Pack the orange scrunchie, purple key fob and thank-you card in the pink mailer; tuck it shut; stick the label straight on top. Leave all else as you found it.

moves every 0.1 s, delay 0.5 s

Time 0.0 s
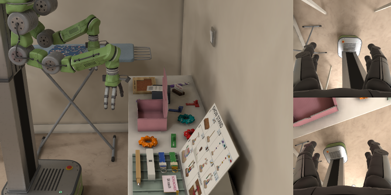C526 R462714687502600501477502403126t518426647i518574647m482574647r482426647e387669701 L425705794501600499498499400126t518574647i518426647m482426647r482574647e353669807

R499499500 L499500500
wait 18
B504501496
B513503485
B526506470
B537508458
L506502501 B545510450
B548510447
B546509449
B539508455
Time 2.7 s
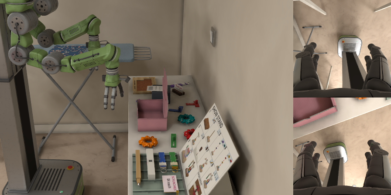C526 R462714684502600501474502403126t518426647i518574647m482574647r482426647e390669700 L428705792501600499495499400126t518574647i518426647m482426647r482574647e361669807

B529506466
R493497500 B517504480
hold
hold
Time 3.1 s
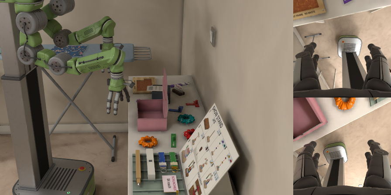C526 R472715669502600501460501409126t518426647i518574647m482574647r482426647e401669695 L454705781500600499480499402126t518574647i518426647m482426647r482574647e388669805

hold
hold
hold
hold
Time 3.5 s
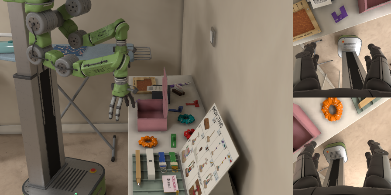C526 R474715658502600501452502413126t518426647i518574647m482574647r482426647e404669692 L467705772500600499471499404126t518574647i518426647m482426647r482574647e400669804

hold
hold
hold
hold
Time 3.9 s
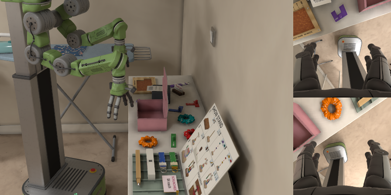C526 R473714659502600501452502412126t518426647i518574647m482574647r482426647e405669692 L465705773501600499472499404126t518574647i518426647m482426647r482574647e400669803

R499501501 L499501501
R500507500e501507500 L500507500e501507499
R500515500e501515500 L500515500e501515500
R500521500e500521500 L500522500e500521500
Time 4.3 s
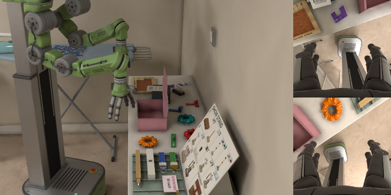C526 R474715659502600501452502412126t518426647i518574647m482574647r482426647e405669692 L466705772500600499472499404126t518574647i518426647m482426647r482574647e400669803

R499524501e500523500 L499525501e500525500
R499524501e500523500 L498524501e500525500
R499522501e500523500 L499522501e500522500
R499519500e501521500 L499519500e501520500
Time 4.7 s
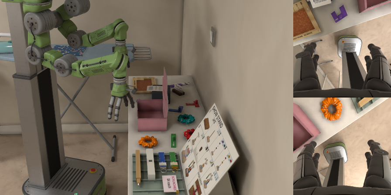C526 R473716659502600501452502412126t518426647i518574647m482574647r482426647e405670692 L466706772501600499472499404126t518574647i518426647m482426647r482574647e400670803

R499513500e501517499 L499514500e501516499
R500505500e501509499 Le501508500
hold
R499499501
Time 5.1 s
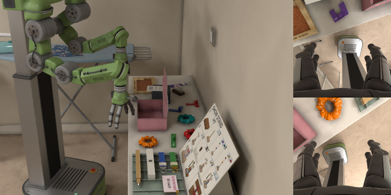C526 R474728659502600501452501412126t518426647i518574647m482574647r482426647e405682692 L466718772500600499472499404126t518574647i518426647m482426647r482574647e400683803

hold
hold
R503498500492503500500t500503500i500498500m500498500r500502500 L507499503506497495500t500497500i500503500m500503500r500497500
R507496499483507500500t500505500i500495500m500495500r500505500e500502506 L517499506513494488500t500492500i500509500m500509500r500491500e508510497
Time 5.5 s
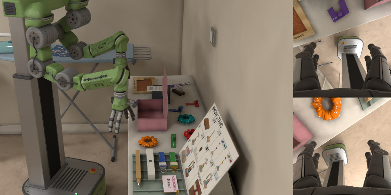C526 R474732659502600501452502412126t518426647i518574647m482574647r482426647e405687692 L466723772500600499472499404126t518574647i518426647m482426647r482574647e400687803

R511494498474510499500 L529497510519489480500t500488500i500512500m500512500r500488500
R515493497467512496500t500504500i500496500m500496500r500504500 L540495514523484474500t500489500i500511500m500511500r500489500
R517493497463512492500t500503500i500496500m500496500r500504500 L547494516524481470500t500492500i500511500m500511500r500489500
R515495497463510489500t500503500 L548494517523481467500t500494500i500511500m500511500r500489500
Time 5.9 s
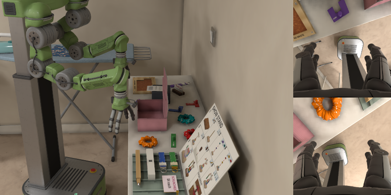C526 R474732659502600501452502412126t518426647i518574647m482574647r482426647e405687692 L466723772500600499472499404126t518574647i518426647m482426647r482574647e400687803

R514495497464507486500t500501501i500496501m500496501r500504501 L547494517522482463500t500495500i500511500m500511500r500489500
R513495496465504482500t500508502i500486503m500486503r500514503 L547494517519484461500t500495500i500511500m500511500r500489500
R513496495467500478500t500499500i500499500m500499500r500501500 L547495517515488459500t500493500i500511496m500511496r500489496
R514497495469496476500t500505501i500493501m500493501r500507501 L548495519512491458500t500492499i500511491m500511491r500489491
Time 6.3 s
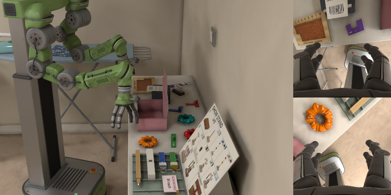C526 R479730657502594465440473425121t518432647i518568647m482568647r482432647e405690699 L479722777524593528492531405108t518562647i518438647m482438647r482562647e405692801

R515497495472490473500t500497499i500507498m500507498r500493498 L548496523508497459500t500491500i500512486m500512486r500488486
R515497494477485472500t500498499 L548497527504503462500t500491496i500511488m500511488r500489488
R515497493483481473500 L545497529500510466500t500491492i500504493m500504493r500496493
R517498491489477476500t500499499 L544496530496515469500t500491489i500503497m500503497r500497497
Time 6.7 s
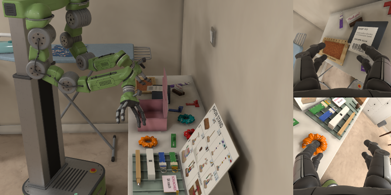C526 R487726654514555418422455457105t518438648i518559649m482559649r482441649e400702707 L504718787554551567545550426086t518554647i518453647m482453647r482547647e413704793

R520498490496473480500 L543496532492519474500t500489488
R523499490503471484500 L542497533489523479500t500490496i500506497m500506497r500494497
R523500491507473491500 L536500532488525487500t500502502i500501499m500501499r500499499
R520500492508476497500 L529505530490525495500t500502499
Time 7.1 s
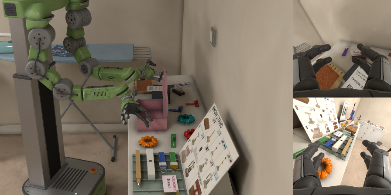C526 R495723651542510410414474457112t518435647i518563647m482563647r482437647e390711707 L526715798569508572569523432058t518542645i518468633m482468633r482532633e417711794

R513499493506479501500 L520509524493523501500t500500496i500498501m500498501r500502501
R507500494503482503500 L512510519495520505500t500496497i500506498m500506498r500494498
R502499496501484505500 L507511516498517507500t500500499i500499500m500499500r500501500
R499500498500485506500 L505510513500515507500t500499498i500503499m500503499r500497499
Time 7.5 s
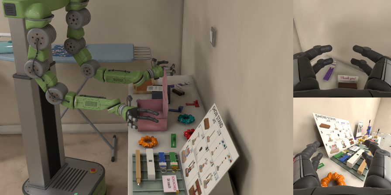C526 R506722648574493433432495427114t518435647i518565647m482565647r482435647e385714705 L545712811586487550549491414042t518530634i518472630m482472630r482528630e417714799

R496502499499484507500 L505511513501515507500t500499498i500497501m500497501r500503501
R495503500497482509500 L506513514503515509500t500499499e512491510
R496506503495479514500e503497495 L509516517505517513500i500497501m500497501e521486514
R496507505495478520500e505501493 L512521521506517519500e530478519
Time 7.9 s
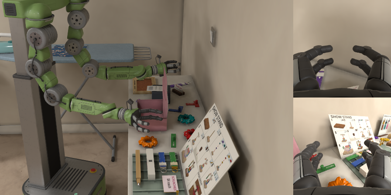C526 R512722647589497455455500411114t518435647i518565647m482565647r482435647e385715703 L554716819597492525523483404044t518531632i518471630m482471630r482529630e416714802

R496510506498484527500e508502491 L514525523505512528500e537469521
R497511506500493533500 L514527525504504535500
R498510506503504533500 L513527524502492535500
R497510506505514529500 L511527520502483532500
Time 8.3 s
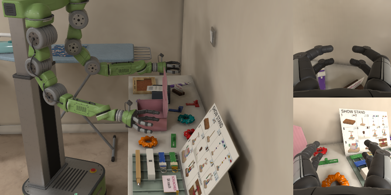C526 R511724647597507478478495403114t518435647i518565647m482565647r482435647e385712701 L556721824600503502503486401042t518530630i518472630m482472630r482528630e419711805

R495511508508522522500 L507529514503477526500
R494512508509526516500 L505529509504474520500
R494510507508523510500 L503523505504477513500
R495506505506518505500 L501514502503483507500e520497492
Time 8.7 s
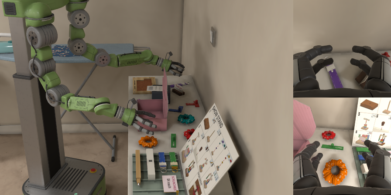C526 R510730651588548498504489401114t518435647i518565647m482565647r482435647e393709695 L563735835588546488492490401044t518530631i518470630m482470630r482529630e438695815

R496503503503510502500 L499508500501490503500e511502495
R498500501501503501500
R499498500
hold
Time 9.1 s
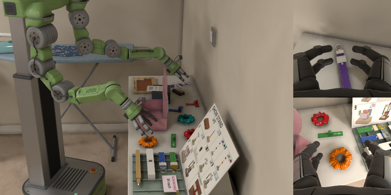C526 R507735654565573480474497403114t518435647i518565647m482565647r482435647e398706697 L566748842565574516528497404044t518530631i518470630m482470630r482529630e453685813

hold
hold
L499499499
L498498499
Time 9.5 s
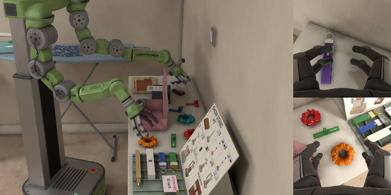C526 R506737655560576475462500408114t518435647i518565647m482565647r482435647e398706698 L566751843559576525540499408044t518530631i518470630m482470630r482529630e455685812

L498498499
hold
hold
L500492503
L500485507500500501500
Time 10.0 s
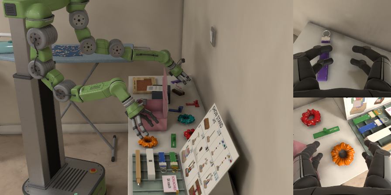C526 R506737655560576475462500407114t518435647i518565647m482565647r482435647e398706698 L566752843559576525540500408044t518530631i518470630m482470630r482529630e455685812

L500477512
L500473516
L501476517
L501485517500500501500e506495508
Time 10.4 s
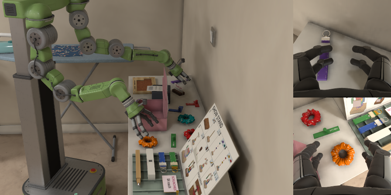C526 R506737655560576475462500407114t518435647i518565647m482565647r482435647e398706698 L566750843559576525540500408044t518530631i518470630m482470630r482529630e455685812

L502498516
L502509516500500500500
L503516515
L502522513501500498500
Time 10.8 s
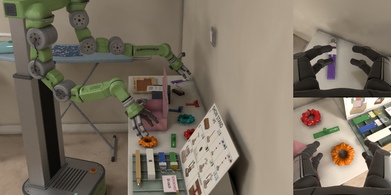C526 R506737655560576475462500407114t518435647i518565647m482565647r482435647e398706698 L567740849559577525540500408044t518530631i518470630m482470630r482529630e455681815

L501521508
L499516502
L498508500500500500500
L498502499
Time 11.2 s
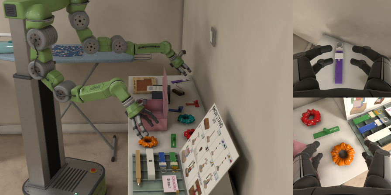C526 R506737655560576475462500407114t518435647i518565647m482565647r482435647e399707698 L568744856558578525539500408044t518530631i518470630m482470630r482529630e459681819

hold
hold
hold
hold
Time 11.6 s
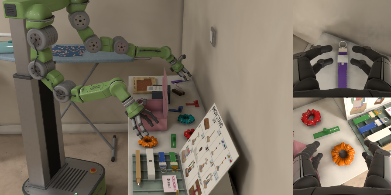C526 R506737655560576475462500407114t518435647i518565647m482565647r482435647e398707698 L568751859559577525539500408044t518530631i518470630m482470630r482529630e460683820

hold
L499498500
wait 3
L498500499
L498502497
L499503497
L499503498
L499504499
L499504499
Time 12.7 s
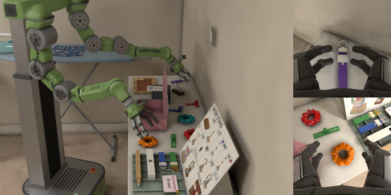C526 R506737655560576475462500407114t518435647i518565647m482565647r482435647e399707698 L568751859559577525539500408044t518530631i518470630m482470630r482529630e460683820

L499503499
L498503499
L499503500
L499504500
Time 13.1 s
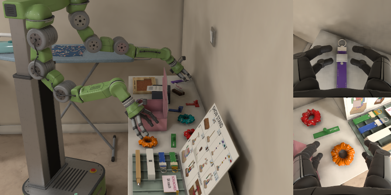C526 R506737655560576475462500407114t518435647i518565647m482565647r482435647e399707698 L568754858559577525539500408044t518530631i518470630m482470630r482529630e460684820

L498505500r500501501
L499499500m500500501
hold
L499500500r500501501
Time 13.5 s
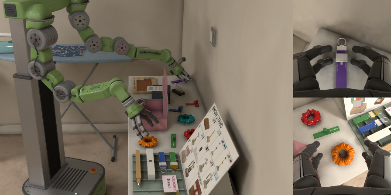C526 R506737655560576475462500407114t518435647i518565647m482565647r482435647e399707698 L569755858559577525539500408044t518530631i518470630m482470630r482529630e461684820

hold
Lr500501501
hold
Lt500498500i500501500m500501500r500500501
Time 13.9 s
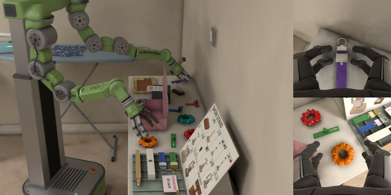C526 R506737655560576475462500407114t518435647i518565647m482565647r482435647e399707698 L569755858559577525539500408045t518530631i518470630m482470630r482530630e461684820

Lt500492500i500507500m500507500r500493500
L498500499t500487500i500512500m500512500r500488500
Li500512500m500512500r500488500
Lt500493500i500505500m500505500r500495500
Lt500497500i500505500m500499500r500501500
Lt500506499i500503499m500505498r500495498
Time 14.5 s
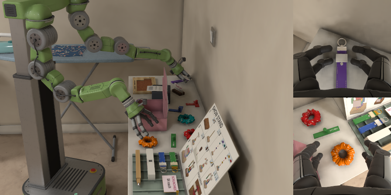C526 R506737655560576475462500407114t518435647i518565647m482565647r482435647e399707698 L569755858559577525539500408040t518528631i518471630m482472630r482529631e461684820

Lt500502497i500510495m500513494r500487494
Lt500496494i500516490m500521489r500479489
Lt500491494i500517489m500523487r500477487
Li500510494m500522488r500478488
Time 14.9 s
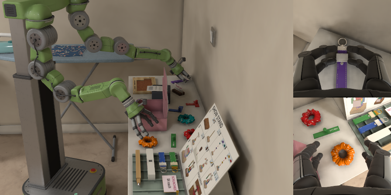C526 R506737655560576475462500407114t518435647i518565647m482565647r482435647e399707698 L568755858559577525539500408019t518516631i518482630m482478631r482522631e461684820

Lt500499500i500502500m500520489r500479489
Lt500503502i500495504m500517492r500483492
Lt500507504i500490507m500511496r500489496
Lt500505502i500492504m500511495r500488495
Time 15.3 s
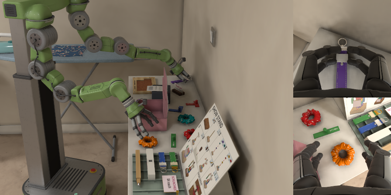C526 R506737655560576475462500407114t518435647i518565647m482565647r482435647e399707698 L569755858559577525539500408002t518514625i518496622m482479630r482521630e461684820

L499497500t500501501i500497501m500513494r500486494
L499493500i500501499
L499488500i500502499m500514494e497503499
Re502501499 L499486500e496505499
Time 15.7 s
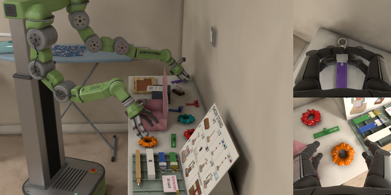C526 R506737655560576475462500407114t518435647i518565647m482565647r482435647e399707698 L568755858559577525539500408002t518515626i518497623m482479630r482521630e461684820

L499482499
L499474499t500500499
L498474499
L499477500
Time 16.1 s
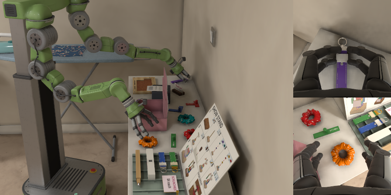C526 R506737655560576475462500407114t518435647i518565647m482565647r482435647e399707698 L569753858559577525539500408009t518517628i518492626m482479630r482521630e460684820

L499486500m500514493
L499493500
Lr500485493
hold
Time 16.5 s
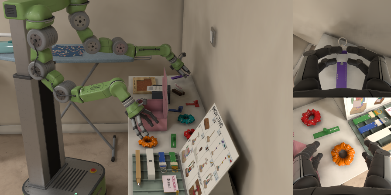C526 R506737655560576475462500407114t518435647i518565647m482565647r482435647e399707698 L568744858559577525539500408009t518517627i518492625m482479630r482521630e458684819

Re500493500 L499499499i500501499e502493500
R499504499 Le502493500
R500512499
R501518499
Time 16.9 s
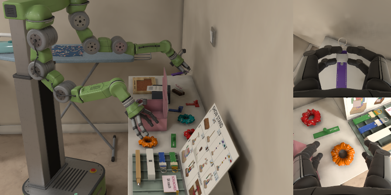C526 R506737655560576475462500407114t518435647i518565647m482565647r482435647e399707698 L568740858559577525539500408009t518517627i518492625m482479630r482521630e458683819

R502518498
R501519498
R501516498
R501514499
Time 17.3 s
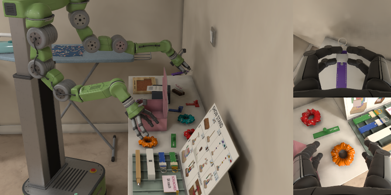C526 R506739655560576475462500407114t518435647i518565647m482565647r482435647e398705698 L568740858559577525539500408008t518517627i518493625m482479630r482521630e458681819

R500513499
R500509499
hold
hold
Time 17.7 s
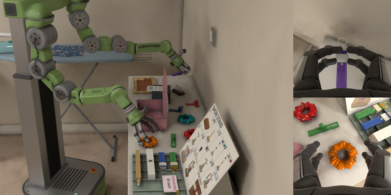C526 R508747654560576475462500407114t518435647i518565647m482565647r482435647e398707698 L568740858559577525539500408008t518517627i518493625m482479630r482521630e458681819

hold
hold
R498499500
hold
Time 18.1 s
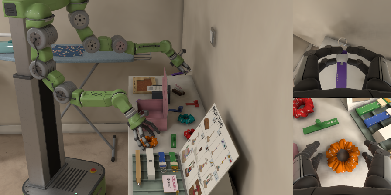C526 R508752654560576475462500407114t518435647i518565647m482565647r482435647e399708698 L568740858559577525539500408008t518517627i518493625m482479630r482521630e458681819

hold
R499499499t500503500
Rt500508500i500494500m500494500r500506500
Rt500513500i500489500m500489500r500511500
Ri500489500m500489500r500511500
Ri500489500m500489500r500511500
Rt500503500i500489500m500489500r500511500
Rt500503500i500496500m500501500r500499500
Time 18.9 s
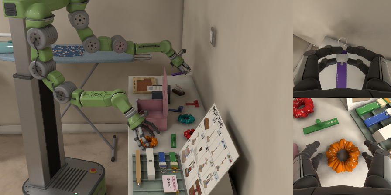C526 R508751654560576475462500407112t518437647i518565647m482565647r482435647e399708698 L568740858559577525539500408008t518517627i518493625m482479630r482521630e458681819

Rt500505500i500496500
Rt500499500i500499500m500498500r500502500
Rt500499500i500493499m500491500r500509500
Rt500503500i500487499m500484500r500516500
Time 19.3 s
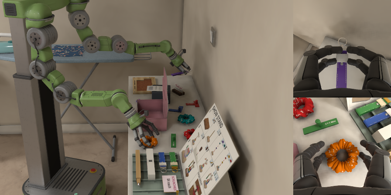C526 R508751654560576475462500407089t518448647i518553647m482554647r482446647e399708698 L568740858559577525539500408008t518517627i518493625m482479630r482521630e458681819

Rt500507500i500486499m500483500r500517500
Rt500506500
Rm500484500r500516500
hold
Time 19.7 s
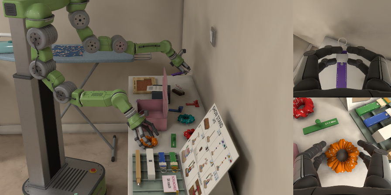C526 R508751654560576475462500407080t518451647i518547647m482554647r482446647e399708698 L568740858559577525539500408008t518517627i518493625m482479630r482521630e458681819

hold
hold
hold
hold
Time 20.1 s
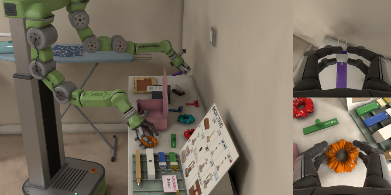C526 R508751654560576475462500407060t518457647i518532646m482551647r482449647e399708698 L568740858559577525539500408008t518517627i518493625m482479630r482521630e458681819

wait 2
R498493500
R498485500
R499474500m500488500
R499465500t500499500i500501500m500489500r500511500
R499466499m500490500
R499474499r500510500
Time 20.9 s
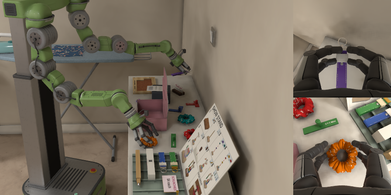C526 R508750654560576475462500407059t518457647i518532646m482548647r482451647e398708698 L568740858559577525539500408008t518517627i518493625m482479630r482521630e458681819

R500485499t500499500i500502500m500491500r500509500
R500494500t500499500m500492500
Rr500508500
hold
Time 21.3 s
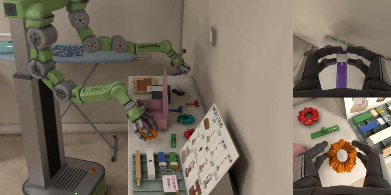C526 R508739654560576475462500407060t518456647i518532646m482547647r482452647e399706697 L568740858559577525539500408008t518517627i518493625m482479630r482521630e458681819

Rm500492500r500509500
R499495504500499500500
R499488510500498500500r500508500
R501479521500496500500
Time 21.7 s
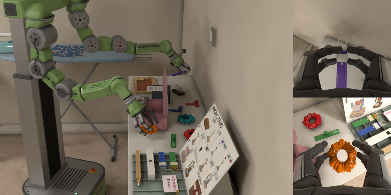C526 R508734654560576475462500407063t518455647i518534646m482547647r482453647e400704697 L568740858559577525539500408008t518517627i518493625m482479630r482521630e458681819

R502470532500493500500
R503468542500491501500
R504472550501490501500r500507500
R506481554501488501500t500499501m500493500
R505492554500488501500i500501501
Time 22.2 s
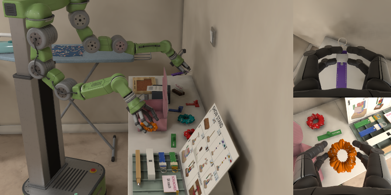C526 R508730657560576477464500407063t518455647i518534646m482546647r482454647e400704697 L568740858559577525539500408008t518517627i518493625m482479630r482521630e458681819

R505506552501489501500
R504517548501489500500t500502500i500498500m500491500r500509500
R504530544501490501500i500497499m500490499r500510499
R503540539501491501500i500497499
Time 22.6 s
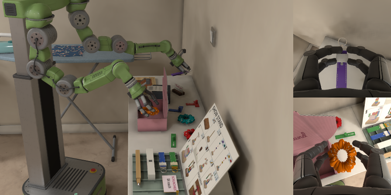C526 R511717680563577486480499402063t518455647i518534646m482546647r482454647e402700702 L568740858559577525539500408008t518517627i518493625m482479630r482521630e458681819

R503542532501493501500
R501541525500494501500t500493500i500512501m500500499r500500499
R500534516500496500500t500500499i500512501m500499500r500501500
R500525508r500502500
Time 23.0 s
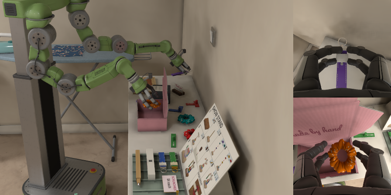C526 R513725702563578497495499400062t518456647i518533646m482545647r482454647e400701706 L568740858559577525539500408008t518517627i518493625m482479630r482521630e458681819

R499519503r500503500
R499517500t500499500i500504500m500499500r500501500
R499512499t500492500i500509500m500506500r500494500e501506500 Le501498500
Rt500487500i500513500m500513500r500488500
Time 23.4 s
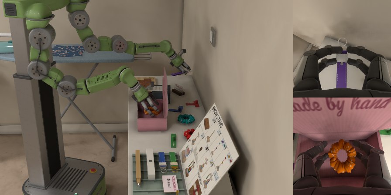C526 R514742714561579502504499400072t518453647i518540647m482546646r482454647e399705709 L568740858559577525539500408008t518517627i518493625m482479630r482521630e458681819

R498499499500499500500m500513500r500488500
Rm500507500r500493500
Rm500501500r500498500
hold
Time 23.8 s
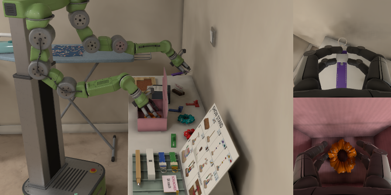C526 R514750715562579502504500400077t518453647i518547647m482547647r482453647e398707709 L568740858559577525539500408008t518517627i518493625m482479630r482521630e458681819

Rr500501500
hold
hold
hold
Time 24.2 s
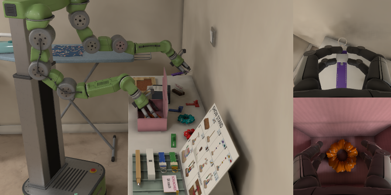C526 R514750715562579503505499400098t518443647i518557647m482558647r482442647e398708709 L568740858559577525539500408008t518517627i518493625m482479630r482521630e458681819

R499491500 L497491495499502499500
R498481500t500503500i500497500m500498500r500502500 L495482490498504498500
R493473501t500508500i500492500m500493500r500508500 L492471483496507497500
R486469503500500501500t500512500i500488500m500489500r500511500 L490462477495510495500
R477463505i500488498m500489500r500511499 L487457470494513493500e478503495
R469461507499499501500t500506500i500488492m500489495r500511493e485495501 L484458463493516492500
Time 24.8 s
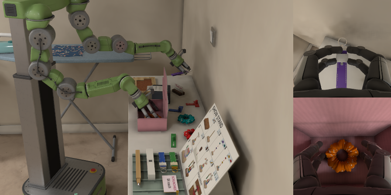C526 R514748715562579503505500400098t518443647i518557647m482558647r482443647e398707709 L568739857560577524538499408008t518517627i518493625m482479630r482521630e457681819

R463466506499498502500t500503498i500488486m500489490r500512488e482499500 L481462458492519491500
R459475504499498502500t500504496i500488487m500488485r500513486e475499499 L479469455492521490500e486503498
R456485499498499502500t500506492i500489491m500489488r500511490 L478474454493523489500
R454494494498499502500t500509489i500489496m500489493r500511495 L476479453494524489500
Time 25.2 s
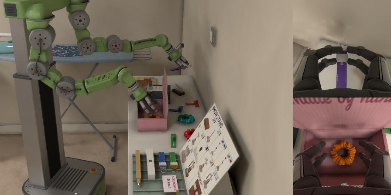C526 R510737716561579503505499400080t518452647i518548647m482550647r482451647e397706709 L565727849566574513527492404008t518517627i518493625m482479630r482521630e451680817

R458499491498499501500t500511488i500491499m500489498r500510498 L475483453495525490500
R465503491t500509492i500495500m500494499r500506499 L476486455496525491500
R473505492499499501500t500507496i500496500m500495500r500505500 L477489456497526492500
R480504493t500506499m500496500r500503500 L478490457499526492500
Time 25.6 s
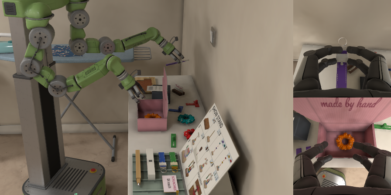C526 R494724718560580503507498400058t518458644i518532633m482534635r482467634e387704709 L558711830575564485497480402008t518517627i518493625m482479630r482521630e440682815

R489502496t500507500 L478491458500526493500
Rt500503499i500498499m500499499r500501499 L477492458501526493500
Rt500504499i500495498m500496498r500505498 L476493457503526493500
Rt500503500i500499500m500499500r500501500 L475494456504526493500
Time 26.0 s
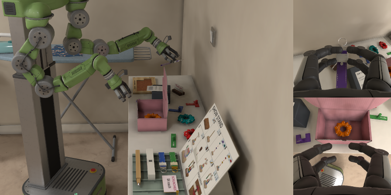C526 R476724714559581501509495401035t518472631i518522631m482523631r482478631e368704707 L546703807571550451455478413008t518517627i518493625m482479630r482521630e430686812

Rt500501500i500498500m500497500r500503500 L475495455505526493500
Rt500501501i500502501m500501501r500498501 L475497454506525493500
L473498451508525493500
L472499449509525493500
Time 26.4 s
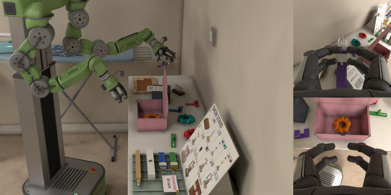C526 R473725713559581501509495401026t518477630i518519630m482520630r482481630e366704707 L536700788553545429425487435008t518517627i518493625m482479630r482521630e430686810

L470502449510523495500
L469505449511520497500e502500484
Re501502500 L469511449511516499500e501507483
L470517450511512500500
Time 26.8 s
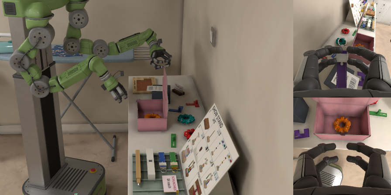C526 R473725713559581501509495401023t518480631i518519630m482519630r482481630e366704707 L525699767530549418406502467008t518517627i518493625m482479630r482521630e432685807

L475524452511508501500
L482530453510503503500
L490536454508499503500
L498540457507496503500
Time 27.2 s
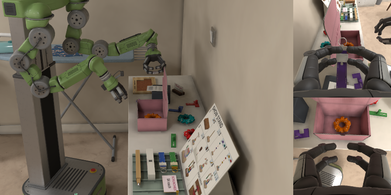C526 R473725713559581501509495401024t518480631i518519630m482519630r482480630e366705707 L512702745508561421401509497008t518517627i518493625m482479630r482521630e433685800

L504544462505495503500
L507546468503495502500
L508543475502495502500
L508537481501496501500
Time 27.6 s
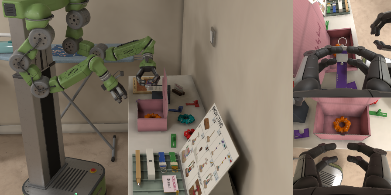C526 R473724713559581501509495401024t518480631i518519630m482519630r482480630e366705707 L504715724501572431400506504008t518517627i518493625m482479630r482521630e432688792

L505529489500497500500
L502522495
L501518500
L501515501500499500500
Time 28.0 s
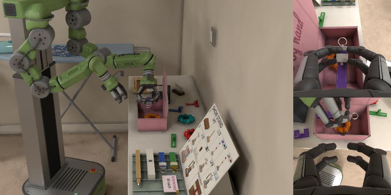C526 R473725713559581501509495401024t518480631i518519630m482519630r482480630e366705707 L507735709502577436400501498008t518517627i518493625m482479630r482521630e437691785

L500509501
hold
hold
hold
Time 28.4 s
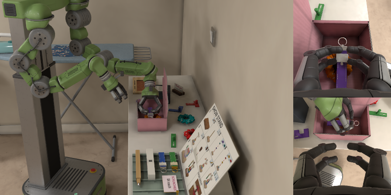C526 R473725713559581501509495401024t518480631i518519630m482519630r482480630e366705707 L508746706503577436400500496008t518517627i518493625m482479630r482521630e439694783

hold
hold
R500500501 L500500502
hold
hold
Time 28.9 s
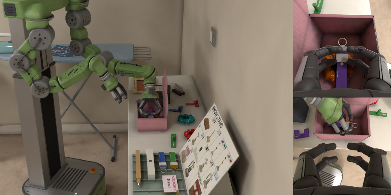C526 R473725713559581501509495401024t518480631i518519630m482519630r482480630e366705707 L509748706503577436400500495008t518517627i518493625m482479630r482521630e439694782

hold
L500499499
L501498499t500500501i500500501r500486494
L501498499t500502502i500495503m500510496r500490496
Lt500507503i500486505m500500499r500499499
Lt500510503i500481505m500494500r500506500
Li500484503m500493500r500507500
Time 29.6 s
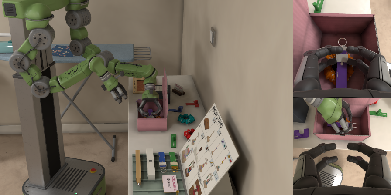C526 R473725713559581501509495401024t518480631i518519630m482519630r482480630e366705707 L509748706503577436400500495008t518517627i518493625m482479630r482521630e439694783

Lm500494500r500507500
Lr500504501
Lm500499500
Lm500501500
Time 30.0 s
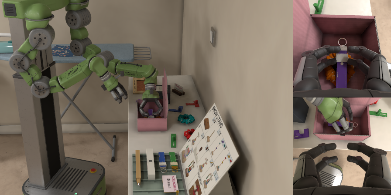C526 R473725713559581501509495401024t518480631i518519630m482519630r482480630e366705707 L509748706503577436400500495020t518521629i518486628m482478630r482522630e439694782

hold
hold
hold
L499490500r500500501
L499480501r500499500
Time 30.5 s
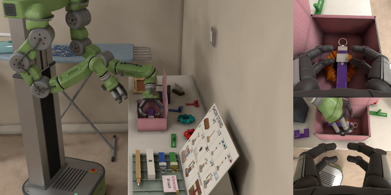C526 R473725713559581501509495401024t518480631i518519630m482519630r482480630e366705707 L509748706503577436400500495039t518527631i518473630m482472630r482528631e439694782

L497471507499501500500
L494465513497502500500
L490457522496503499500
L488452530495503499500
L490452537494504500500
L494455542493505500500
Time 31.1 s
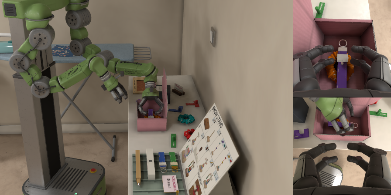C526 R473725713559581501509495401024t518480631i518519630m482519630r482480630e366705707 L509743706503577436400500496039t518527631i518473630m482473630r482528631e439692783

L499460547494505500500e500490517
L504465551495505500500e506491516
L509474552496502500500e507490516
Re500501500 L513484550498498499500
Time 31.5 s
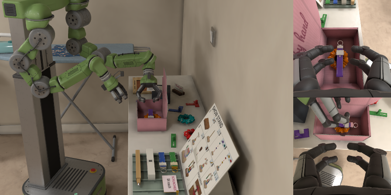C526 R473725713559581501509495401024t518480631i518519630m482519630r482480630e366705707 L505724717502572431400502499039t518527631i518473630m482473630r482528631e433689790

L520495548501494499500
L527505545503490500500
L535511543505486501500
L539516542506483502500
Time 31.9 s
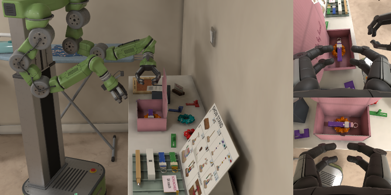C526 R473725713559581501509495401024t518480631i518519630m482519630r482480630e366704707 L505707737499566425400503505039t518527631i518473630m482473630r482528631e433685798

R499500500 L539517538507482503500
L538517534507483503500
L532515527506485502500
L526512521505487501500
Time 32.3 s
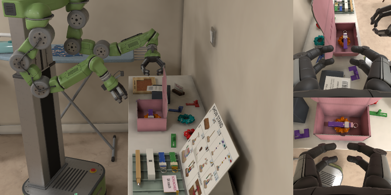C526 R473725713559581501509495401024t518480631i518519630m482519630r482480630e366704707 L514706756506567426400504496039t518527631i518473630m482473630r482528631e436684802

L520509516505490501500
L515507512504493501500
L508504506502496500500
L502500502
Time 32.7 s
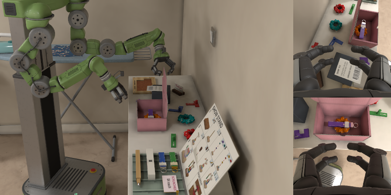C526 R473725713559581501509495401024t518480631i518519630m482519630r482480630e366704707 L531713773519573435404500472039t518527631i518473630m482473630r482528631e444683806

hold
hold
hold
hold
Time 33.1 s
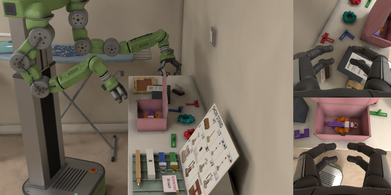C526 R473725713559581501509495401024t518480631i518519630m482519630r482480630e366704707 L541718781526578443409500458039t518527631i518473630m482473630r482528631e449682808

L499499499
L499499498
hold
hold
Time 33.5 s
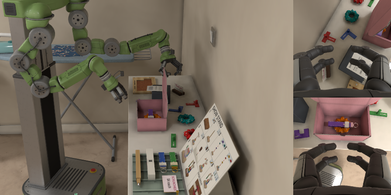C526 R473725713559581501509495401024t518480631i518519630m482519630r482480630e366704707 L542718782527578444410500457039t518527631i518473630m482473630r482528631e449683808

hold
Lt500502502i500498502m500498502r500502502
Lt500510509i500488510m500488510r500511510
Lt500526516i500471517m500471517r500528516
Lt500535514i500465514m500465514r500535514
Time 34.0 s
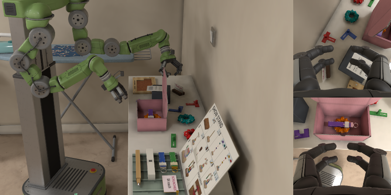C526 R473725713559581501509495401024t518480631i518519630m482519630r482480630e366704707 L542718781527578444410500457039t518527631i518473630m482473630r482528631e449683807

Lt500531507i500470507m500470507r500530507
Lt500520501i500482501m500482501r500518501
Lt500511498i500490499m500490499r500510499
hold
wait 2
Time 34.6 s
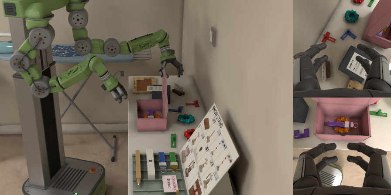C526 R473725713559581501509495401024t518480631i518519630m482519630r482480630e366704707 L542718781527578444410500457102t518558648i518441647m482440647r482560648e449683807

L502497507500498500500t500489500i500505500m500505500r500494500
L506494516500497501500t500487500i500511500m500511500r500489500
L511492526501496501500t500488500i500511500m500511500r500489500
L515492534501495500500t500493500i500510499m500510499r500490499
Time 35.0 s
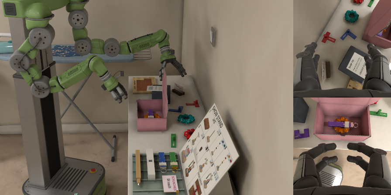C526 R473725713559581501509495401024t518480631i518519630m482519630r482480630e366704707 L542718781527578444410500457126t518573647i518427647m482427647r482573647e449683807

L515497533501495500500t500495500i500510499m500510499r500490499
L512506528501495500500t500495500i500511500m500510500r500489500
L509518523501496499500t500495500i500512500m500512500r500488500
L507526518500497499500t500494500i500512500m500512500r500488500
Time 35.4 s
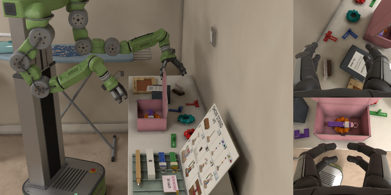C526 R473725713559581501509495401024t518480631i518519630m482519630r482480630e366704707 L543717784528578444411500455117t518565647i518432647m482432647r482568647e450682809

L505529513t500493500i500512500m500511500r500488500
L504528508500498499500t500492500i500512500m500512500r500488500
L502524506t500492500i500512500m500512500r500488500
L501518504t500492500i500512500m500512500r500488500
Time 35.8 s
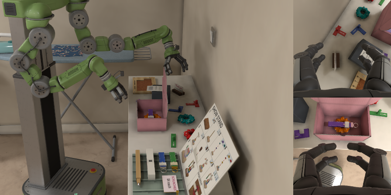C526 R473725713559581501509495401024t518480631i518519630m482519630r482480630e366704707 L550718800532579448415500448092t518555647i518447647m482447647r482553647e456679815

L499509502t500492500i500512500m500512500r500488500
L498502500500499500500t500489500i500512500m500512500r500488500
L499499499t500488500i500505500m500510500r500495500
Lt500488500i500505500m500505500r500495500
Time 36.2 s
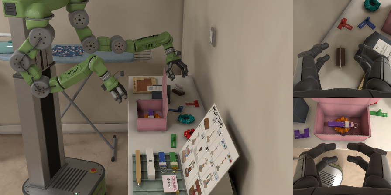C526 R473725713559581501509495401024t518480631i518519630m482519630r482480630e366704707 L553731805533579448416500446069t518547647i518462647m482461647r482539647e457682817

Lt500487500i500504500m500504500r500496500
Lt500496499i500508498m500507498r500492498
Lt500491497i500517495m500516495r500483495
Lt500499500i500501500m500501500r500499500
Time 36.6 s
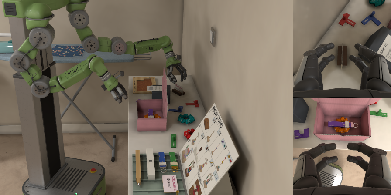C526 R473725713559581501509495401024t518480631i518519630m482519630r482480630e366704707 L553735806534579448416500445044t518535647i518476647m482475647r482525647e457683817

Lt500493499i500505499m500505499r500495499
L499501499t500500502i500492503m500492503r500508503
L500506497t500500501
L500511496
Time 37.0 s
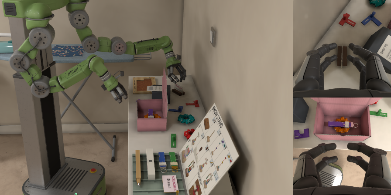C526 R473725713559581501509495401024t518480631i518519630m482519630r482480630e366704707 L553735806534579448416500445026t518523646i518482646m482482646r482518646e457683817

L501513496i500497500m500497500r500503500
L501514496
L500513497
L499509498
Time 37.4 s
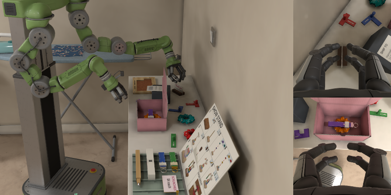C526 R473725713559581501509495401024t518480631i518519630m482519630r482480630e366704707 L553736806534579448417500445018t518519646i518485646m482485646r482516646e458684817

L499503499
L499500499
hold
hold
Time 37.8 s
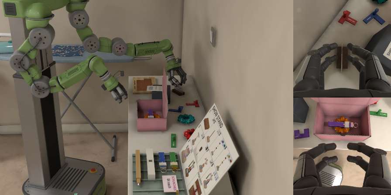C526 R473725713559581501509495401024t518480631i518519630m482519630r482480630e366704707 L554741804534579448416500445023t518520647i518480647m482481647r482520647e458685817

Lt500495500i500504500m500504500r500496500
hold
Lt500494500i500504500m500504500r500495500
Lt500494500i500505500m500505500r500495500
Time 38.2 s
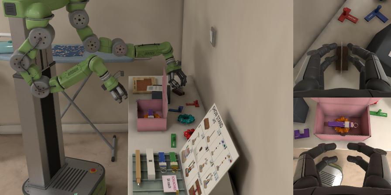C526 R473725713559581501509495401024t518480631i518519630m482519630r482480630e366704707 L554744804534579448416500445024t518520647i518480646m482480646r482520646e459686817

Lt500495500r500495500
Lt500495500i500505500m500505500r500495500
Lt500495500i500505500m500505500r500495500
Lt500495500i500505500m500505500r500495500
Lt500496500i500505500m500505500r500495500
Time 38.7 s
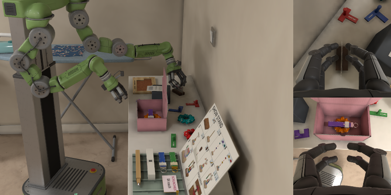C526 R473725713559581501509495401024t518480631i518519630m482519630r482480630e366704707 L554744804534579448416500445015t518515647i518484646m482484646r482517646e459686817

Li500505500m500505500r500495500
L499497500t500498499i500502499m500502499r500498499
L499492500t500491495i500512494m500511494r500489494
L499487499t500493497i500508496m500508496r500492496
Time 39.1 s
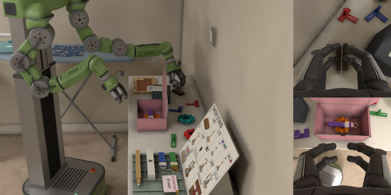C526 R473725713559581501509495401024t518480631i518519630m482519630r482480630e366704707 L554744804534579448416500445002t518507647i518490647m482490647r482510647e459686817

L499483499t500495498i500507497m500506497r500494497
L499483499t500486493i500519490m500519490r500481490
L499483500t500478486i500531480m500530481r500470481
L499485500t500477485i500532478m500532479r500468479
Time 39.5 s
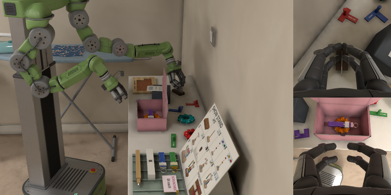C526 R473725713559581501509495401024t518480631i518519630m482519630r482480630e366704707 L554744804534579448416500445000t518505647i518492647m482492647r482507647e459685817

Li500532479
L499497499
hold
hold
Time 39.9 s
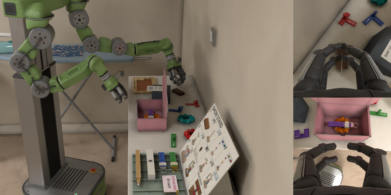C526 R473725713559581501509495401024t518480631i518519630m482519630r482480630e366704707 L554738804534579448417500445000t518504646i518493646m482494646r482506646e458684816

L495491496501502499500
L490482492501504498500
L483472486501506498500e488502494
L477464481502508497500
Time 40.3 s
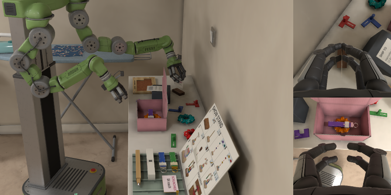C526 R473725713559581501509495401024t518480631i518519630m482519630r482480630e366704707 L554734804534579448417500445000t518503646i518493646m482494645r482505645e458682816

L471460474502512496500
L465461469502515496500
L461468464503516496500
L459477461503517496500
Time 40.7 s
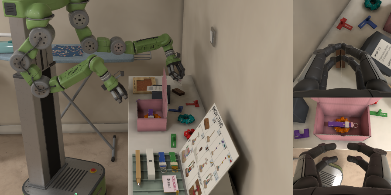C526 R473725713559581501509495401024t518480631i518519630m482519630r482480630e366705707 L551727801533579448414503449000t518503646i518493646m482494645r482505645e455683815

L459485457503518496500
L461490453503518497500
L466493448503517497500
L472494445503515496500
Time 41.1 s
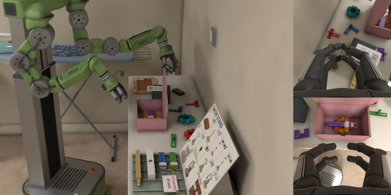C526 R473725713559581501509495401024t518480631i518519630m482519630r482480630e366705707 L536711788528579445406511467000t518503646i518493646m482494645r482505645e445682809

L478495443503512494500
Re500499500 L483496441502508493500e493509482
Re500498500 L486499441500505492500e493513483
L489504443498502491500
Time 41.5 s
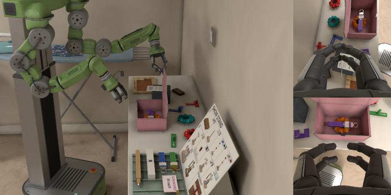C526 R473725713559581501509495401024t518480631i518519630m482519630r482480630e366705707 L522707770520580444402517489000t518503646i518493646m482494645r482505645e437683804

L492513448497499490500
L495523454496498489500
L496536460496497490500
L497544466496496491500
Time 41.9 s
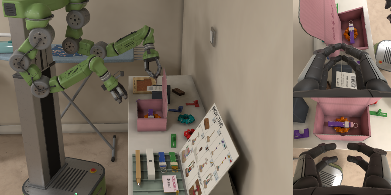C526 R473725713559581501509495401024t518480631i518519630m482519630r482480630e366704707 L513705742520581444404528506000t518503646i518493646m482494645r482505645e432686794

L498544474496496492500
L499540482496497494500
L499532490
L500525496499499498500
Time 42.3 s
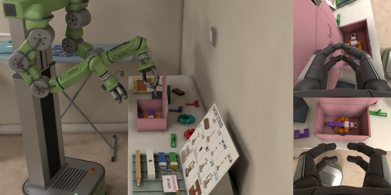C526 R473725713559581501509495401024t518480631i518519630m482519630r482480630e366704707 L511715721533575442409542502000t518503646i518493646m482494645r482505645e426695790

L500520499
L499516500i500531480m500530480r500470480
L499509501t500487492i500522487m500521487r500479487
Lt500503498i500504497m500502497r500498497
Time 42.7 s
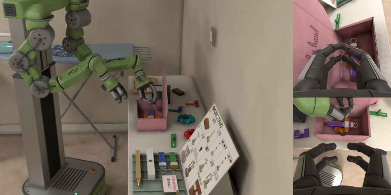C526 R473725713559581501509495401024t518480631i518519630m482519630r482480630e366704707 L511731712541569441413549497000t518503646i518493646m482494645r482505645e422701790

Lt500515501i500490501m500488501r500512501
Lt500514501i500487501m500486501r500514501
Li500488502m500486502r500515502
Lm500494501r500507501
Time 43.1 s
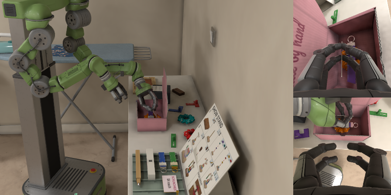C526 R473725713559581501509495401024t518480631i518519630m482519630r482480630e366704707 L511739711542569441413550496000t518503646i518493646m482494645r482505645e420704790

Lr500502500
Lm500501500r500499500
hold
hold
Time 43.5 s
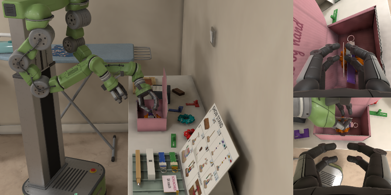C526 R473725713559581501509495401024t518480631i518519630m482519630r482480630e366704707 L511739711542568441413550496016t518517646i518485646m482484646r482516646e420704790

hold
hold
hold
hold
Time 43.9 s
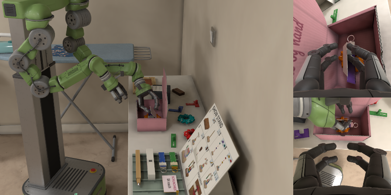C526 R473725713559581501509495401024t518480631i518519630m482519630r482480630e366704707 L511739711542569441413550496022t518519647i518481647m482481646r482520646e420704790

R502496496498497502500 L494494503
R506493492496493504500 L488489504t500502500i500499500m500499500r500501500
R512488488493489506500 L484483506499499500500
R518485485492484509500 L483479509499497501500t500501500
R526482484492480510500 L486474514498492504500
R530481485494477510500 L489472518497487506500
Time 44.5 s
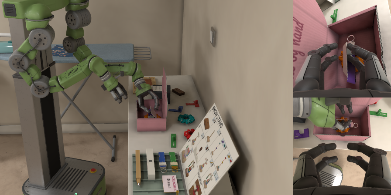C526 R473725713558581501510494401024t518480631i518519630m482519630r482480630e367704707 L511739711542569441413550496022t518519647i518481647m482481646r482519646e419704791

R529481484497476508500e554480489 L489476523496484507500
R525482482501475506500 L488483526495482508500
R519484481504476504500 L487492528495480509500
R514486482505479503500 L486500529495479509500e480501514
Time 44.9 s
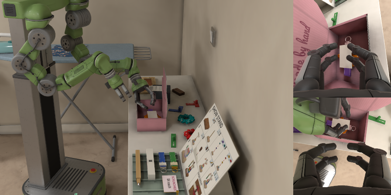C526 R480720707549587503531487406024t518480631i518519630m482519630r482480630e385699707 L504731715544568441413549492024t518520647i518480647m482480646r482520646e414703795

R509489486504484501500 L487505527495481507500
R505493491503490500500 L489508523496483506500
R502497496502495500500 L492507517497487504500
L495505512498492503500
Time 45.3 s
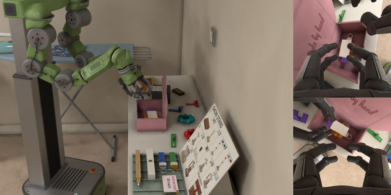C526 R492712700534592517564490424024t518480631i518519630m482519630r482480630e405689701 L500722725550570448413538467024t518520647i518480647m482480646r482520646e406700800

L497503506499496502500
hold
hold
hold
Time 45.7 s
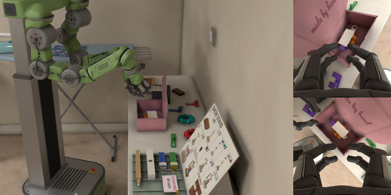C526 R496708695527592529579495439024t518480631i518519630m482519630r482480630e412684696 L495724736555572458422526443024t518520647i518480647m482480646r482520646e398700805

B500495504
B501485512
B502474522
B503464529
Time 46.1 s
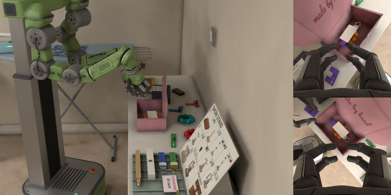C526 R496708695527592530580496440024t518480631i518519630m482519630r482480630e412684696 L494726738556573460425523438024t518520647i518480647m482480646r482520646e397700806

R498500495 B503455535
B504448541
B505444546
B505441549
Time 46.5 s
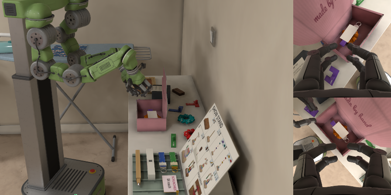C526 R497708695526592530582495443024t518480631i518519630m482519630r482480630e413684692 L493726738557572461427523435024t518520647i518480647m482480646r482520646e394700801

B505440549
B506440549
B506443547
B505447544
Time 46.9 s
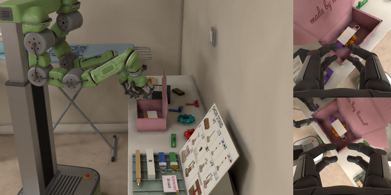C526 R500708688523592533588496453024t518480631i518519630m482519630r482480630e417684676 L491725731561573469436524427024t518520647i518480647m482480646r482520646e385700782

B504453538
B503460532
B502470525
B501480517
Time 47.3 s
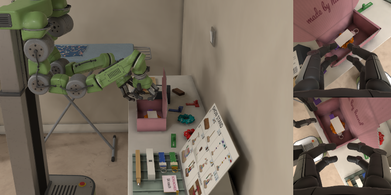C526 R504708683518592536594496465024t518480631i518519630m482519630r482480630e422684662 L489725724565573477446523419024t518520647i518480647m482480646r482520646e379700764

B500491508
hold
hold
hold
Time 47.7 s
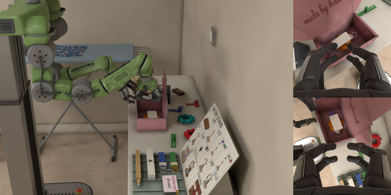C526 R509708678513591538597496476024t518480631i518519630m482519630r482480630e431684647 L489725717567573486456524414024t518520647i518480647m482480646r482520646e374700741

hold
hold
R505497498500498500500 L504495500503502502500
R512494499499495501500 L510490503505504504500
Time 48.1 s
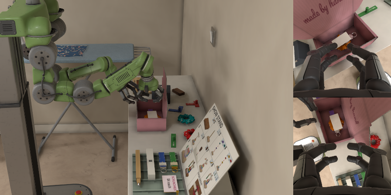C526 R509708679513592538597496478024t518480631i518519630m482519630r482480630e432684645 L489725718567573486457523413024t518520647i518480647m482480646r482520646e373700739

R522493499498492501500 L517485507508507507500
R529492498498489502500 L523479511511510510500
R532493497498488502500 L528473518511513512500
R530497496497489501500 L530471524510516513500
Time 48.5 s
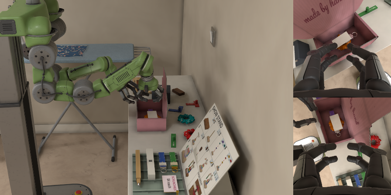C526 R510708678512592538598496479024t518480631i518519630m482519630r482480630e433683645 L490725718566574487456524414024t518520647i518480647m482480646r482520646e375700739

R522500497498491501500 L527470532508519512500
R513501498499493501500 L523471538505521511500
R505501500 L521475540501522510500
R500500500499499499500 L521478538499523510500
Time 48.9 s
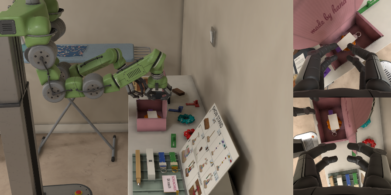C526 R520705678505593537600498492024t518480631i518519630m482519630r482480630e443677646 L498718721556582489443529423024t518520647i518480647m482480646r482520646e388696737

L522485533498523510500
L524490528497522509500
L524496520497520508500
L522499514497517506500
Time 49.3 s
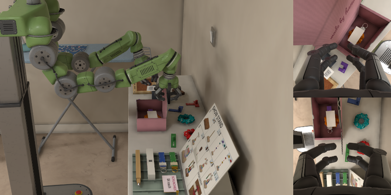C526 R529706677497594535600501505024t518480631i518519630m482519630r482480630e456668647 L510705738533592482416521450024t518520647i518480647m482480646r482520646e418678742

L517501508498513504500
L510501504499508503500
L504500501
hold
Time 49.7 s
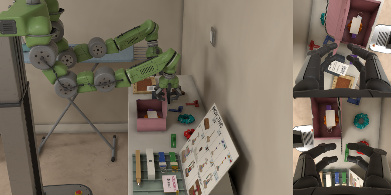C526 R529706677498594534600500505024t518480631i518519630m482519630r482480630e456669647 L520701750511595469402505481024t518520647i518480647m482480646r482520646e440661752

L498500499500500499500
R499499500
hold
R499500500 L499500499
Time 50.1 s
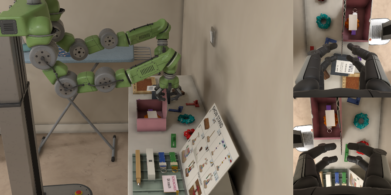C526 R529706677498594534600500505024t518480631i518519630m482519630r482480630e456669647 L525702753501594466400499495024t518520647i518480647m482480646r482520646e450653756

R498505502 L499505499
R498510505 L498510498
R498513506e501503502 L498513497e501513498
R498513506e501500502 L498514495e502514498
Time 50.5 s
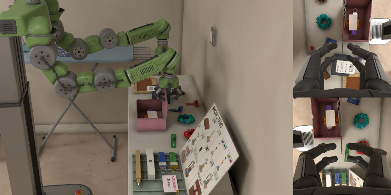C526 R529706677498594534600500505024t518480631i518519630m482519630r482480630e456669647 L525702753501594466400500495024t518520647i518480647m482480646r482520646e450653756

R498513505 L498513495
R498511504t500504499i500498500m500497500r500503500 L499510495t500497500i500503500m500503500r500498500
R498507502t500506499i500495500m500495500r500505500 L498506497t500495500i500505500m500505500r500495500
Rt500505500 Lt500495500i500505500
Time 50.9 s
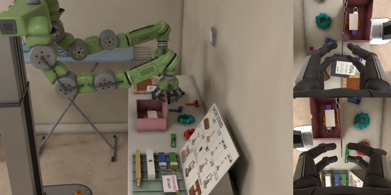C526 R529710679498594534600500505024t518480631i518519630m482519630r482480630e455670648 L525706752501594466400500495024t518520647i518480647m482480646r482520646e449657755

Rt500503500i500495500m500495500r500505500 Lt500495500i500505500m500505500r500495500
Rt500502500i500495500m500495500r500505500 Lt500495500i500505500m500505500r500495500
Rt500503500i500495500m500495500r500505500 Lt500495500i500505500m500505500r500495500
Rt500503500i500495500m500495500r500505500 Lt500495500i500505500m500505500r500495500
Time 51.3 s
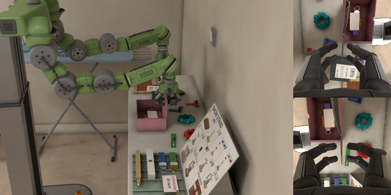C526 R529715680498594534600500505021t518482631i518519630m482518630r482482630e455672649 L525711751501594466400500495021t518518647i518481647m482481647r482520646e449660755

Rt500504500i500495500m500495500r500505500 Lt500495500i500505500m500505500r500495500
Rt500504500i500495500m500495500r500505500 Lt500495500i500505500m500505500r500495500
Rt500504500i500495500m500495500r500501500 Lt500499500i500505500m500505500r500495500
Rt500504500i500501500m500500499r500500499 Lt500498499i500503499m500502499r500499499
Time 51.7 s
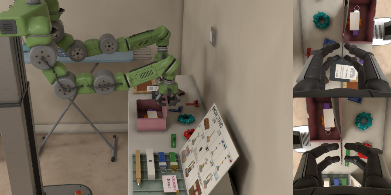C526 R529715680498594534600500505009t518487630i518512630m482512631r482488630e455672649 L525711751501594466400500495007t518511647i518488647m482488647r482513647e449661754

Rt500501498i500496497m500496497r500505497 Lt500489495i500515492m500514493r500486493
Rt500507495i500488492m500488492r500514492 L499500499t500480489i500527483m500526484r500474484
Rt500511491i500480486m500480486r500520486 Lt500475485i500534477m500533478r500467478
R498498500500501500500t500513491i500479485m500479485r500521485 Li500533478m500532479r500468479
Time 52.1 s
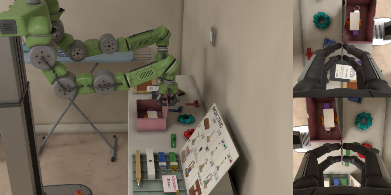C526 R529715680498594534600500505000t518491631i518507631m482507631r482491631e455672649 L525711751501594466400500495000t518508647i518492648m482492647r482508647e449661754

R497498500500504500500 L497498500500496500500r500469480
R496499500500508500500 L495498499500492500500
R494499500500514500500t500512491 L492499499500486500500
R492499500500519500500 L491499498500481500500
R491499501500522500500 L490499497500478500500
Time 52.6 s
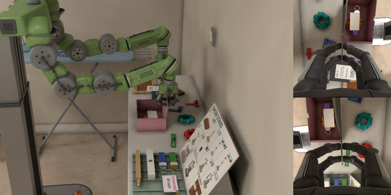C526 R529715680498594534600500505000t518493630i518507630m482507630r482492630e455672649 L525711751501594466400500495000t518506646i518494646m482493646r482506645e449661754

R491499502500524500500 L490499496500476500500
R491499503500525500500 L491500496500475500500
R492499504500525500500 L491500495500475500500
R493500504501525500500 L492500494500475500500e483514491
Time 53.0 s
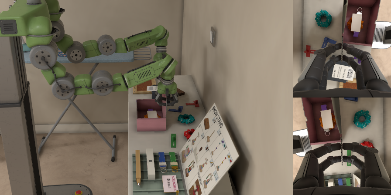C526 R527715681504594534599500489000t518492630i518506630m482507630r482492630e449675648 L524711751507594466402500479000t518506646i518494646m482493646r482506645e443664753

R493499505501525499500 L492499493500475500500
R493499505500525500500 L493499493500475500500
R493499506500526500500 L493499492500475500500
R494499506500526500500 L494500492500475500500
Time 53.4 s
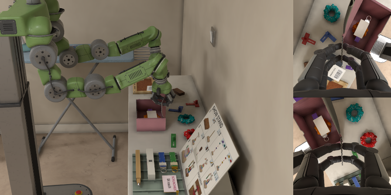C526 R524715681516594530589500454000t518492630i518506630m482507630r482492630e441679649 L520711749519594472416500446000t518506646i518494646m482493646r482506645e434670750

R495499506501525500500 L495500491500474500500
R495500507501525499500 L495500491499474499500
R494500507501525497500 L494500491499475498500
R493501507501524496500 L493501491499476496500r500471481
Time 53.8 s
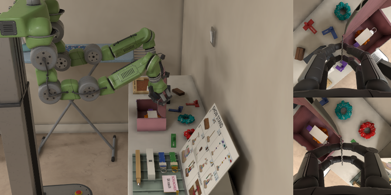C526 R522715683525594523569500427000t518492630i518506630m482507630r482492630e436682651 L518711747527594480439501421000t518506646i518494646m482493646r482506645e428674747

R492502507501523494500 L491502492499477493500
R490503506502520491500 L489503493499480491500
R488504504503517489500 L487505493499483489500
R486506502503512486500 L485507495499489486500
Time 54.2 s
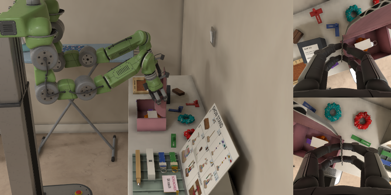C526 R520715686532594512536500407000t518492630i518506630m482507630r482492630e431682654 L516711744533594491473500404000t518506646i518494646m482493646r482506645e422676742

R484509501502507483500 L483510497499494483500
R483511500502503481500 L482513498499497481500
R483513499501500479500 L481515499500499480500
R484515498500499479500 L482517500501501479500
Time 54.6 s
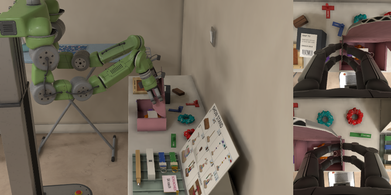C526 R517716689545589501500501400000t518492630i518506630m482507630r482492630e422687655 L513712740545589504510500400000t518506646i518494646m482493646r482506645e409682738

R486517498500498479500 L483518500502502479500
R488517497499497480500 L485519501503502480500
R489517497498497481500 L488518501503503481500
R491516497498497483500 L491517501504504483500
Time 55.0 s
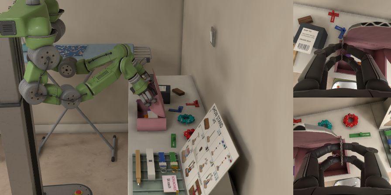C526 R511719689567575498491506401000t518492630i518506630m482507630r482492630e405697649 L506717739566575508518495402000t518506646i518494646m482493646r482506645e388692738

R493514498498497486500 L493514502504503486500
R495510499499498491500 L495510501502502491500
R497506499500499495500 L497505500500501495500
L498502500
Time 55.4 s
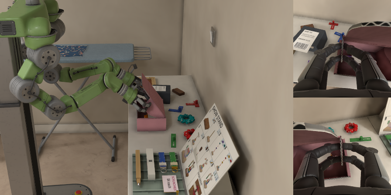C526 R506724689584554500496507400000t518492630i518506630m482507630r482492630e394703641 L501722739584554508514494401000t518506646i518494646m482493646r482506645e372699739

R500502500500500499500
hold
hold
L500499500
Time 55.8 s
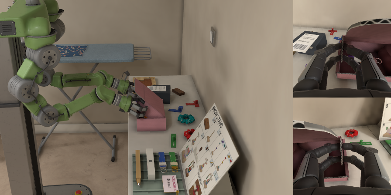C526 R503729688593535503501504400000t518492630i518506630m482507630r482492630e387708635 L497728739593536506508497400000t518506646i518494646m482493646r482506645e362703739

hold
L500499501
L501499501
hold
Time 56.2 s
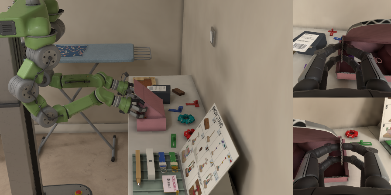C526 R504730688594534503501504400000t518492630i518506630m482507630r482492630e387708635 L497729739594535506508496400000t518506646i518494646m482493646r482506645e362703739

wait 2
Lt500487493i500518491m500517491r500484492
Lt500501500i500501500m500501500r500499500
Li500499500m500499500r500501500
Lt500501500i500498500m500499500r500501500
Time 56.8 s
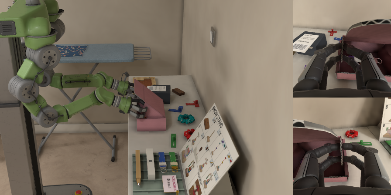C526 R504730688594534503501504400000t518492630i518506630m482507630r482492630e387708635 L498728740594535506507496400000t518506646i518494646m482493646r482506645e362703739

Lt500501499i500498499m500499499r500502499
Lt500502499i500498499m500499499r500503499
Lt500508500i500491500m500493500r500509501
Lt500509500i500490500m500490499r500510501
Lm500491500
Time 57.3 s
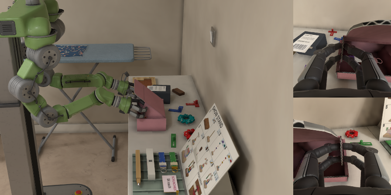C526 R504730688594534502501504400000t518492630i518506630m482507630r482492630e387708635 L498728740594535506508496400001t518509647i518492647m482490647r482507646e362703739

Lt500503500m500496500
hold
hold
L495498500501499500500m500501500
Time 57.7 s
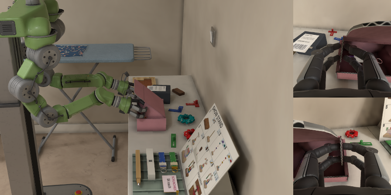C526 R504730688594534503501504400000t518492630i518506630m482507630r482492630e387708635 L498728740594535506508496400015t518516646i518485646m482484646r482514646e362703739

Re500499500 L488495499r500501500e488502502
L484493498505498500500e486502505
Re500500500 L486491498512496501500e491503509
L488489496517494504500
L490488493520494507500
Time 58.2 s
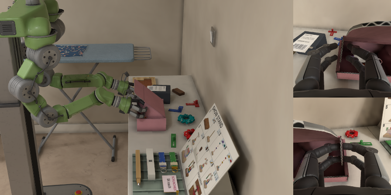C526 R504730688594534503501504400000t518492630i518506630m482507630r482492630e387708635 L497728740594535506508496400022t518519646i518481646m482480646r482518646e361703739

L490487490522495510500
L489488487521497514500
L487490485520500517500
L485491484518504519500
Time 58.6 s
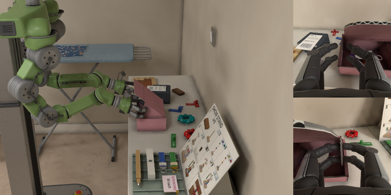C526 R504730688594534503501504400000t518492630i518506630m482507630r482492630e387708635 L491725739593535514512509401022t518519646i518481646m482481646r482519646e358704742

L485491483517506520500
L486491482516508520500
L487489482515511519500
L488487482515514517500
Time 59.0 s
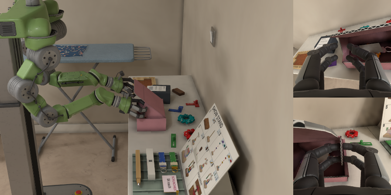C526 R504730688594534503501504400000t518492630i518506630m482507630r482492630e387708635 L486720735584543532513541410022t518519646i518481646m482481646r482519646e364702745

L491484482515516515500
L493483484514518513500
L497482486513520510500
L501483487511521508500
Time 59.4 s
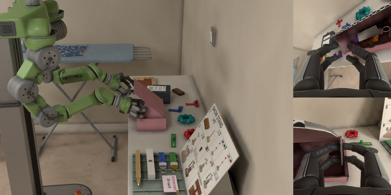C526 R504730688594534503501504400000t518492630i518506630m482507630r482492630e387708635 L480716728574557537490563423022t518519646i518481646m482481646r482519646e371699744

L505485488510523505500
L508486488509524503500
L509488489508523502500
L508490490507522501500
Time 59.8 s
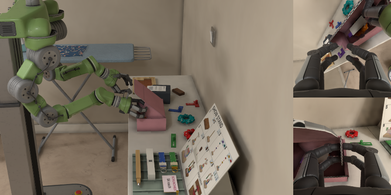C526 R504730688594534503501504400000t518492630i518506630m482507630r482492630e387708635 L476710721570564532458573446022t518519646i518481646m482481646r482519646e374695743

L506493492506519500500
L504495495504513499500
L503496497502508499500
hold
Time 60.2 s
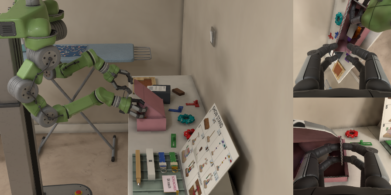C526 R504730688594534503501504400000t518492630i518506630m482507630r482492630e387708635 L478704716573566519440575472022t518519646i518481646m482481646r482519646e374694742

hold
hold
L499500500
hold
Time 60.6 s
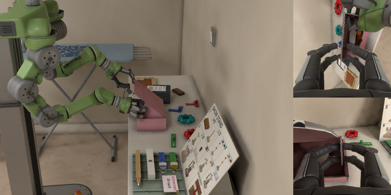C526 R504730688594534503501504400000t518492630i518506630m482507630r482492630e387708635 L482701712576565505435576496022t518519646i518481646m482481646r482519646e374694742

L498501499
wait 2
Rt500513490i500480484r500521486
hold
L500501500
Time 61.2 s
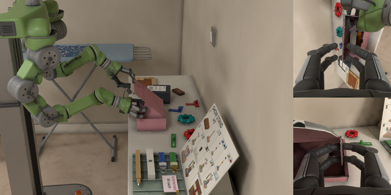C526 R504730688594534503501504400000t518492630i518506630m482507630r482492630e387708635 L482700711576565503435576498022t518519646i518481646m482481646r482519646e373694742

L503504500
L506507501
L509509501500500501500
L510511501
L509509500
Rt500510493i500484489m500484490r500516490 L507507500t500498500i500502500m500502500r500498500
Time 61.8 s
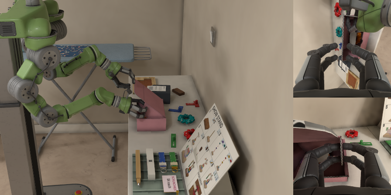C526 R504730688594534503501504400000t518492630i518506630m482507630r482492630e387708635 L482702711576565503435576498022t518519646i518481646m482481646r482519646e373695742

Rt500504498i500494497m500494497r500506497 L504504500t500496500i500504500m500504500r500496500
Rt500499500i500501500m500501500r500500501 Lt500496500
Rt500499500r500499500 Lt500496500i500504500m500504500r500496500
Rt500498500i500502500m500502500r500498500 Lt500496500i500504500m500504500r500496500
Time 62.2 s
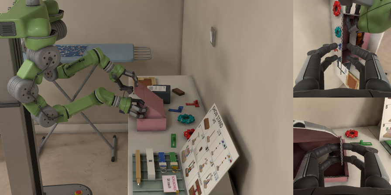C526 R504730688594534503501504400000t518492630i518506630m482507630r482492630e387708635 L486706712575566503434575498022t518519646i518481646m482481646r482519646e375696740

Rt500498500i500502500r500497500 Lt500496500i500504500m500504500r500496500
Rt500494500i500507500m500506500r500494500 Lt500496500i500504500m500504500r500496500
Rt500490500i500511500m500511499r500490500 Lt500496500i500504500m500504500r500496500
Rt500493500m500511499 Lt500496500i500501500m500504500r500496500
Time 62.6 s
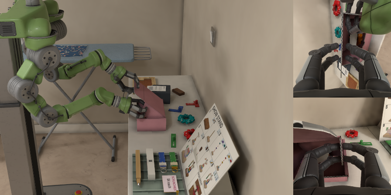C526 R503730688594534503501504400001t518491631i518507631m482509631r482492631e387708635 L488707712576565503435576498014t518515646i518485646m482485646r482515646e376696740

R499499500m500506500 Lt500496500i500499500m500499500r500496500
Rm500501500 Lt500496500r500496500
Lr500496500
Lt500496498i500508497m500509497r500494497
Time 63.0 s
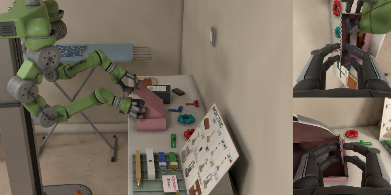C526 R504730688594534503501504400009t518486631i518511631m482512631r482488631e387708635 L488707712576565503435576498006t518510646i518488646m482488646r482511646e376696740

Lt500488493i500522490m500522490r500482490
Lt500480487i500532481m500533481r500472481
Lt500479487i500532481m500533480r500471480
R498499500 Lt500479487
R492497499 Li500530482m500531481
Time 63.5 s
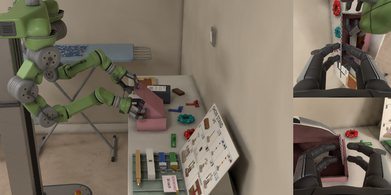C526 R504730688594534503501504400022t518481631i518519631m482519630r482481631e387708635 L488707712576565503435576498001t518505646i518488646m482488646r482505646e376696740

R485494497t500503500i500497500m500498500r500503500
R480489490500501502500t500502499i500497499r500503499
R479486481499502504500t500505498i500494497m500494498r500507497
R483486476498504505500t500499500i500499500m500499500r500501500
R490488473498505506500t500502500i500496499m500496499r500504499
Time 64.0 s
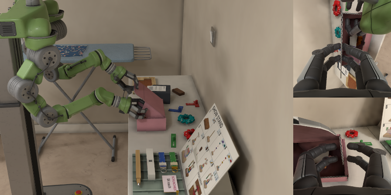C526 R502730688594534503501504400022t518481631i518519631m482519630r482481631e386708634 L488707712576565503435576498000t518504645i518491645m482491646r482504645e376696740

R500490472499505508500t500499501i500501501m500501501r500498501
R509491473500505510500i500501501
R518489479501503512500r500498501
R524487487502501513500
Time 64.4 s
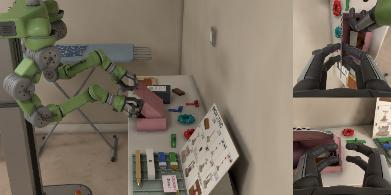C526 R495725682593538501499503400015t518485629i518515629m482516629r482485629e382705630 L488707712576565503435576498000t518504645i518491645m482491646r482504645e376696740

R528484497503499513500
R529484507503497514500
R529488519503496514500
R530493530504495514500
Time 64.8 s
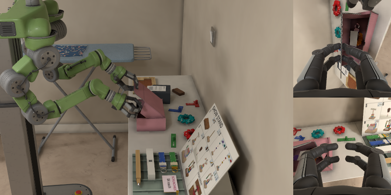C526 R496721670586550494492502400015t518484630i518515630m482516630r482485630e379702630 L488707712576565503435576498000t518504645i518491645m482491645r482504645e376696740

R533501537505494515500
R536508541506492516500
R536514542508490517500
R535520541510490517500
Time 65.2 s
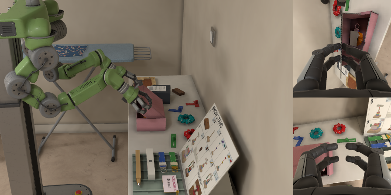C526 R510715672573569499495504400016t518484630i518516631m482516630r482484630e398696642 L488707712576565503435576498000t518504645i518491645m482491645r482504645e376696740

R531526539511490517500
R526531536511491516500
R518531530510494512500
R510530524509496509500
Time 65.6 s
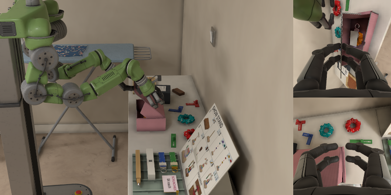C526 R525719690553584513504513401016t518484630i518516631m482516630r482484630e423687653 L488707712576565503435576498000t518504645i518491645m482491645r482504645e376696740

R503528518507497507500
R500524513506498505500
R499521510505499504500
R498517508504499503500 Lm500532480r500472482
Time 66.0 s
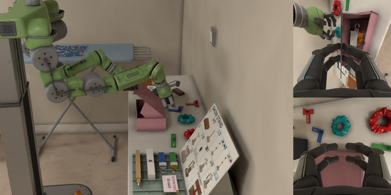C526 R535730704531590529512527404016t518484630i518516631m482516630r482484630e441680658 L488707712576565503435576498000t518504645i518491645m482491645r482504645e376696740

R498509505
hold
R499500500500500500500
hold
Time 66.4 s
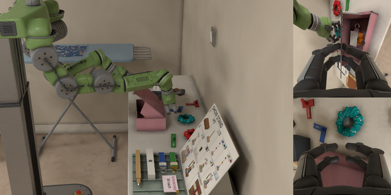C526 R537741712520590539512537408016t518484630i518516631m482516630r482484630e451677661 L488707712576565503435576498000t518504645i518491645m482491646r482504645e376696740

hold
R496500501e499495501 L499500500500499494500e492497504
R493500503500499500500e497497501 L499500500500499488500e491497505
R493500502 L499501500501500484500
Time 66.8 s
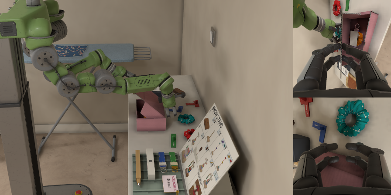C526 R537744714518589542512540409016t518484630i518516631m482516630r482484630e453678662 L488707712576565503435576498000t518504645i518491645m482491645r482504645e376696740

R494501500 L498502500501500482500
R497499500 L498503500500500481500
L499504500500500481500
L499505500501500481500i500531481m500533479r500474483
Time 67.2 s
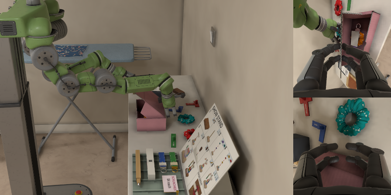C526 R536745715517589542513540409016t518484630i518516631m482516630r482484630e453677662 L488707712581559504441581497000t518504645i518491645m482491646r482504645e373696742

Rm500500501 L499505499501500481500
L499507499500500481500t500481488i500532479
L500509499500500482500
Rm500499500 L501511499500500486500
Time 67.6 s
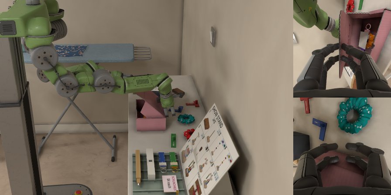C526 R534745715517589542513540409016t518484630i518516631m482516630r482484630e452677662 L488707712592539504461592498000t518503645i518490646m482491646r482503644e366699746

L501512498500500490500
L502513498501500494500t500483490i500534479m500535477r500475485
L504513499
L505512499
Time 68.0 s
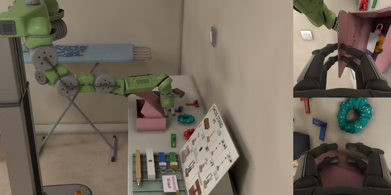C526 R534745715517589542513540409016t518484630i518516631m482517631r482484630e452677662 L487709712599510505490600500000t518502644i518490646m482490646r482503644e360707751

Rm500499499 L505510499
L504507499
Lt500481489i500531481m500533479r500474483
Rm500499500
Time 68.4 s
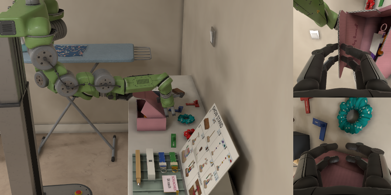C526 R534745715517589542513540409016t518484630i518516631m482516631r482484630e453677662 L487713712600500505500600501000t518502644i518490646m482490646r482502644e360710751

hold
hold
Rr500499501 L503504499
L504507499499501501500t500485491i500524487m500525486r500479488
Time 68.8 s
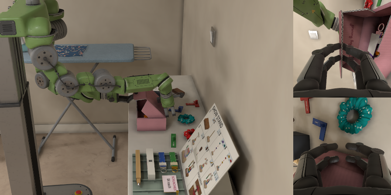C526 R534745715517589542513540409016t518484630i518516631m482516630r482484630e453677662 L488716712600499505501600501000t518504645i518491645m482491645r482504645e361711751

L504507499t500495497i500509496m500509496r500492496
L503506499500500503500t500500499i500499500m500500501r500499500
L502506499500500504500t500500499i500498500m500499500r500500499
L502505499500500505500t500501499i500498500m500498500r500501499
L501506500500500507500t500501500i500498500m500499500r500501499
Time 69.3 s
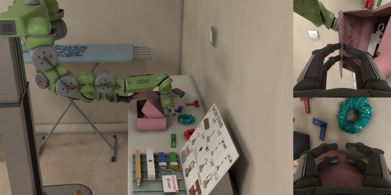C526 R534745715517589542513540409016t518484630i518516631m482516631r482484631e452677662 L488717712600500505500600501000t518504645i518491645m482491645r482504645e361712750

L500507500499500509500t500507500i500495500m500495500r500507500
Rr500500499 L501507500499500511500t500515501i500488501m500488501r500515501
Rm500501500 L502507500500500512500t500516501i500484501m500485500r500516501
Re499500500 L502507500500500513500t500510501i500485501m500486500r500511501e506496495
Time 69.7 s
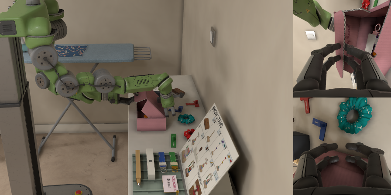C526 R534745715517589542513540409016t518484630i518516631m482516631r482484631e452677662 L489719712600502504498600500002t518506646i518489645m482489646r482506646e361711750

L503507500499500514500i500489500m500491499
L503505499499500514500m500496500
L502505499500500515500i500498500
Rm500499500 L501504499500500513500i500502501m500503501
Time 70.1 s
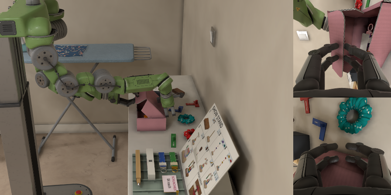C526 R534745715517589542513540409016t518484630i518516631m482515630r482484631e452677662 L489722712599517504483599499022t518517646i518480646m482479646r482516646e362708749

Rr500500501 L500504499500500511500i500504501m500505501
L500504499500500509500i500506501m500507500
L500503499500500507500i500507500m500508500
Li500507500m500507500
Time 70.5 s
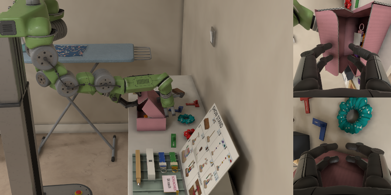C526 R534745715517589542513540409016t518484630i518516631m482516631r482484630e452677662 L490725712593535504465594499042t518524647i518466646m482466646r482523646e365706746

Li500508500
L500501500500500501500i500508500m500503500
Lm500502500
Li500506499
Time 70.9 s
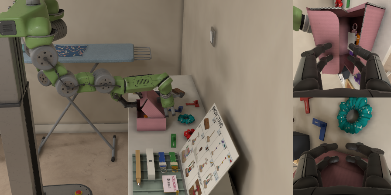C526 R534745715517589542513540409016t518484630i518516631m482516631r482484631e452677662 L490727712588548504452588498041t518524647i518466647m482470647r482523646e367705745

R498497500498501499500
R498493500496502498500
R496487500494502497500 Li500499500
R493483500493502497500
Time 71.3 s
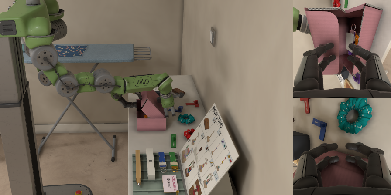C526 R534745715517589542513540409016t518484630i518516631m482516631r482484631e452677662 L490727712587549504451587498036t518524647i518472647m482475647r482523646e367704745

R490481500493503496500 Li500500501
R487481500492503495500
R483482500491502496500 Lm500501500
R482481499491503496500
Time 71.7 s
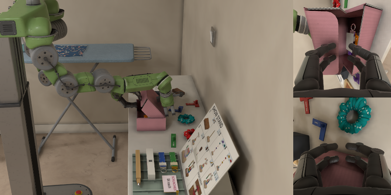C526 R534744715518590539513537408016t518484630i518516631m482516631r482484631e451677663 L490727712587550504450587498031t518524647i518477646m482476647r482523646e368704745

R483482499492503495500m500501500
R484483499493502495500
R487486499495502497500 Li500499500
R490490499496502498500
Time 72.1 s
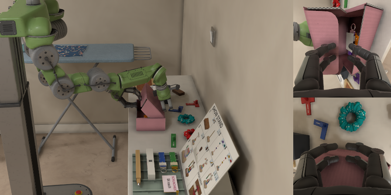C526 R531736715525592529511526404016t518484630i518516631m482516631r482484631e445676664 L490727712587550504450587498031t518524647i518477646m482476647r482523646e368704745

R492496500497501500500 L498503500500500502500
R494501500 L496507500500500504500
R494503499500500500500 L495510499500500505500
R493504499500500498500m500499499 L494512499500500506500m500499500
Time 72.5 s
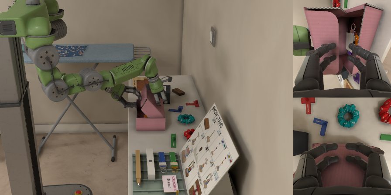C526 R523727714534593515509513401016t518484630i518516631m482516631r482484631e435676665 L490727712587550504450587498031t518524647i518477647m482477647r482523646e368704744

R492506499500500497500 L493513499500500507500
R492507500501500496500m500499500 L494514499500500506500
R493508500501500496500 L496514499500500504500
R494508499500500496500 L497514499500500503500
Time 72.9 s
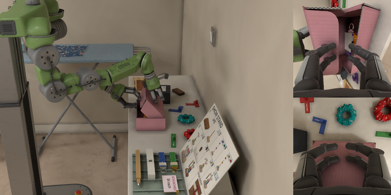C526 R520726714535593512508510401016t518484630i518516631m482517631r482484631e433676665 L489729712585553503447585498031t518524647i518477646m482477647r482523646e367704744

R495508499500500497500 L498512499
R495507500500500498500 L499509500i500498501
R496507500500500498500 L499505500
R496508500501501498500 Li500497501
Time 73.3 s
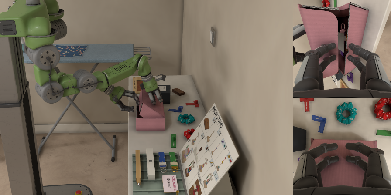C526 R518728714539591513509510401016t518484630i518516631m482516630r482484631e428680664 L486736712580560503440580498031t518524647i518477646m482477646r482523646e368704744

R496509500501501497500 L498499499i500496501
R496509500500500497500m500501502 L497498499
R496510500500500497500 L492495500i500495501
R496511500500500497500 L487491501t500497500i500499501m500500501r500498500
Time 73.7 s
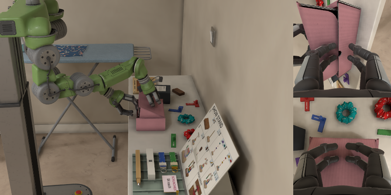C526 R516730713543590512509509401016t518484630i518516631m482515630r482484631e426682663 L485740712579562503438579498030t518524647i518478646m482477646r482523646e367705744

R497510500501500497500 L482491508t500496499i500505499m500504499r500496499
R498507500501500497500 L481493515t500492498i500513496m500511497r500489497
R499506500500500497500m500502502 L484494517t500499500i500502500m500501500r500499500
R499506500 L488496515t500502501r500502501
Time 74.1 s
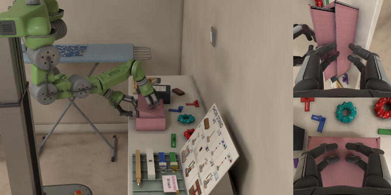C526 R516733713546588512509509401016t518484630i518516631m482515629r482484631e424684662 L484741712578562503438578498029t518524647i518479646m482478646r482523646e367704745

R499505500501500499500 L493498509
hold
R500496499m500501502
R500488499i500501500m500502502r500499500
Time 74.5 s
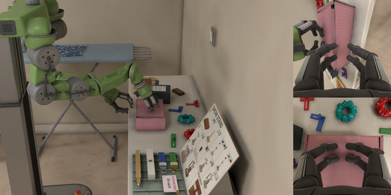C526 R515736713550585513510509401016t518484630i518516631m482515630r482484631e421687660 L477737716579562503438579498018t518518645i518484645m482483645r482517645e358701749

R500480497500499500500m500501500
R500478494499498501500m500500499
R501482487497494504500
R503488480496490506500
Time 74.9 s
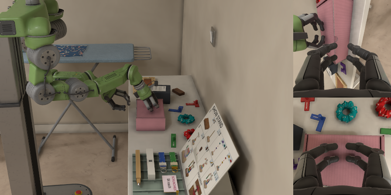C526 R514736714551585513510509401016t518484630i518516631m482516631r482484631e420687660 L474737719579562503438579498025t518521647i518480647m482479647r482521646e355700750

R505492472495487509500m500500499
R506495467493485511500
R506495467493485511500
R504496471494486510500
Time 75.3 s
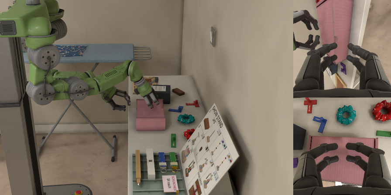C526 R515729712550586513513508401017t518484630i518516631m482517631r482483631e421684659 L474737720579562503438579498026t518521647i518480647m482479647r482521646e355700750

R502496478495489507500
R501497485497493505500
R500498492498497503500
hold
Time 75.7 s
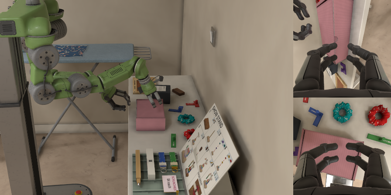C526 R517726699535593514532502405017t518484630i518517631m482517631r482483631e428679657 L475737719578562503438579498026t518521647i518480647m482479647r482521646e355700750

hold
hold
L506493501t500499500i500501500m500501500r500499500
L515486503500499501500
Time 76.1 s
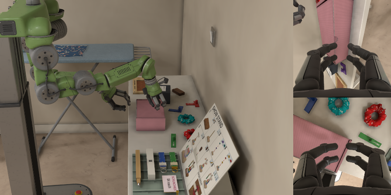C526 R518725691523596513545501411017t518484630i518517631m482517630r482483631e432676655 L474737719579562503438579498026t518521647i518480647m482479647r482521646e355700750

L526477506501498503500
L535470508502499505500
L543467511501499506500
L548468514501499506500i500499500
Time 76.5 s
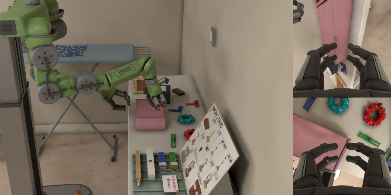C526 R518725691523597512545500411017t518484630i518517631m482517630r482483631e433676656 L475736720578562503438578498026t518521647i518480647m482479647r482521646e356700749

L550471519501500505500
L550476523501502504500
L546482529500504503500
L540488534499505502500
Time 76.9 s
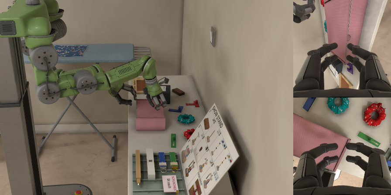C526 R518725691523597512545500411017t518484630i518517631m482517630r482483631e433676656 L488726723575566505434575498024t518520647i518481647m482480646r482520646e372700740

L531494541498506500500
L521499547498508497500
L509504551497510493500
L498507553496510490500
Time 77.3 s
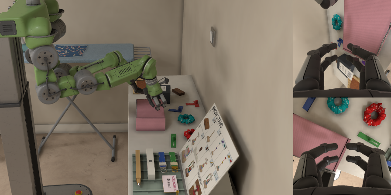C526 R518725691523597512545500411017t518484630i518517631m482517630r482483631e432676656 L510715732570571505429570500025t518520647i518480647m482480646r482520646e396696737

R499499500 L489508548497508489500
L484507539499507490500
L482507531499505491500
L481507525499504492500
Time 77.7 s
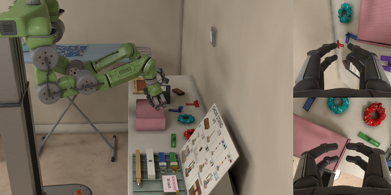C526 R518725691523597512545500411017t518484630i518517631m482517630r482483631e432676656 L523713751571570495430571506025t518520647i518480647m482480647r482520646e406694743

L483506520500503493500
L486504515500502494500
L492502508500501496500
L497500502
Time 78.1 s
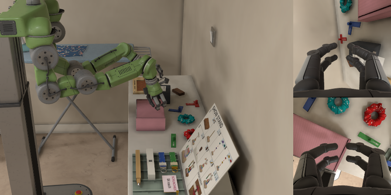C526 R518725691523597512545500411017t518484630i518517631m482517630r482483631e432676656 L518716770579559483442581511025t518520647i518480647m482480647r482520646e400699748

hold
hold
hold
hold
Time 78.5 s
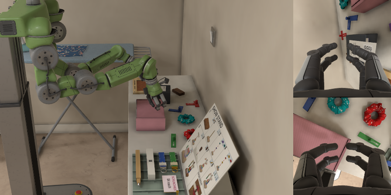C526 R518725691523597512545500411017t518484630i518517631m482517630r482483631e432676656 L511718778584550479451586512025t518520647i518480647m482480647r482520646e396701749

L499498499
L499498498
Le505513502
Le505513503
hold
Le504507502 B500499501
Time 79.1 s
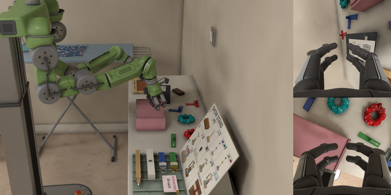C526 R518725691523597512545500411017t518484630i518517631m482517630r482483631e432676656 L511718778584550479452587513025t518520647i518480647m482480647r482520646e396702749

B501492511
B503478528
B504464545
Le503506503 B505457553
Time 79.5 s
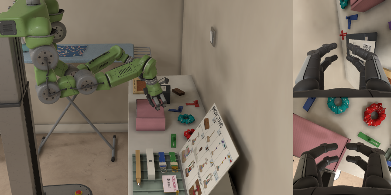C526 R518725691523597512545500411017t518484630i518517631m482517630r482483631e432676656 L511718778584550479452587513025t518520647i518480647m482480647r482520646e396703749

B505458551
L500499499500500500500 B505467540
L499501504 B503482522
hold
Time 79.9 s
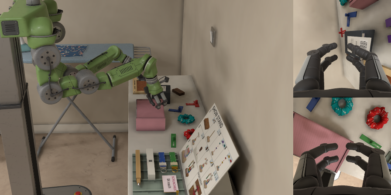C526 R519725696522597513552500415017t518484630i518517631m482517630r482483631e437676652 L506719782585550485451587508025t518520647i518480647m482480647r482520646e393703743

hold
hold
hold
hold
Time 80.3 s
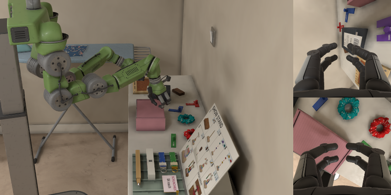C526 R522725697520597517562501421017t518484630i518517631m482517630r482483631e445676647 L499717781586550496450586503025t518520647i518480647m482480647r482520646e391703732

R501500495501500500500
hold
hold
hold
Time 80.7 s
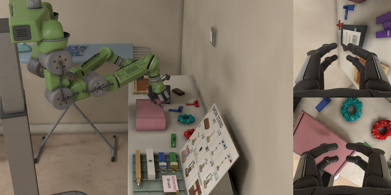C526 R521725700520597516562500421017t518484630i518517631m482517630r482483631e444676648 L497718784587550496450587502025t518520647i518480647m482480647r482520646e390703732

L498500500
L499505499
L499513499
L499523500
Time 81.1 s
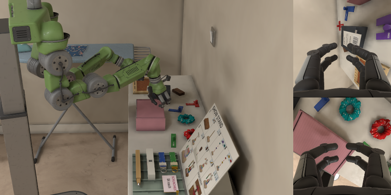C526 R522725698520597516562501421017t518484630i518517631m482517630r482483631e444676647 L498718783586550496450587503025t518520647i518480647m482480647r482520646e391703732

L499530501
L499531502
L498528501
L498522500
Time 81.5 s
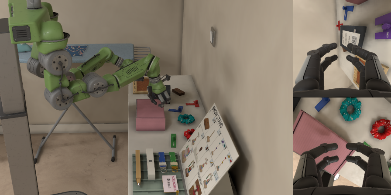C526 R521725699520597516562500421017t518484630i518517631m482517630r482483631e444676647 L498720783586550496450587503025t518520647i518480647m482480647r482520646e390703732

L499516499
L499508499
hold
hold
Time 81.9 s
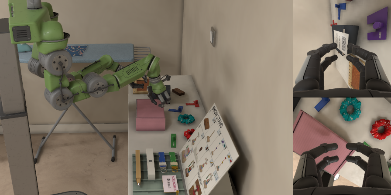C526 R521725699520597516562500421017t518484630i518517631m482517630r482483631e444676647 L497734784586550496450587503025t518520647i518480647m482480647r482520646e390707731

L506499497
L513499495
L515499495
L514500497
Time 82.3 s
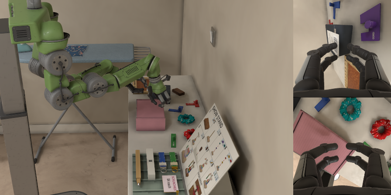C526 R521725699520597516562500421017t518484630i518517631m482517630r482483631e444676647 L497739784586550496450587503025t518520647i518480647m482480647r482520646e389708731

L509499498
hold
hold
hold
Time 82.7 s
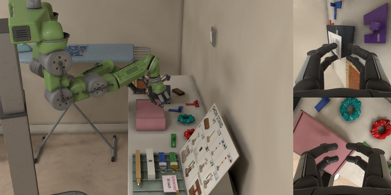C526 R521725699520597516562500421017t518484630i518517631m482517630r482483631e444676647 L502739783586550496450587503025t518520647i518480647m482480647r482520646e392707732

hold
Lt500497500i500503500m500503500r500498500
Lt500495500i500506500m500505500r500496500
Lt500495500r500496500
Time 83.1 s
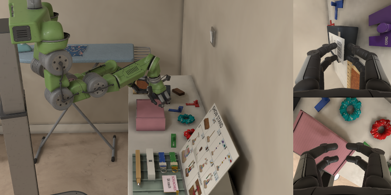C526 R521725699520597516562500421017t518484630i518517631m482517630r482483631e444676647 L504739783586550496450587503025t518520647i518480647m482480647r482520646e393707733

Lt500495500i500506500m500505500r500496500
Lt500495500i500506500m500505500r500496500
Lt500495500i500506500m500505500r500496500
Lt500495500i500506500m500505500r500496500
Lt500495500i500506500m500505500r500496500
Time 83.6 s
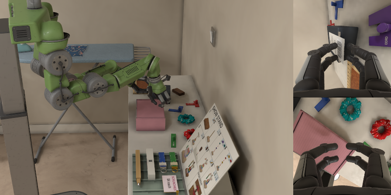C526 R521725699520597516562500421017t518484630i518517631m482517630r482483631e444676647 L504739783586550496450587503020t518517647i518482647m482482647r482518646e393707733

Lt500495500i500501499m500505500r500496500
Lt500499500m500505500r500495500
Lt500500499m500500499r500495500
Lm500500499r500495500
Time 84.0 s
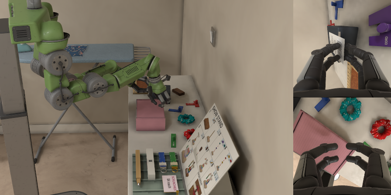C526 R521725699520597516562500421017t518484630i518517631m482517630r482483631e444676647 L504739783586550496450587503005t518510647i518490647m482488647r482513646e393707733

Lt500493497i500508497m500509496r500494497
Lt500484493i500520490m500523489r500482490
Lt500477487i500531481m500534480r500472481
Lt500476486i500533479m500536477r500470480
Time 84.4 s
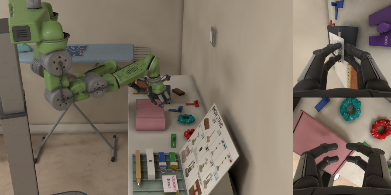C526 R521725699520597516562500421017t518484630i518517631m482517630r482483631e444676647 L504739783587550496450587503002t518508647i518490647m482491647r482509646e393707733

L498501499
L498496500
L498490500t500479487
L497483499
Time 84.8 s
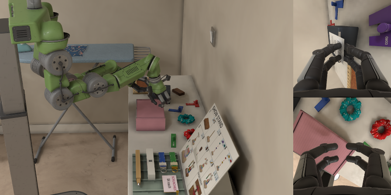C526 R521725699520597516562500421017t518484630i518517631m482517630r482483631e444676647 L504738783587550496450587503000t518506646i518492646m482492646r482505646e393707733

L497478499
L498472499
L500469499
L500473500
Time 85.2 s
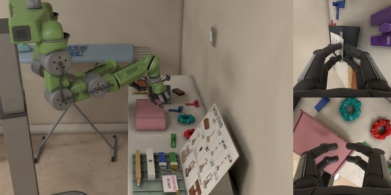C526 R522725699520597516562500421017t518484630i518517631m482517630r482483631e444676647 L505737783587550496450587503000t518504645i518493645m482494646r482504645e393707733

L500482499
L500490499
hold
hold
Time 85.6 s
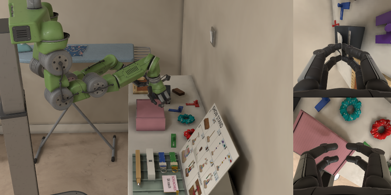C526 R521725699520597516562500421017t518484630i518517631m482517630r482483631e444676647 L504727783587550496450587503000t518503645i518493645m482494646r482504645e393704733

hold
L505497493501499502500
L512496485502498504500
L519494473504497506500
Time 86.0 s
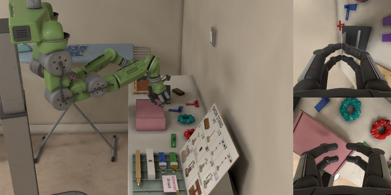C526 R521725699520597516562500421017t518484630i518517631m482517630r482483631e444676647 L504720783586550496450586503000t518503645i518493645m482494646r482504645e394703734

L524493463505496508500
L525492453507494508500
L522493446507492507500
L513494444506491505500
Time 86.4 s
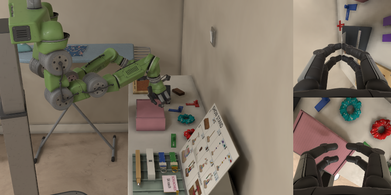C526 R521725699520597516562500421017t518484630i518517631m482517630r482483631e444676647 L506720781585552497448585503000t518503645i518493645m482494646r482504645e395702733

L503496445506492502500t500480489
L491499449504494499500
L481500455501496496500
L470504459498500494500
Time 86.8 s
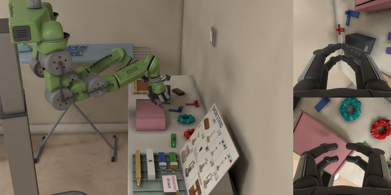C526 R522725699520597516562500421017t518484630i518517631m482517630r482483631e444676647 L517718764579561508438578506000t518503645i518493645m482494646r482504645e400700727

L462506461495504492500
L464507462492507492500
R499500501 L472508464491508492500
R500503509 L482509471493507494500
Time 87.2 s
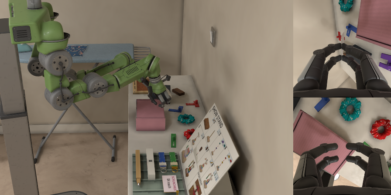C526 R522725699520597516562500421017t518484630i518517631m482517630r482483631e444676647 L516716741576561521436577504000t518503645i518493645m482494646r482504645e393701719

R500506518 L490510479495505496500
R500509529 L495515488497503498500
R500511536500501500500 L497521496
R499514532 L497520499
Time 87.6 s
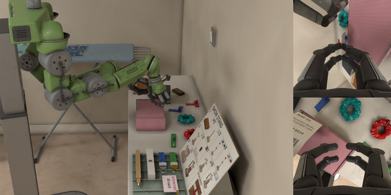C526 R521725699520597516562500421017t518484630i518517631m482517630r482483631e444676647 L502719724583554511446584501000t518503645i518493645m482494646r482504645e373704718

R498516523 L496515499i500532479
R497518515 L497508499
R498519509
R499517504
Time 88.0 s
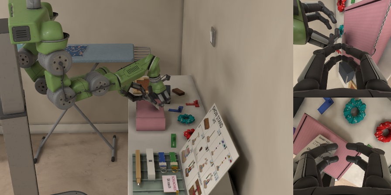C526 R522729708520597516562500421017t518484630i518517631m482517630r482483631e448675654 L498725716587550503450587499000t518503645i518493645m482494646r482504645e368706719

R499513500
R498510499
hold
Rm500501503r500499502
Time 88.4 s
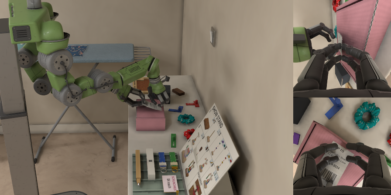C526 R521736718520597516561500421017t518484630i518517631m482517630r482483631e449677659 L498730716587550503450587499000t518503645i518493645m482494646r482504645e367706719

hold
R499508498m500501504r500499503 Lt500485491i500525485m500526484r500478486
R499509498 L500499500t500495497i500509496m500510496r500492496
R499511498r500498503 L501499500t500501500i500499500m500499500r500501500
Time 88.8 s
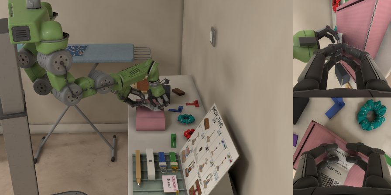C526 R521739719520597516561500421017t518484630i518517631m482517628r482484629e450677659 L498730715587550503450587499000t518504646i518493645m482494646r482504645e367706719

Rm500502504 L501499500t500501500r500501500
R499512499500500500500m500502505r500498504 L501499500499500500500t500502500i500498500m500498500r500501500
L501498500496500500500t500502500i500498500m500498500r500502500
Rm500502506 L501498501492501500500t500507500i500494500m500495500r500506500
Rm500503506 L500498502489501500500t500513500i500489500m500490500r500514501
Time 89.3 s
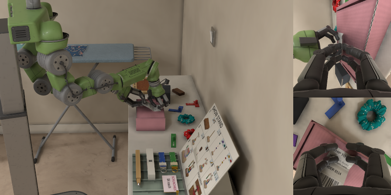C526 R521739719520597516561500421017t518484630i518517631m482516629r482483629e450677659 L498730715587550503450587499000t518505646i518493646m482493646r482505645e367706719

Rr500498504 L499498502487500500500t500513499i500492500r500516501
R499512499r500498504 L499498502485500500500t500510499r500515501
Rm500504506 L499498502484500500500m500497500r500511501
Rr500498505 L497498502484500500500m500501500r500505501
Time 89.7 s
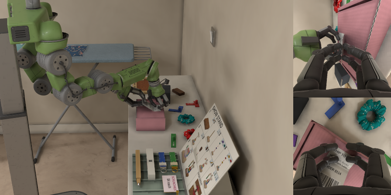C526 R521739719521597515561500421017t518484630i518517631m482516629r482483629e450677660 L498729715587550499450587494004t518509646i518490646m482490646r482508645e367706718

L495498502485500500500t501496499r500498500
Rm500505506r500497505 L492499501487500500500r500496500
Rm500505507 L490498501489501500500t501494499
Rm500506507 L489497500m500501500
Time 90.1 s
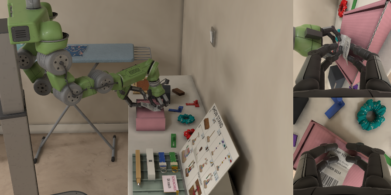C526 R521739719520597515561500421017t518484630i518517631m482516629r482483630e450677660 L498728716587548489451583475028t518526647i518482646m482482646r482523645e367706717

Rm500508507 L488497500
L488498499i500501500
Rm500510507r500495505 L489499499
Rm500511507r500494505 L488499499t500497499
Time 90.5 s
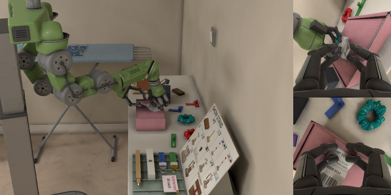C526 R521739719520597515561500421017t518484630i518517631m482514629r482484630e450677660 L496728717588544480452578459028t518525647i518482646m482483646r482520646e366706716

Rt500499500r500493505 L488499500
Rm500512506 Lm500499500
Rm500513506r500492505
L501501499
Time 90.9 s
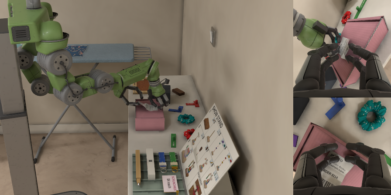C526 R521739720520597516561500421017t518484630i518517631m482514630r482485630e450677660 L492728717587544479452577458025t518523647i518482646m482484646r482520646e362705715

Rm500514507r500491506
Rm500514507
Rm500515507r500490506
Rm500516507r500489506
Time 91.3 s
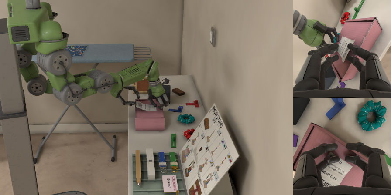C526 R521739720521597516561500421018t518483630i518517631m482514630r482485630e450677660 L489727717587544479451577458022t518521646i518483646m482484646r482520646e359705714

L502501499
Rm500516507r500488506
Rm500516507
Rm500517507r500487507 L501501500
hold
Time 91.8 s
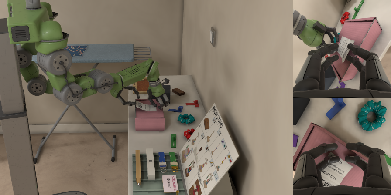C526 R521739720521597516561500421018t518483630i518517631m482514630r482485630e450677660 L489727717587544479451577458022t518521646i518483646m482483646r482520646e359705714

L501501500500502500500
Rm500516507r500487507 L501501500500506500500
L501500500501510500500
Rr500486507 L501500499504511499500
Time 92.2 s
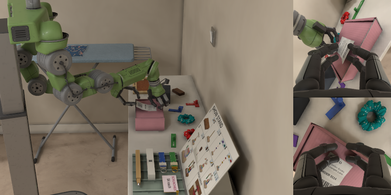C526 R521739720521597516561500421018t518483630i518517631m482516630r482485630e450677660 L489727716587544479451577458022t518521646i518483646m482483646r482520646e359705715

L500500498507510498500
L500500498510508498500
Rr500486507 L501501497512505498500
Rm500515507 L501502496513501498500
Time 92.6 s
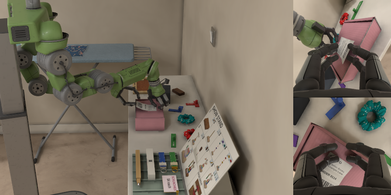C526 R521739720521597516561500421018t518483630i518517631m482517630r482484630e450677660 L489728716586544474449577462022t518521646i518483646m482483646r482520646e362706714

Rr500486507 L501502496514497498500
L501502495515494499500
R498513497r500485507 L501501495515492499500
Rm500514507 L502501496515490499500
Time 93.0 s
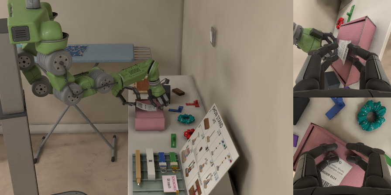C526 R521739719521597516561500421018t518483630i518517631m482518630r482484630e450677660 L489728716583545467447582479022t518521646i518483646m482483646r482520646e363707714

L503502496514489499500
L503501497513489500500
L503501498511488500500
L503501498509487500500
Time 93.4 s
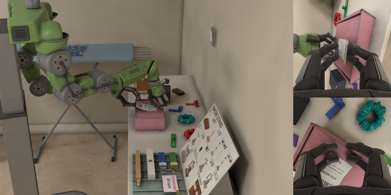C526 R521739719521597516561500421018t518483630i518517631m482518630r482483630e450677660 L489729714585549482449586494022t518521646i518483646m482483646r482520646e359706717

L503500499506487500500
Rm500513508 L503500500503488500500
L502500500502491499500
hold
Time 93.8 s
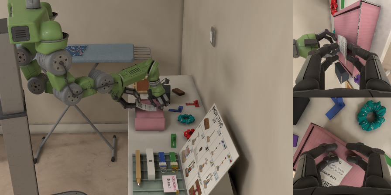C526 R521739719521597516561500421018t518483630i518517631m482518630r482483630e450677660 L490729713586550503450586503022t518521646i518483646m482483646r482520646e360705720

L501500500500499500500
Rr500487507
Rm500513507
Rr500488507
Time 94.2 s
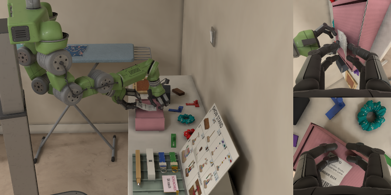C526 R521739719521597516561500421018t518483630i518517631m482518630r482483630e450677660 L491729713584549524449586502022t518521646i518483646m482483646r482520646e365707722

Lt500499500i500500501m500501500r500500501
Rm500512507 Lt500496500i500503501m500505500r500497501
Li500504500
Rr500489507 Lt500496500i500505500m500505500r500495500
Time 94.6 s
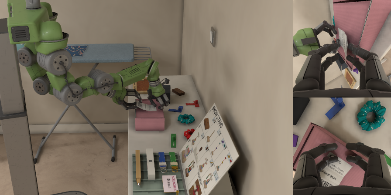C526 R521739719521597516561500421018t518483630i518517631m482518631r482482631e450677660 L491729713583548527450587501022t518521646i518483646m482483646r482520646e367707722

Lt500496500i500505500m500505500r500495500
Lt500496500i500505500m500505500r500495500
Lt500496500i500505500m500505500r500495500
Rr500489507 Lt500496500i500505500m500505500r500495500
Rr500490507 Lt500496500i500505500m500504500r500495500
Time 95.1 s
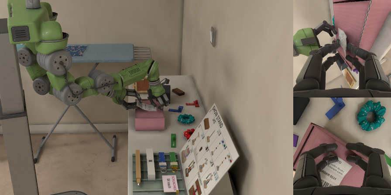C526 R521739719521597516561500421018t518483630i518517631m482518631r482482631e450677660 L491729713583548527450587501015t518517646i518486647m482488647r482517647e367707722

Rm500511507 Lt500496500i500504500r500495500
Lt500496501i500503500r500494500
Lt500496501i500501500m500501500r500499500
Lt500498500i500503499m500503499r500497499
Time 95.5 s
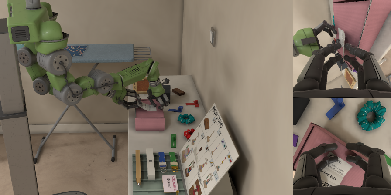C526 R521738719520597516561500421018t518483630i518517631m482518631r482482631e450677660 L491729713583548527450587501004t518512646i518492647m482493647r482511647e367707722

Rm500510506 Lt500491495i500516492m500516492r500484492
Rr500491506 Lt500483489i500529482m500528483r500472483
Lt500476485i500535476m500534476r500466477
Lm500533477
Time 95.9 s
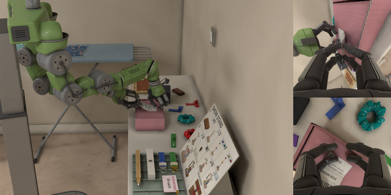C526 R521738719521597516561500421018t518483630i518517631m482518631r482482631e450677660 L491729713583548527450587501000t518508647i518493648m482494647r482508648e367707722

Lt500478487i500533478
hold
Rm500509505r500492505 L501501500i500532478
L502501500
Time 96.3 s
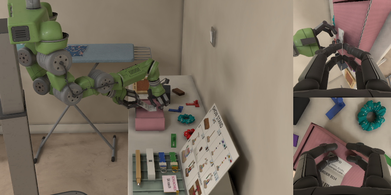C526 R521738719520597516561500421018t518483630i518517631m482518631r482482631e450677660 L491729713583548527450587501000t518507646i518495646m482496646r482506646e367707722

L502502500
L503502500
Rm500508505 L503503500
Rr500492505 L503503500
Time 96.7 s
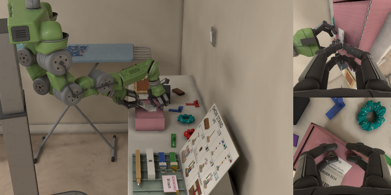C526 R521738719520597516561500421018t518483630i518517631m482518631r482482631e450677660 L491729713583548527450587501000t518506646i518496646m482496646r482506646e367707722

hold
Rr500493505
Rm500507505
hold
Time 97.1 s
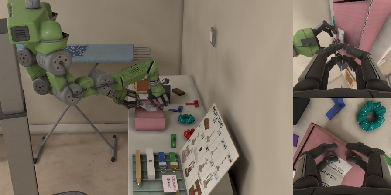C526 R521738719521597516561500421018t518483630i518517631m482518631r482482631e450677660 L491729713583548527450587501000t518506646i518496646m482496646r482506646e367707721

hold
R498507497r500493504
R498501496
R498496493m500506504
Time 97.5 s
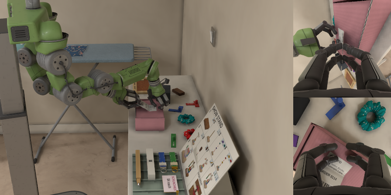C526 R521738719521596516561500421018t518483630i518517631m482518631r482482631e450677660 L491729713583548527450587501000t518506646i518496646m482496646r482506646e367707722

R499494487m500504502r500497502
R498495478m500501500r500502499
R497496470m500496497r500506497
R497497465m500494496r500506496
R497499466
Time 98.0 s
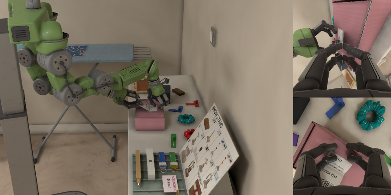C526 R521738718520597516561500421018t518483630i518517631m482522634r482477634e449677659 L492730714583548527450586501000t518506646i518496646m482496646r482506646e367708721

R498502472m500497498
R499505480 L500500500m500533477r500468479
R500509488 L501495500
R500511495 L503490500
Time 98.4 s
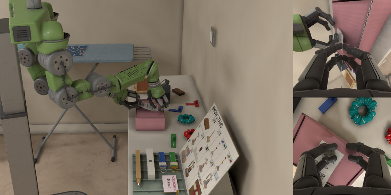C526 R521736707521597516561500421018t518483630i518517631m482520633r482481632e445679651 L492730714583548527450586501000t518506646i518496646m482496646r482506646e367707721

R499507498 L503487500
R498505499m500500501 L503486499
L505486499
Rr500501501 L506486500
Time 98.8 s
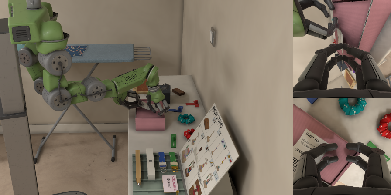C526 R520738698520597516561500421018t518483630i518517631m482518631r482482631e443681646 L492730714583548527450586501000t518506646i518496646m482496646r482506646e367707721

L506486500
Rm500500502 L506486500
L506486500
L505487500
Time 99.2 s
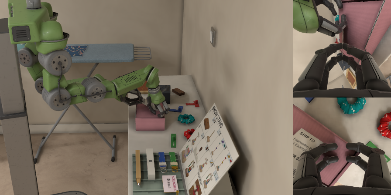C526 R521739697521597516561500421018t518483630i518517631m482517630r482483630e442681646 L494724714583548527450586501000t518506646i518496646m482496646r482506646e370707720

L503493500
Rm500501502
L500499499
hold
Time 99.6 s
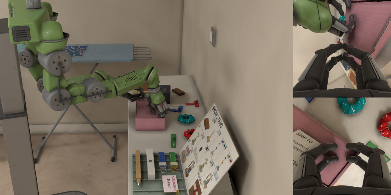C526 R521739697521597516561500421018t518483630i518517631m482517630r482483630e443681646 L497717714583548527450586501000t518506646i518496646m482496646r482506646e374706719

R498504499
R499500496m500501503r500500502
R501495492
R502489488
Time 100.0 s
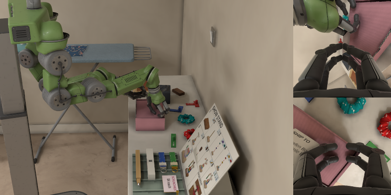C526 R521739697521597516561500421018t518483630i518517631m482517630r482483630e443681646 L498716714583548527450586501000t518506646i518496646m482496646r482506646e375705719

R502485485m500501500r500500499
R502487485m500500498
R502490487500501500500
R501494493
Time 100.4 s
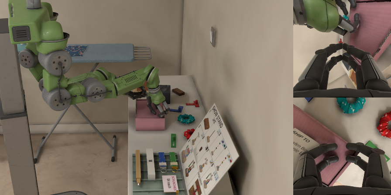C526 R521738695520597516561500421018t518483630i518517631m482517632r482483632e442681645 L498716714583548527450586501000t518506646i518496646m482496646r482506646e375705719

hold
hold
R499499500
L499500500
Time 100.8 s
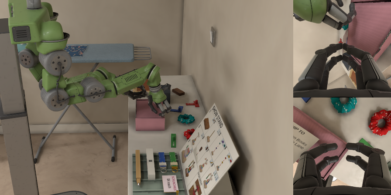C526 R522733690520597516561500421018t518483630i518517631m482517631r482483631e442680643 L498716714583548527450586501000t518506646i518496646m482496646r482506646e375705719

L502502499
L506505498
L508508499
L506511500
L502512499
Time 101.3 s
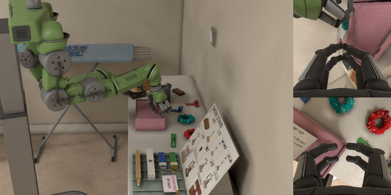C526 R522732689520597516560500420018t518483630i518517631m482517631r482483631e442679643 L498716714583548527450586501000t518506646i518496646m482496646r482506646e375705719

L498512499
L495513500
R499499501 L494513500
R498499507 L494512500
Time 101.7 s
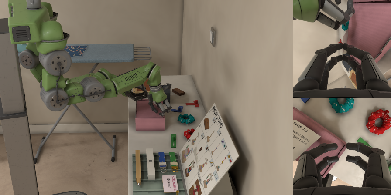C526 R522732689520597516560500420018t518483630i518517631m482517631r482483631e442679643 L501718713583548527450586501000t518506646i518496646m482496646r482506646e377706718

R498499515 L494512499
R498498526e507500513 L495511500m500534476r500468480e497500501
R497498534 L496509500e496500501
R497498537 L496505500e498501501
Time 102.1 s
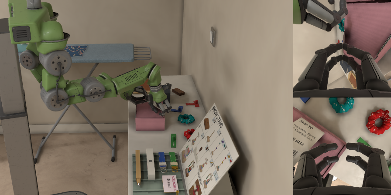C526 R522732689520597516560500420018t518483630i518517631m482517631r482483631e442679643 L500725713583548527450586501000t518506646i518496646m482496646r482506646e375707719

R497499536 L498501500e500501500
R497502530 Le501501500
R497506523
R497509519
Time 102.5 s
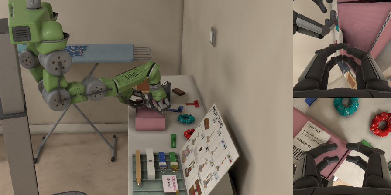C526 R522732697520597516560500420018t518483630i518517631m482517631r482483631e444679648 L499730713583548527450586501000t518506646i518496646m482496646r482506646e373708719

R498511517
R499512511
R499512505
R499512500
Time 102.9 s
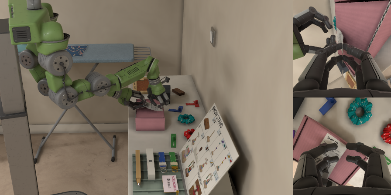C526 R521733711520597515560500420018t518483630i518517631m482517631r482483631e447677654 L498730713583548527450586501000t518506646i518496646m482496646r482506646e373708719

R498514498
R498513498m500500501r500497503
hold
R498512498r500496504
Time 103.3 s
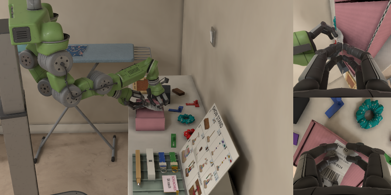C526 R520738718520597515560500420018t518483630i518517631m482517631r482484630e449678659 L498731713583548527450586501000t518506646i518496646m482496646r482506646e373708719

Rm500501503r500496505
Lt501484491i500525484m500526483r500475486
Rm500501504r500495506 Lt500494497i500509495m500510495r500491496
L500497500t500501500i500499500m500499500r500501500
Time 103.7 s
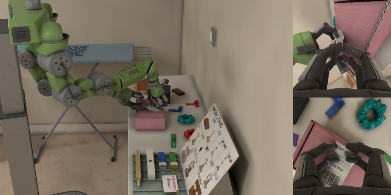C526 R520739719521596516560501420018t518483630i518517631m482517629r482485628e449678659 L498731713583548527449586501000t518506646i518496646m482496646r482506646e373708719

Rr500494506 L501497500t500501500m500499500r500501500
Rm500502504r500494506 L502497500t500501500i500498500m500498500r500501500
Rr500494506 L501497500t500501500i500498500m500498500r500502500
Rr500493507 L501497500t500505499i500493500m500493500r500505499
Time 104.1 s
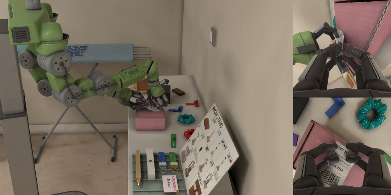C526 R520739719520597516560501420018t518483630i518517631m482516629r482485628e449678659 L498731713583548527449586501000t518506646i518496646m482496646r482506646e373708719

Rm500503504 L502497500497499500500t500512499i500487500m500487500r500512499
L502497501494498500500t500513499i500488500m500488500r500512499
Rm500503504r500492506 L501498502491497500500t500511499r500510499
Rr500492506 L500499503488496500500m500496500
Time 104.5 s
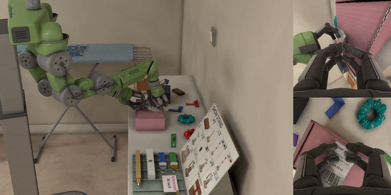C526 R521739719520597516560501420018t518483630i518517631m482516629r482485629e449678659 L499730713583548527450586501000t518509647i518494646m482494646r482509647e374708719

Rm500504505r500491506 L500500503487495500500i500501500m500501500r500501499
L500501503488495501500t500497500r500498500
Rm500505505 L499502502488496500500
L499502502489496500500r500498501
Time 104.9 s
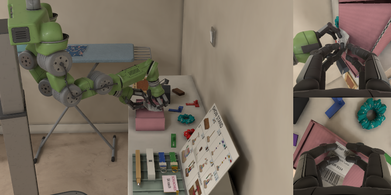C526 R520739719520597516560501420018t518483630i518517631m482516630r482485630e449678659 L500728713583550526450586494025t518524646i518483646m482483646r482521647e375708719

Rr500490506 Lt500497500m500501500
Rm500506505 L501500501498499500500
Rr500490507
Rm500507506r500489507 L500500500i500501500
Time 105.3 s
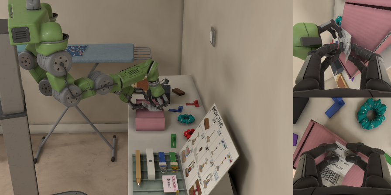C526 R521739719520597516561500420018t518483630i518517631m482516630r482484630e449678659 L500729714581554522451584475029t518527646i518482646m482482646r482523646e375707719

Lm500501500r500499500
L499500500501498500500
Rm500508506 L498500499503496500500
Rr500488507 L498499499503496500500i500501500
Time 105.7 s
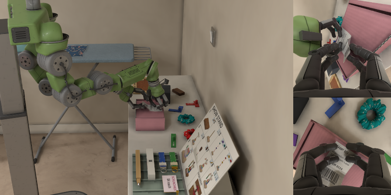C526 R521739719521597516561500420018t518483630i518517631m482516630r482484630e449678659 L499729715581555520452581467026t518525647i518483646m482483646r482521646e375707719

L498498499503495500500
Rm500509506 L497498499503495501500t500498500
Rr500487507 L497498499503495501500r500498500
L497498499502495500500m500501500
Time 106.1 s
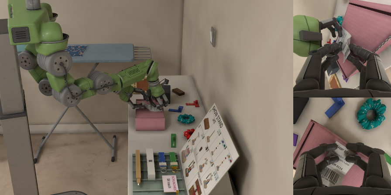C526 R521739719521597516560500420018t518483630i518517631m482516630r482484630e449678659 L499729715580555522453582467025t518524647i518484646m482484646r482521647e375707719

Rm500510506 L498500499502495500500t500496499i500496500m500496500r500499500
Rr500486507 Lt500497500
Rm500510507 Lr500501500
L500500501
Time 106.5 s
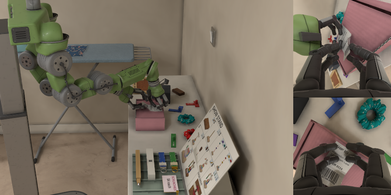C526 R521739719520597516560500420018t518483630i518517631m482516630r482484630e449678659 L498729714578554530455583467025t518525647i518484646m482484646r482521646e377707718

Rm500511507r500486507
R500500500r500486507
hold
Rm500509504
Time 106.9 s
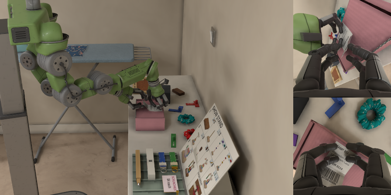C526 R520739719521597516560500420018t518483630i518517631m482516630r482484630e449678659 L497728714576553536457584467023t518520646i518481646m482481646r482519646e378707718

R499505499m500506502r500494502
Rm500505502r500496502
Rm500503501r500497501
Rm500502501r500499501
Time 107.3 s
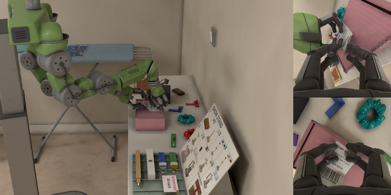C526 R521738719520597515560500420018t518483630i518517631m482520634r482477634e449677659 L497729714576554536457584467024t518520647i518481646m482480646r482520646e378707718

Rr500500501 L498500499
Rm500500501r500501500 L498499499
Rm500499500r500502499
Rm500498499r500504499
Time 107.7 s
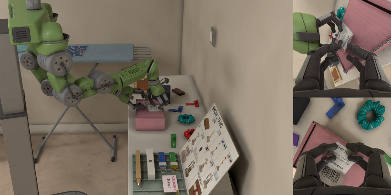C526 R521738719520597516560500420018t518483630i518517631m482522634r482476634e449677659 L497728714576554536457584467024t518520647i518481646m482480646r482520646e378707718

Rm500498499r500504498
Rm500497500r500504499
Rm500497500r500504499
Rm500497500
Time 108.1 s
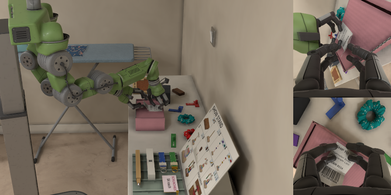C526 R521738719520597516560500420018t518483630i518517631m482522633r482477634e449677659 L497728714576554536457584467024t518520647i518481646m482480646r482520646e378707718

Rr500503499 L498499500
Rm500498500 L497499500
hold
R499501499r500499500
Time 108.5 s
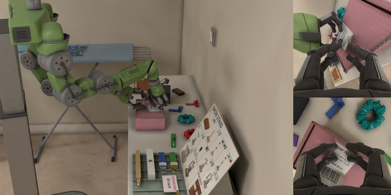C526 R521738719520597516560500420018t518483630i518517631m482519631r482481631e449678659 L497728714576554536457584467024t518520647i518481646m482480646r482520646e378707718

hold
R499502499m500500501
R499506499
R499510499
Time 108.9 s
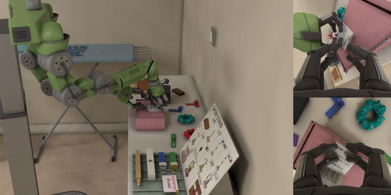C526 R521739719521597516560500420018t518483630i518517631m482517630r482484631e449678659 L496728714576554536457584467024t518520647i518481646m482480646r482520646e377707718

R498512499m500501502 L499500500
R498514499 L498501500
Rm500501503r500499502 L497501501500501500500
Rm500502504r500499503 L497501501499502500500
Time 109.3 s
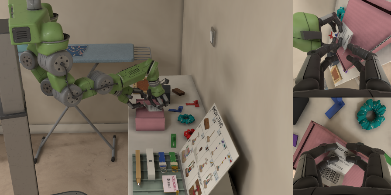C526 R521739719521597516560500420018t518483630i518517631m482516630r482484630e449678659 L496728714576554536457584467024t518520647i518481646m482480646r482520646e377707718

Rm500502505 L496502501498503500500
Rr500498504 L494502501498504500500
Rm500502506 L493501502498505500500
L493500502497506500500
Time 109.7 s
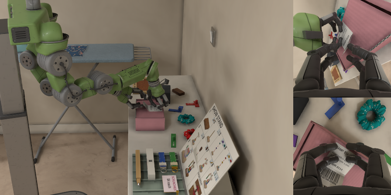C526 R521739719521596516560500420018t518483630i518517631m482516628r482484629e449678659 L496728714576554536457584467024t518520647i518481646m482480646r482520646e377707718

Rr500497504 L492501502496507500500
Rm500503506r500497504 L492500501496506500500
Rr500497505 L495499501497504500500
Rm500504507
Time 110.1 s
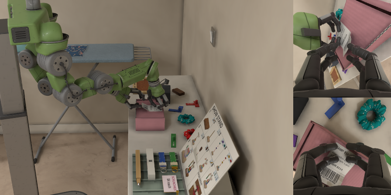C526 R521739719521597515560500420018t518483630i518517631m482516628r482484629e450678660 L493729714578554532455583467024t518520647i518481646m482480646r482520646e373707719

hold
Rr500496505
hold
hold
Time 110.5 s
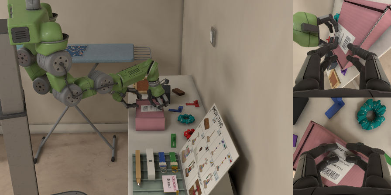C526 R521739719521597515560500420018t518483630i518517631m482516629r482484629e450678660 L490729715580555521453582467024t518520647i518481646m482480646r482520646e366706721

Rm500505506 L502502501
Rr500495504 L503502501
hold
Rm500506507r500495505
Rr500494505
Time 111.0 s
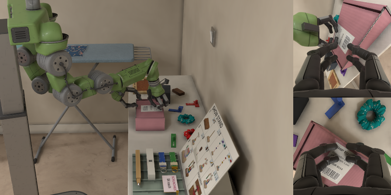C526 R521739719521597515560500420018t518483630i518517631m482516630r482484630e450678660 L489728715581556519452581467024t518520647i518480646m482480646r482520646e365706721

hold
R499511499 L501500504
R499502499m500507507 L499498512
R495496499 L497495522500499500500t500504500i500495500m500495500r500504500
R486494498m500508505 L495491532500497500500t500508500i500492500m500492500r500508500
R479496497m500506502r500499499 L493488538499492501500
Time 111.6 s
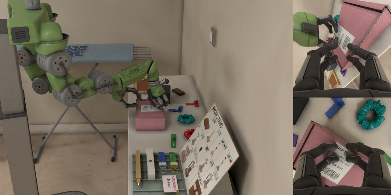C526 R521739719521597515560500420018t518483630i518517631m482516630r482484630e450678660 L490729715581556520452581467024t518520647i518480646m482480646r482520646e366706721

R479502497m500502499r500503496 L493484540497484502500i500495500
R485508498m500496495r500504496 L494484540496479504500
R493512499m500494495 L497485538496478504500
R498514499m500495496r500502499 L499487533496479503500
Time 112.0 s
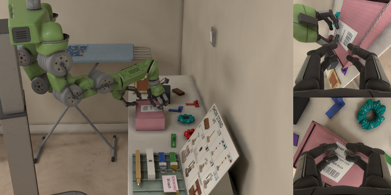C526 R520738719520597515560500420018t518483630i518517631m482518634r482480634e449677659 L489728720581556520452581466025t518521647i518480646m482479646r482521647e364705720

Rm500497499 L499490524497484502500
R499506499m500498501 L499493515498490502500
R498498498r500500502
R494492498m500499502 L500499501
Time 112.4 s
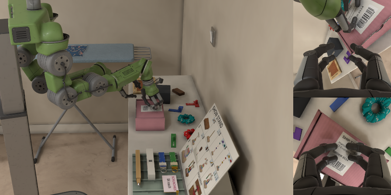C526 R512738718521596516560500420018t518483630i518517631m482520632r482482631e443680656 L486721740571560535459577451040t518528647i518472646m482472646r482528647e368703718

R485490499
R478494499m500501501
R479502499500499500500
R486508499
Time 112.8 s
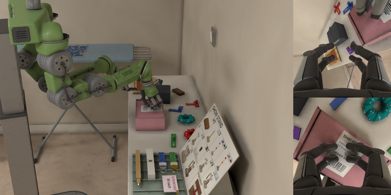C526 R512739719520597516560500420018t518483630i518517631m482516629r482483629e443680656 L485718750561564546467573441040t518528647i518472646m482472646r482528647e374702718

R494512499
R499512499
hold
R499505499m500501502
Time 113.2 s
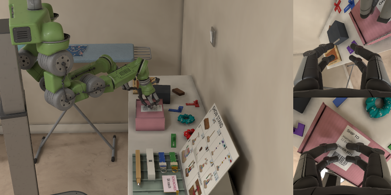C526 R506737718521597516561500420018t518483630i518517631m482516631r482483631e437681654 L486718750561564546467573441040t518528647i518472646m482472646r482528647e374702718

R499497499
R500487497t500495500i500505500m500507502r500494501
R503477494501500498500t500490500i500511500m500513501r500488500
R506474487503500497500t500486501i500516501m500516501r500484501
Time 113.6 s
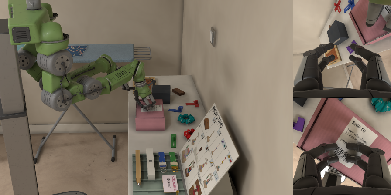C526 R503739718521597516561500421018t518483630i518517631m482516629r482483630e437682653 L485718750561564546467574441040t518528647i518472646m482472646r482528647e374702718

R511475476504500495500t500489502m500511501e495508484 Le500499500
R516476468505500493500t500494501r500494501
R518477466505500493500
R517479469505501493500
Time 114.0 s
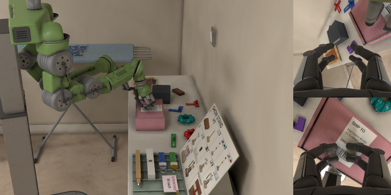C526 R504736718520597516561500421023t518480630i518519631m482520631r482481631e436680653 L486718750561565546467573441040t518528647i518472646m482472646r482528647e374702718

R513485476504500495500
R507490485502500497500
R503495493
R500499498
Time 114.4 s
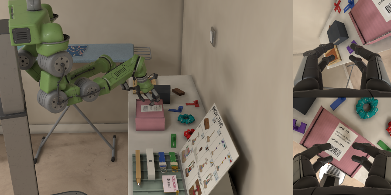C526 R509727709527594521561500421049t518468632i518532631m482532632r482468632e434682646 L485718750561564546467573441040t518528647i518472646m482472646r482528647e374702718

hold
hold
hold
hold
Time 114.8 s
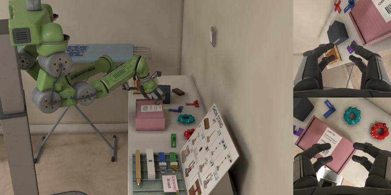C526 R515719699534590527561501421050t518467632i518533632m482533632r482467632e432683640 L486718750561564546467574441040t518528647i518472646m482472646r482528647e374702718

L498499499
L497498498
L498499499
hold
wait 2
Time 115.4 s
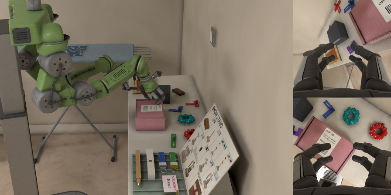C526 R515719698534590527561500421050t518467632i518533632m482533632r482467632e432683640 L486718750561564546467574441040t518528647i518472646m482472646r482528647e374702718

hold
L499499499
hold
hold
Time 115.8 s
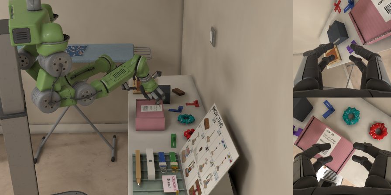C526 R515719698534590527561500421050t518467632i518533632m482533632r482467632e432683640 L485718750561564546467574441040t518528647i518472646m482472646r482528647e374702718

hold
hold
hold
hold
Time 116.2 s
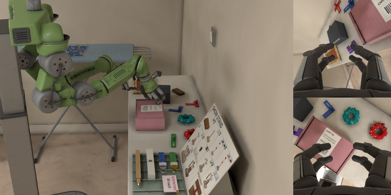C526 R515719698534590527561500421050t518467632i518533632m482533632r482467632e432683640 L485718750561564546467574441040t518528647i518472646m482472646r482528647e374702718

hold
hold
hold
hold
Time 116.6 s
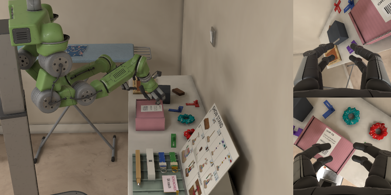C526 R515719698534590527561500421050t518467632i518533632m482533632r482467632e432683640 L485718750561564546467574441040t518528647i518472646m482472646r482528647e374702718

done
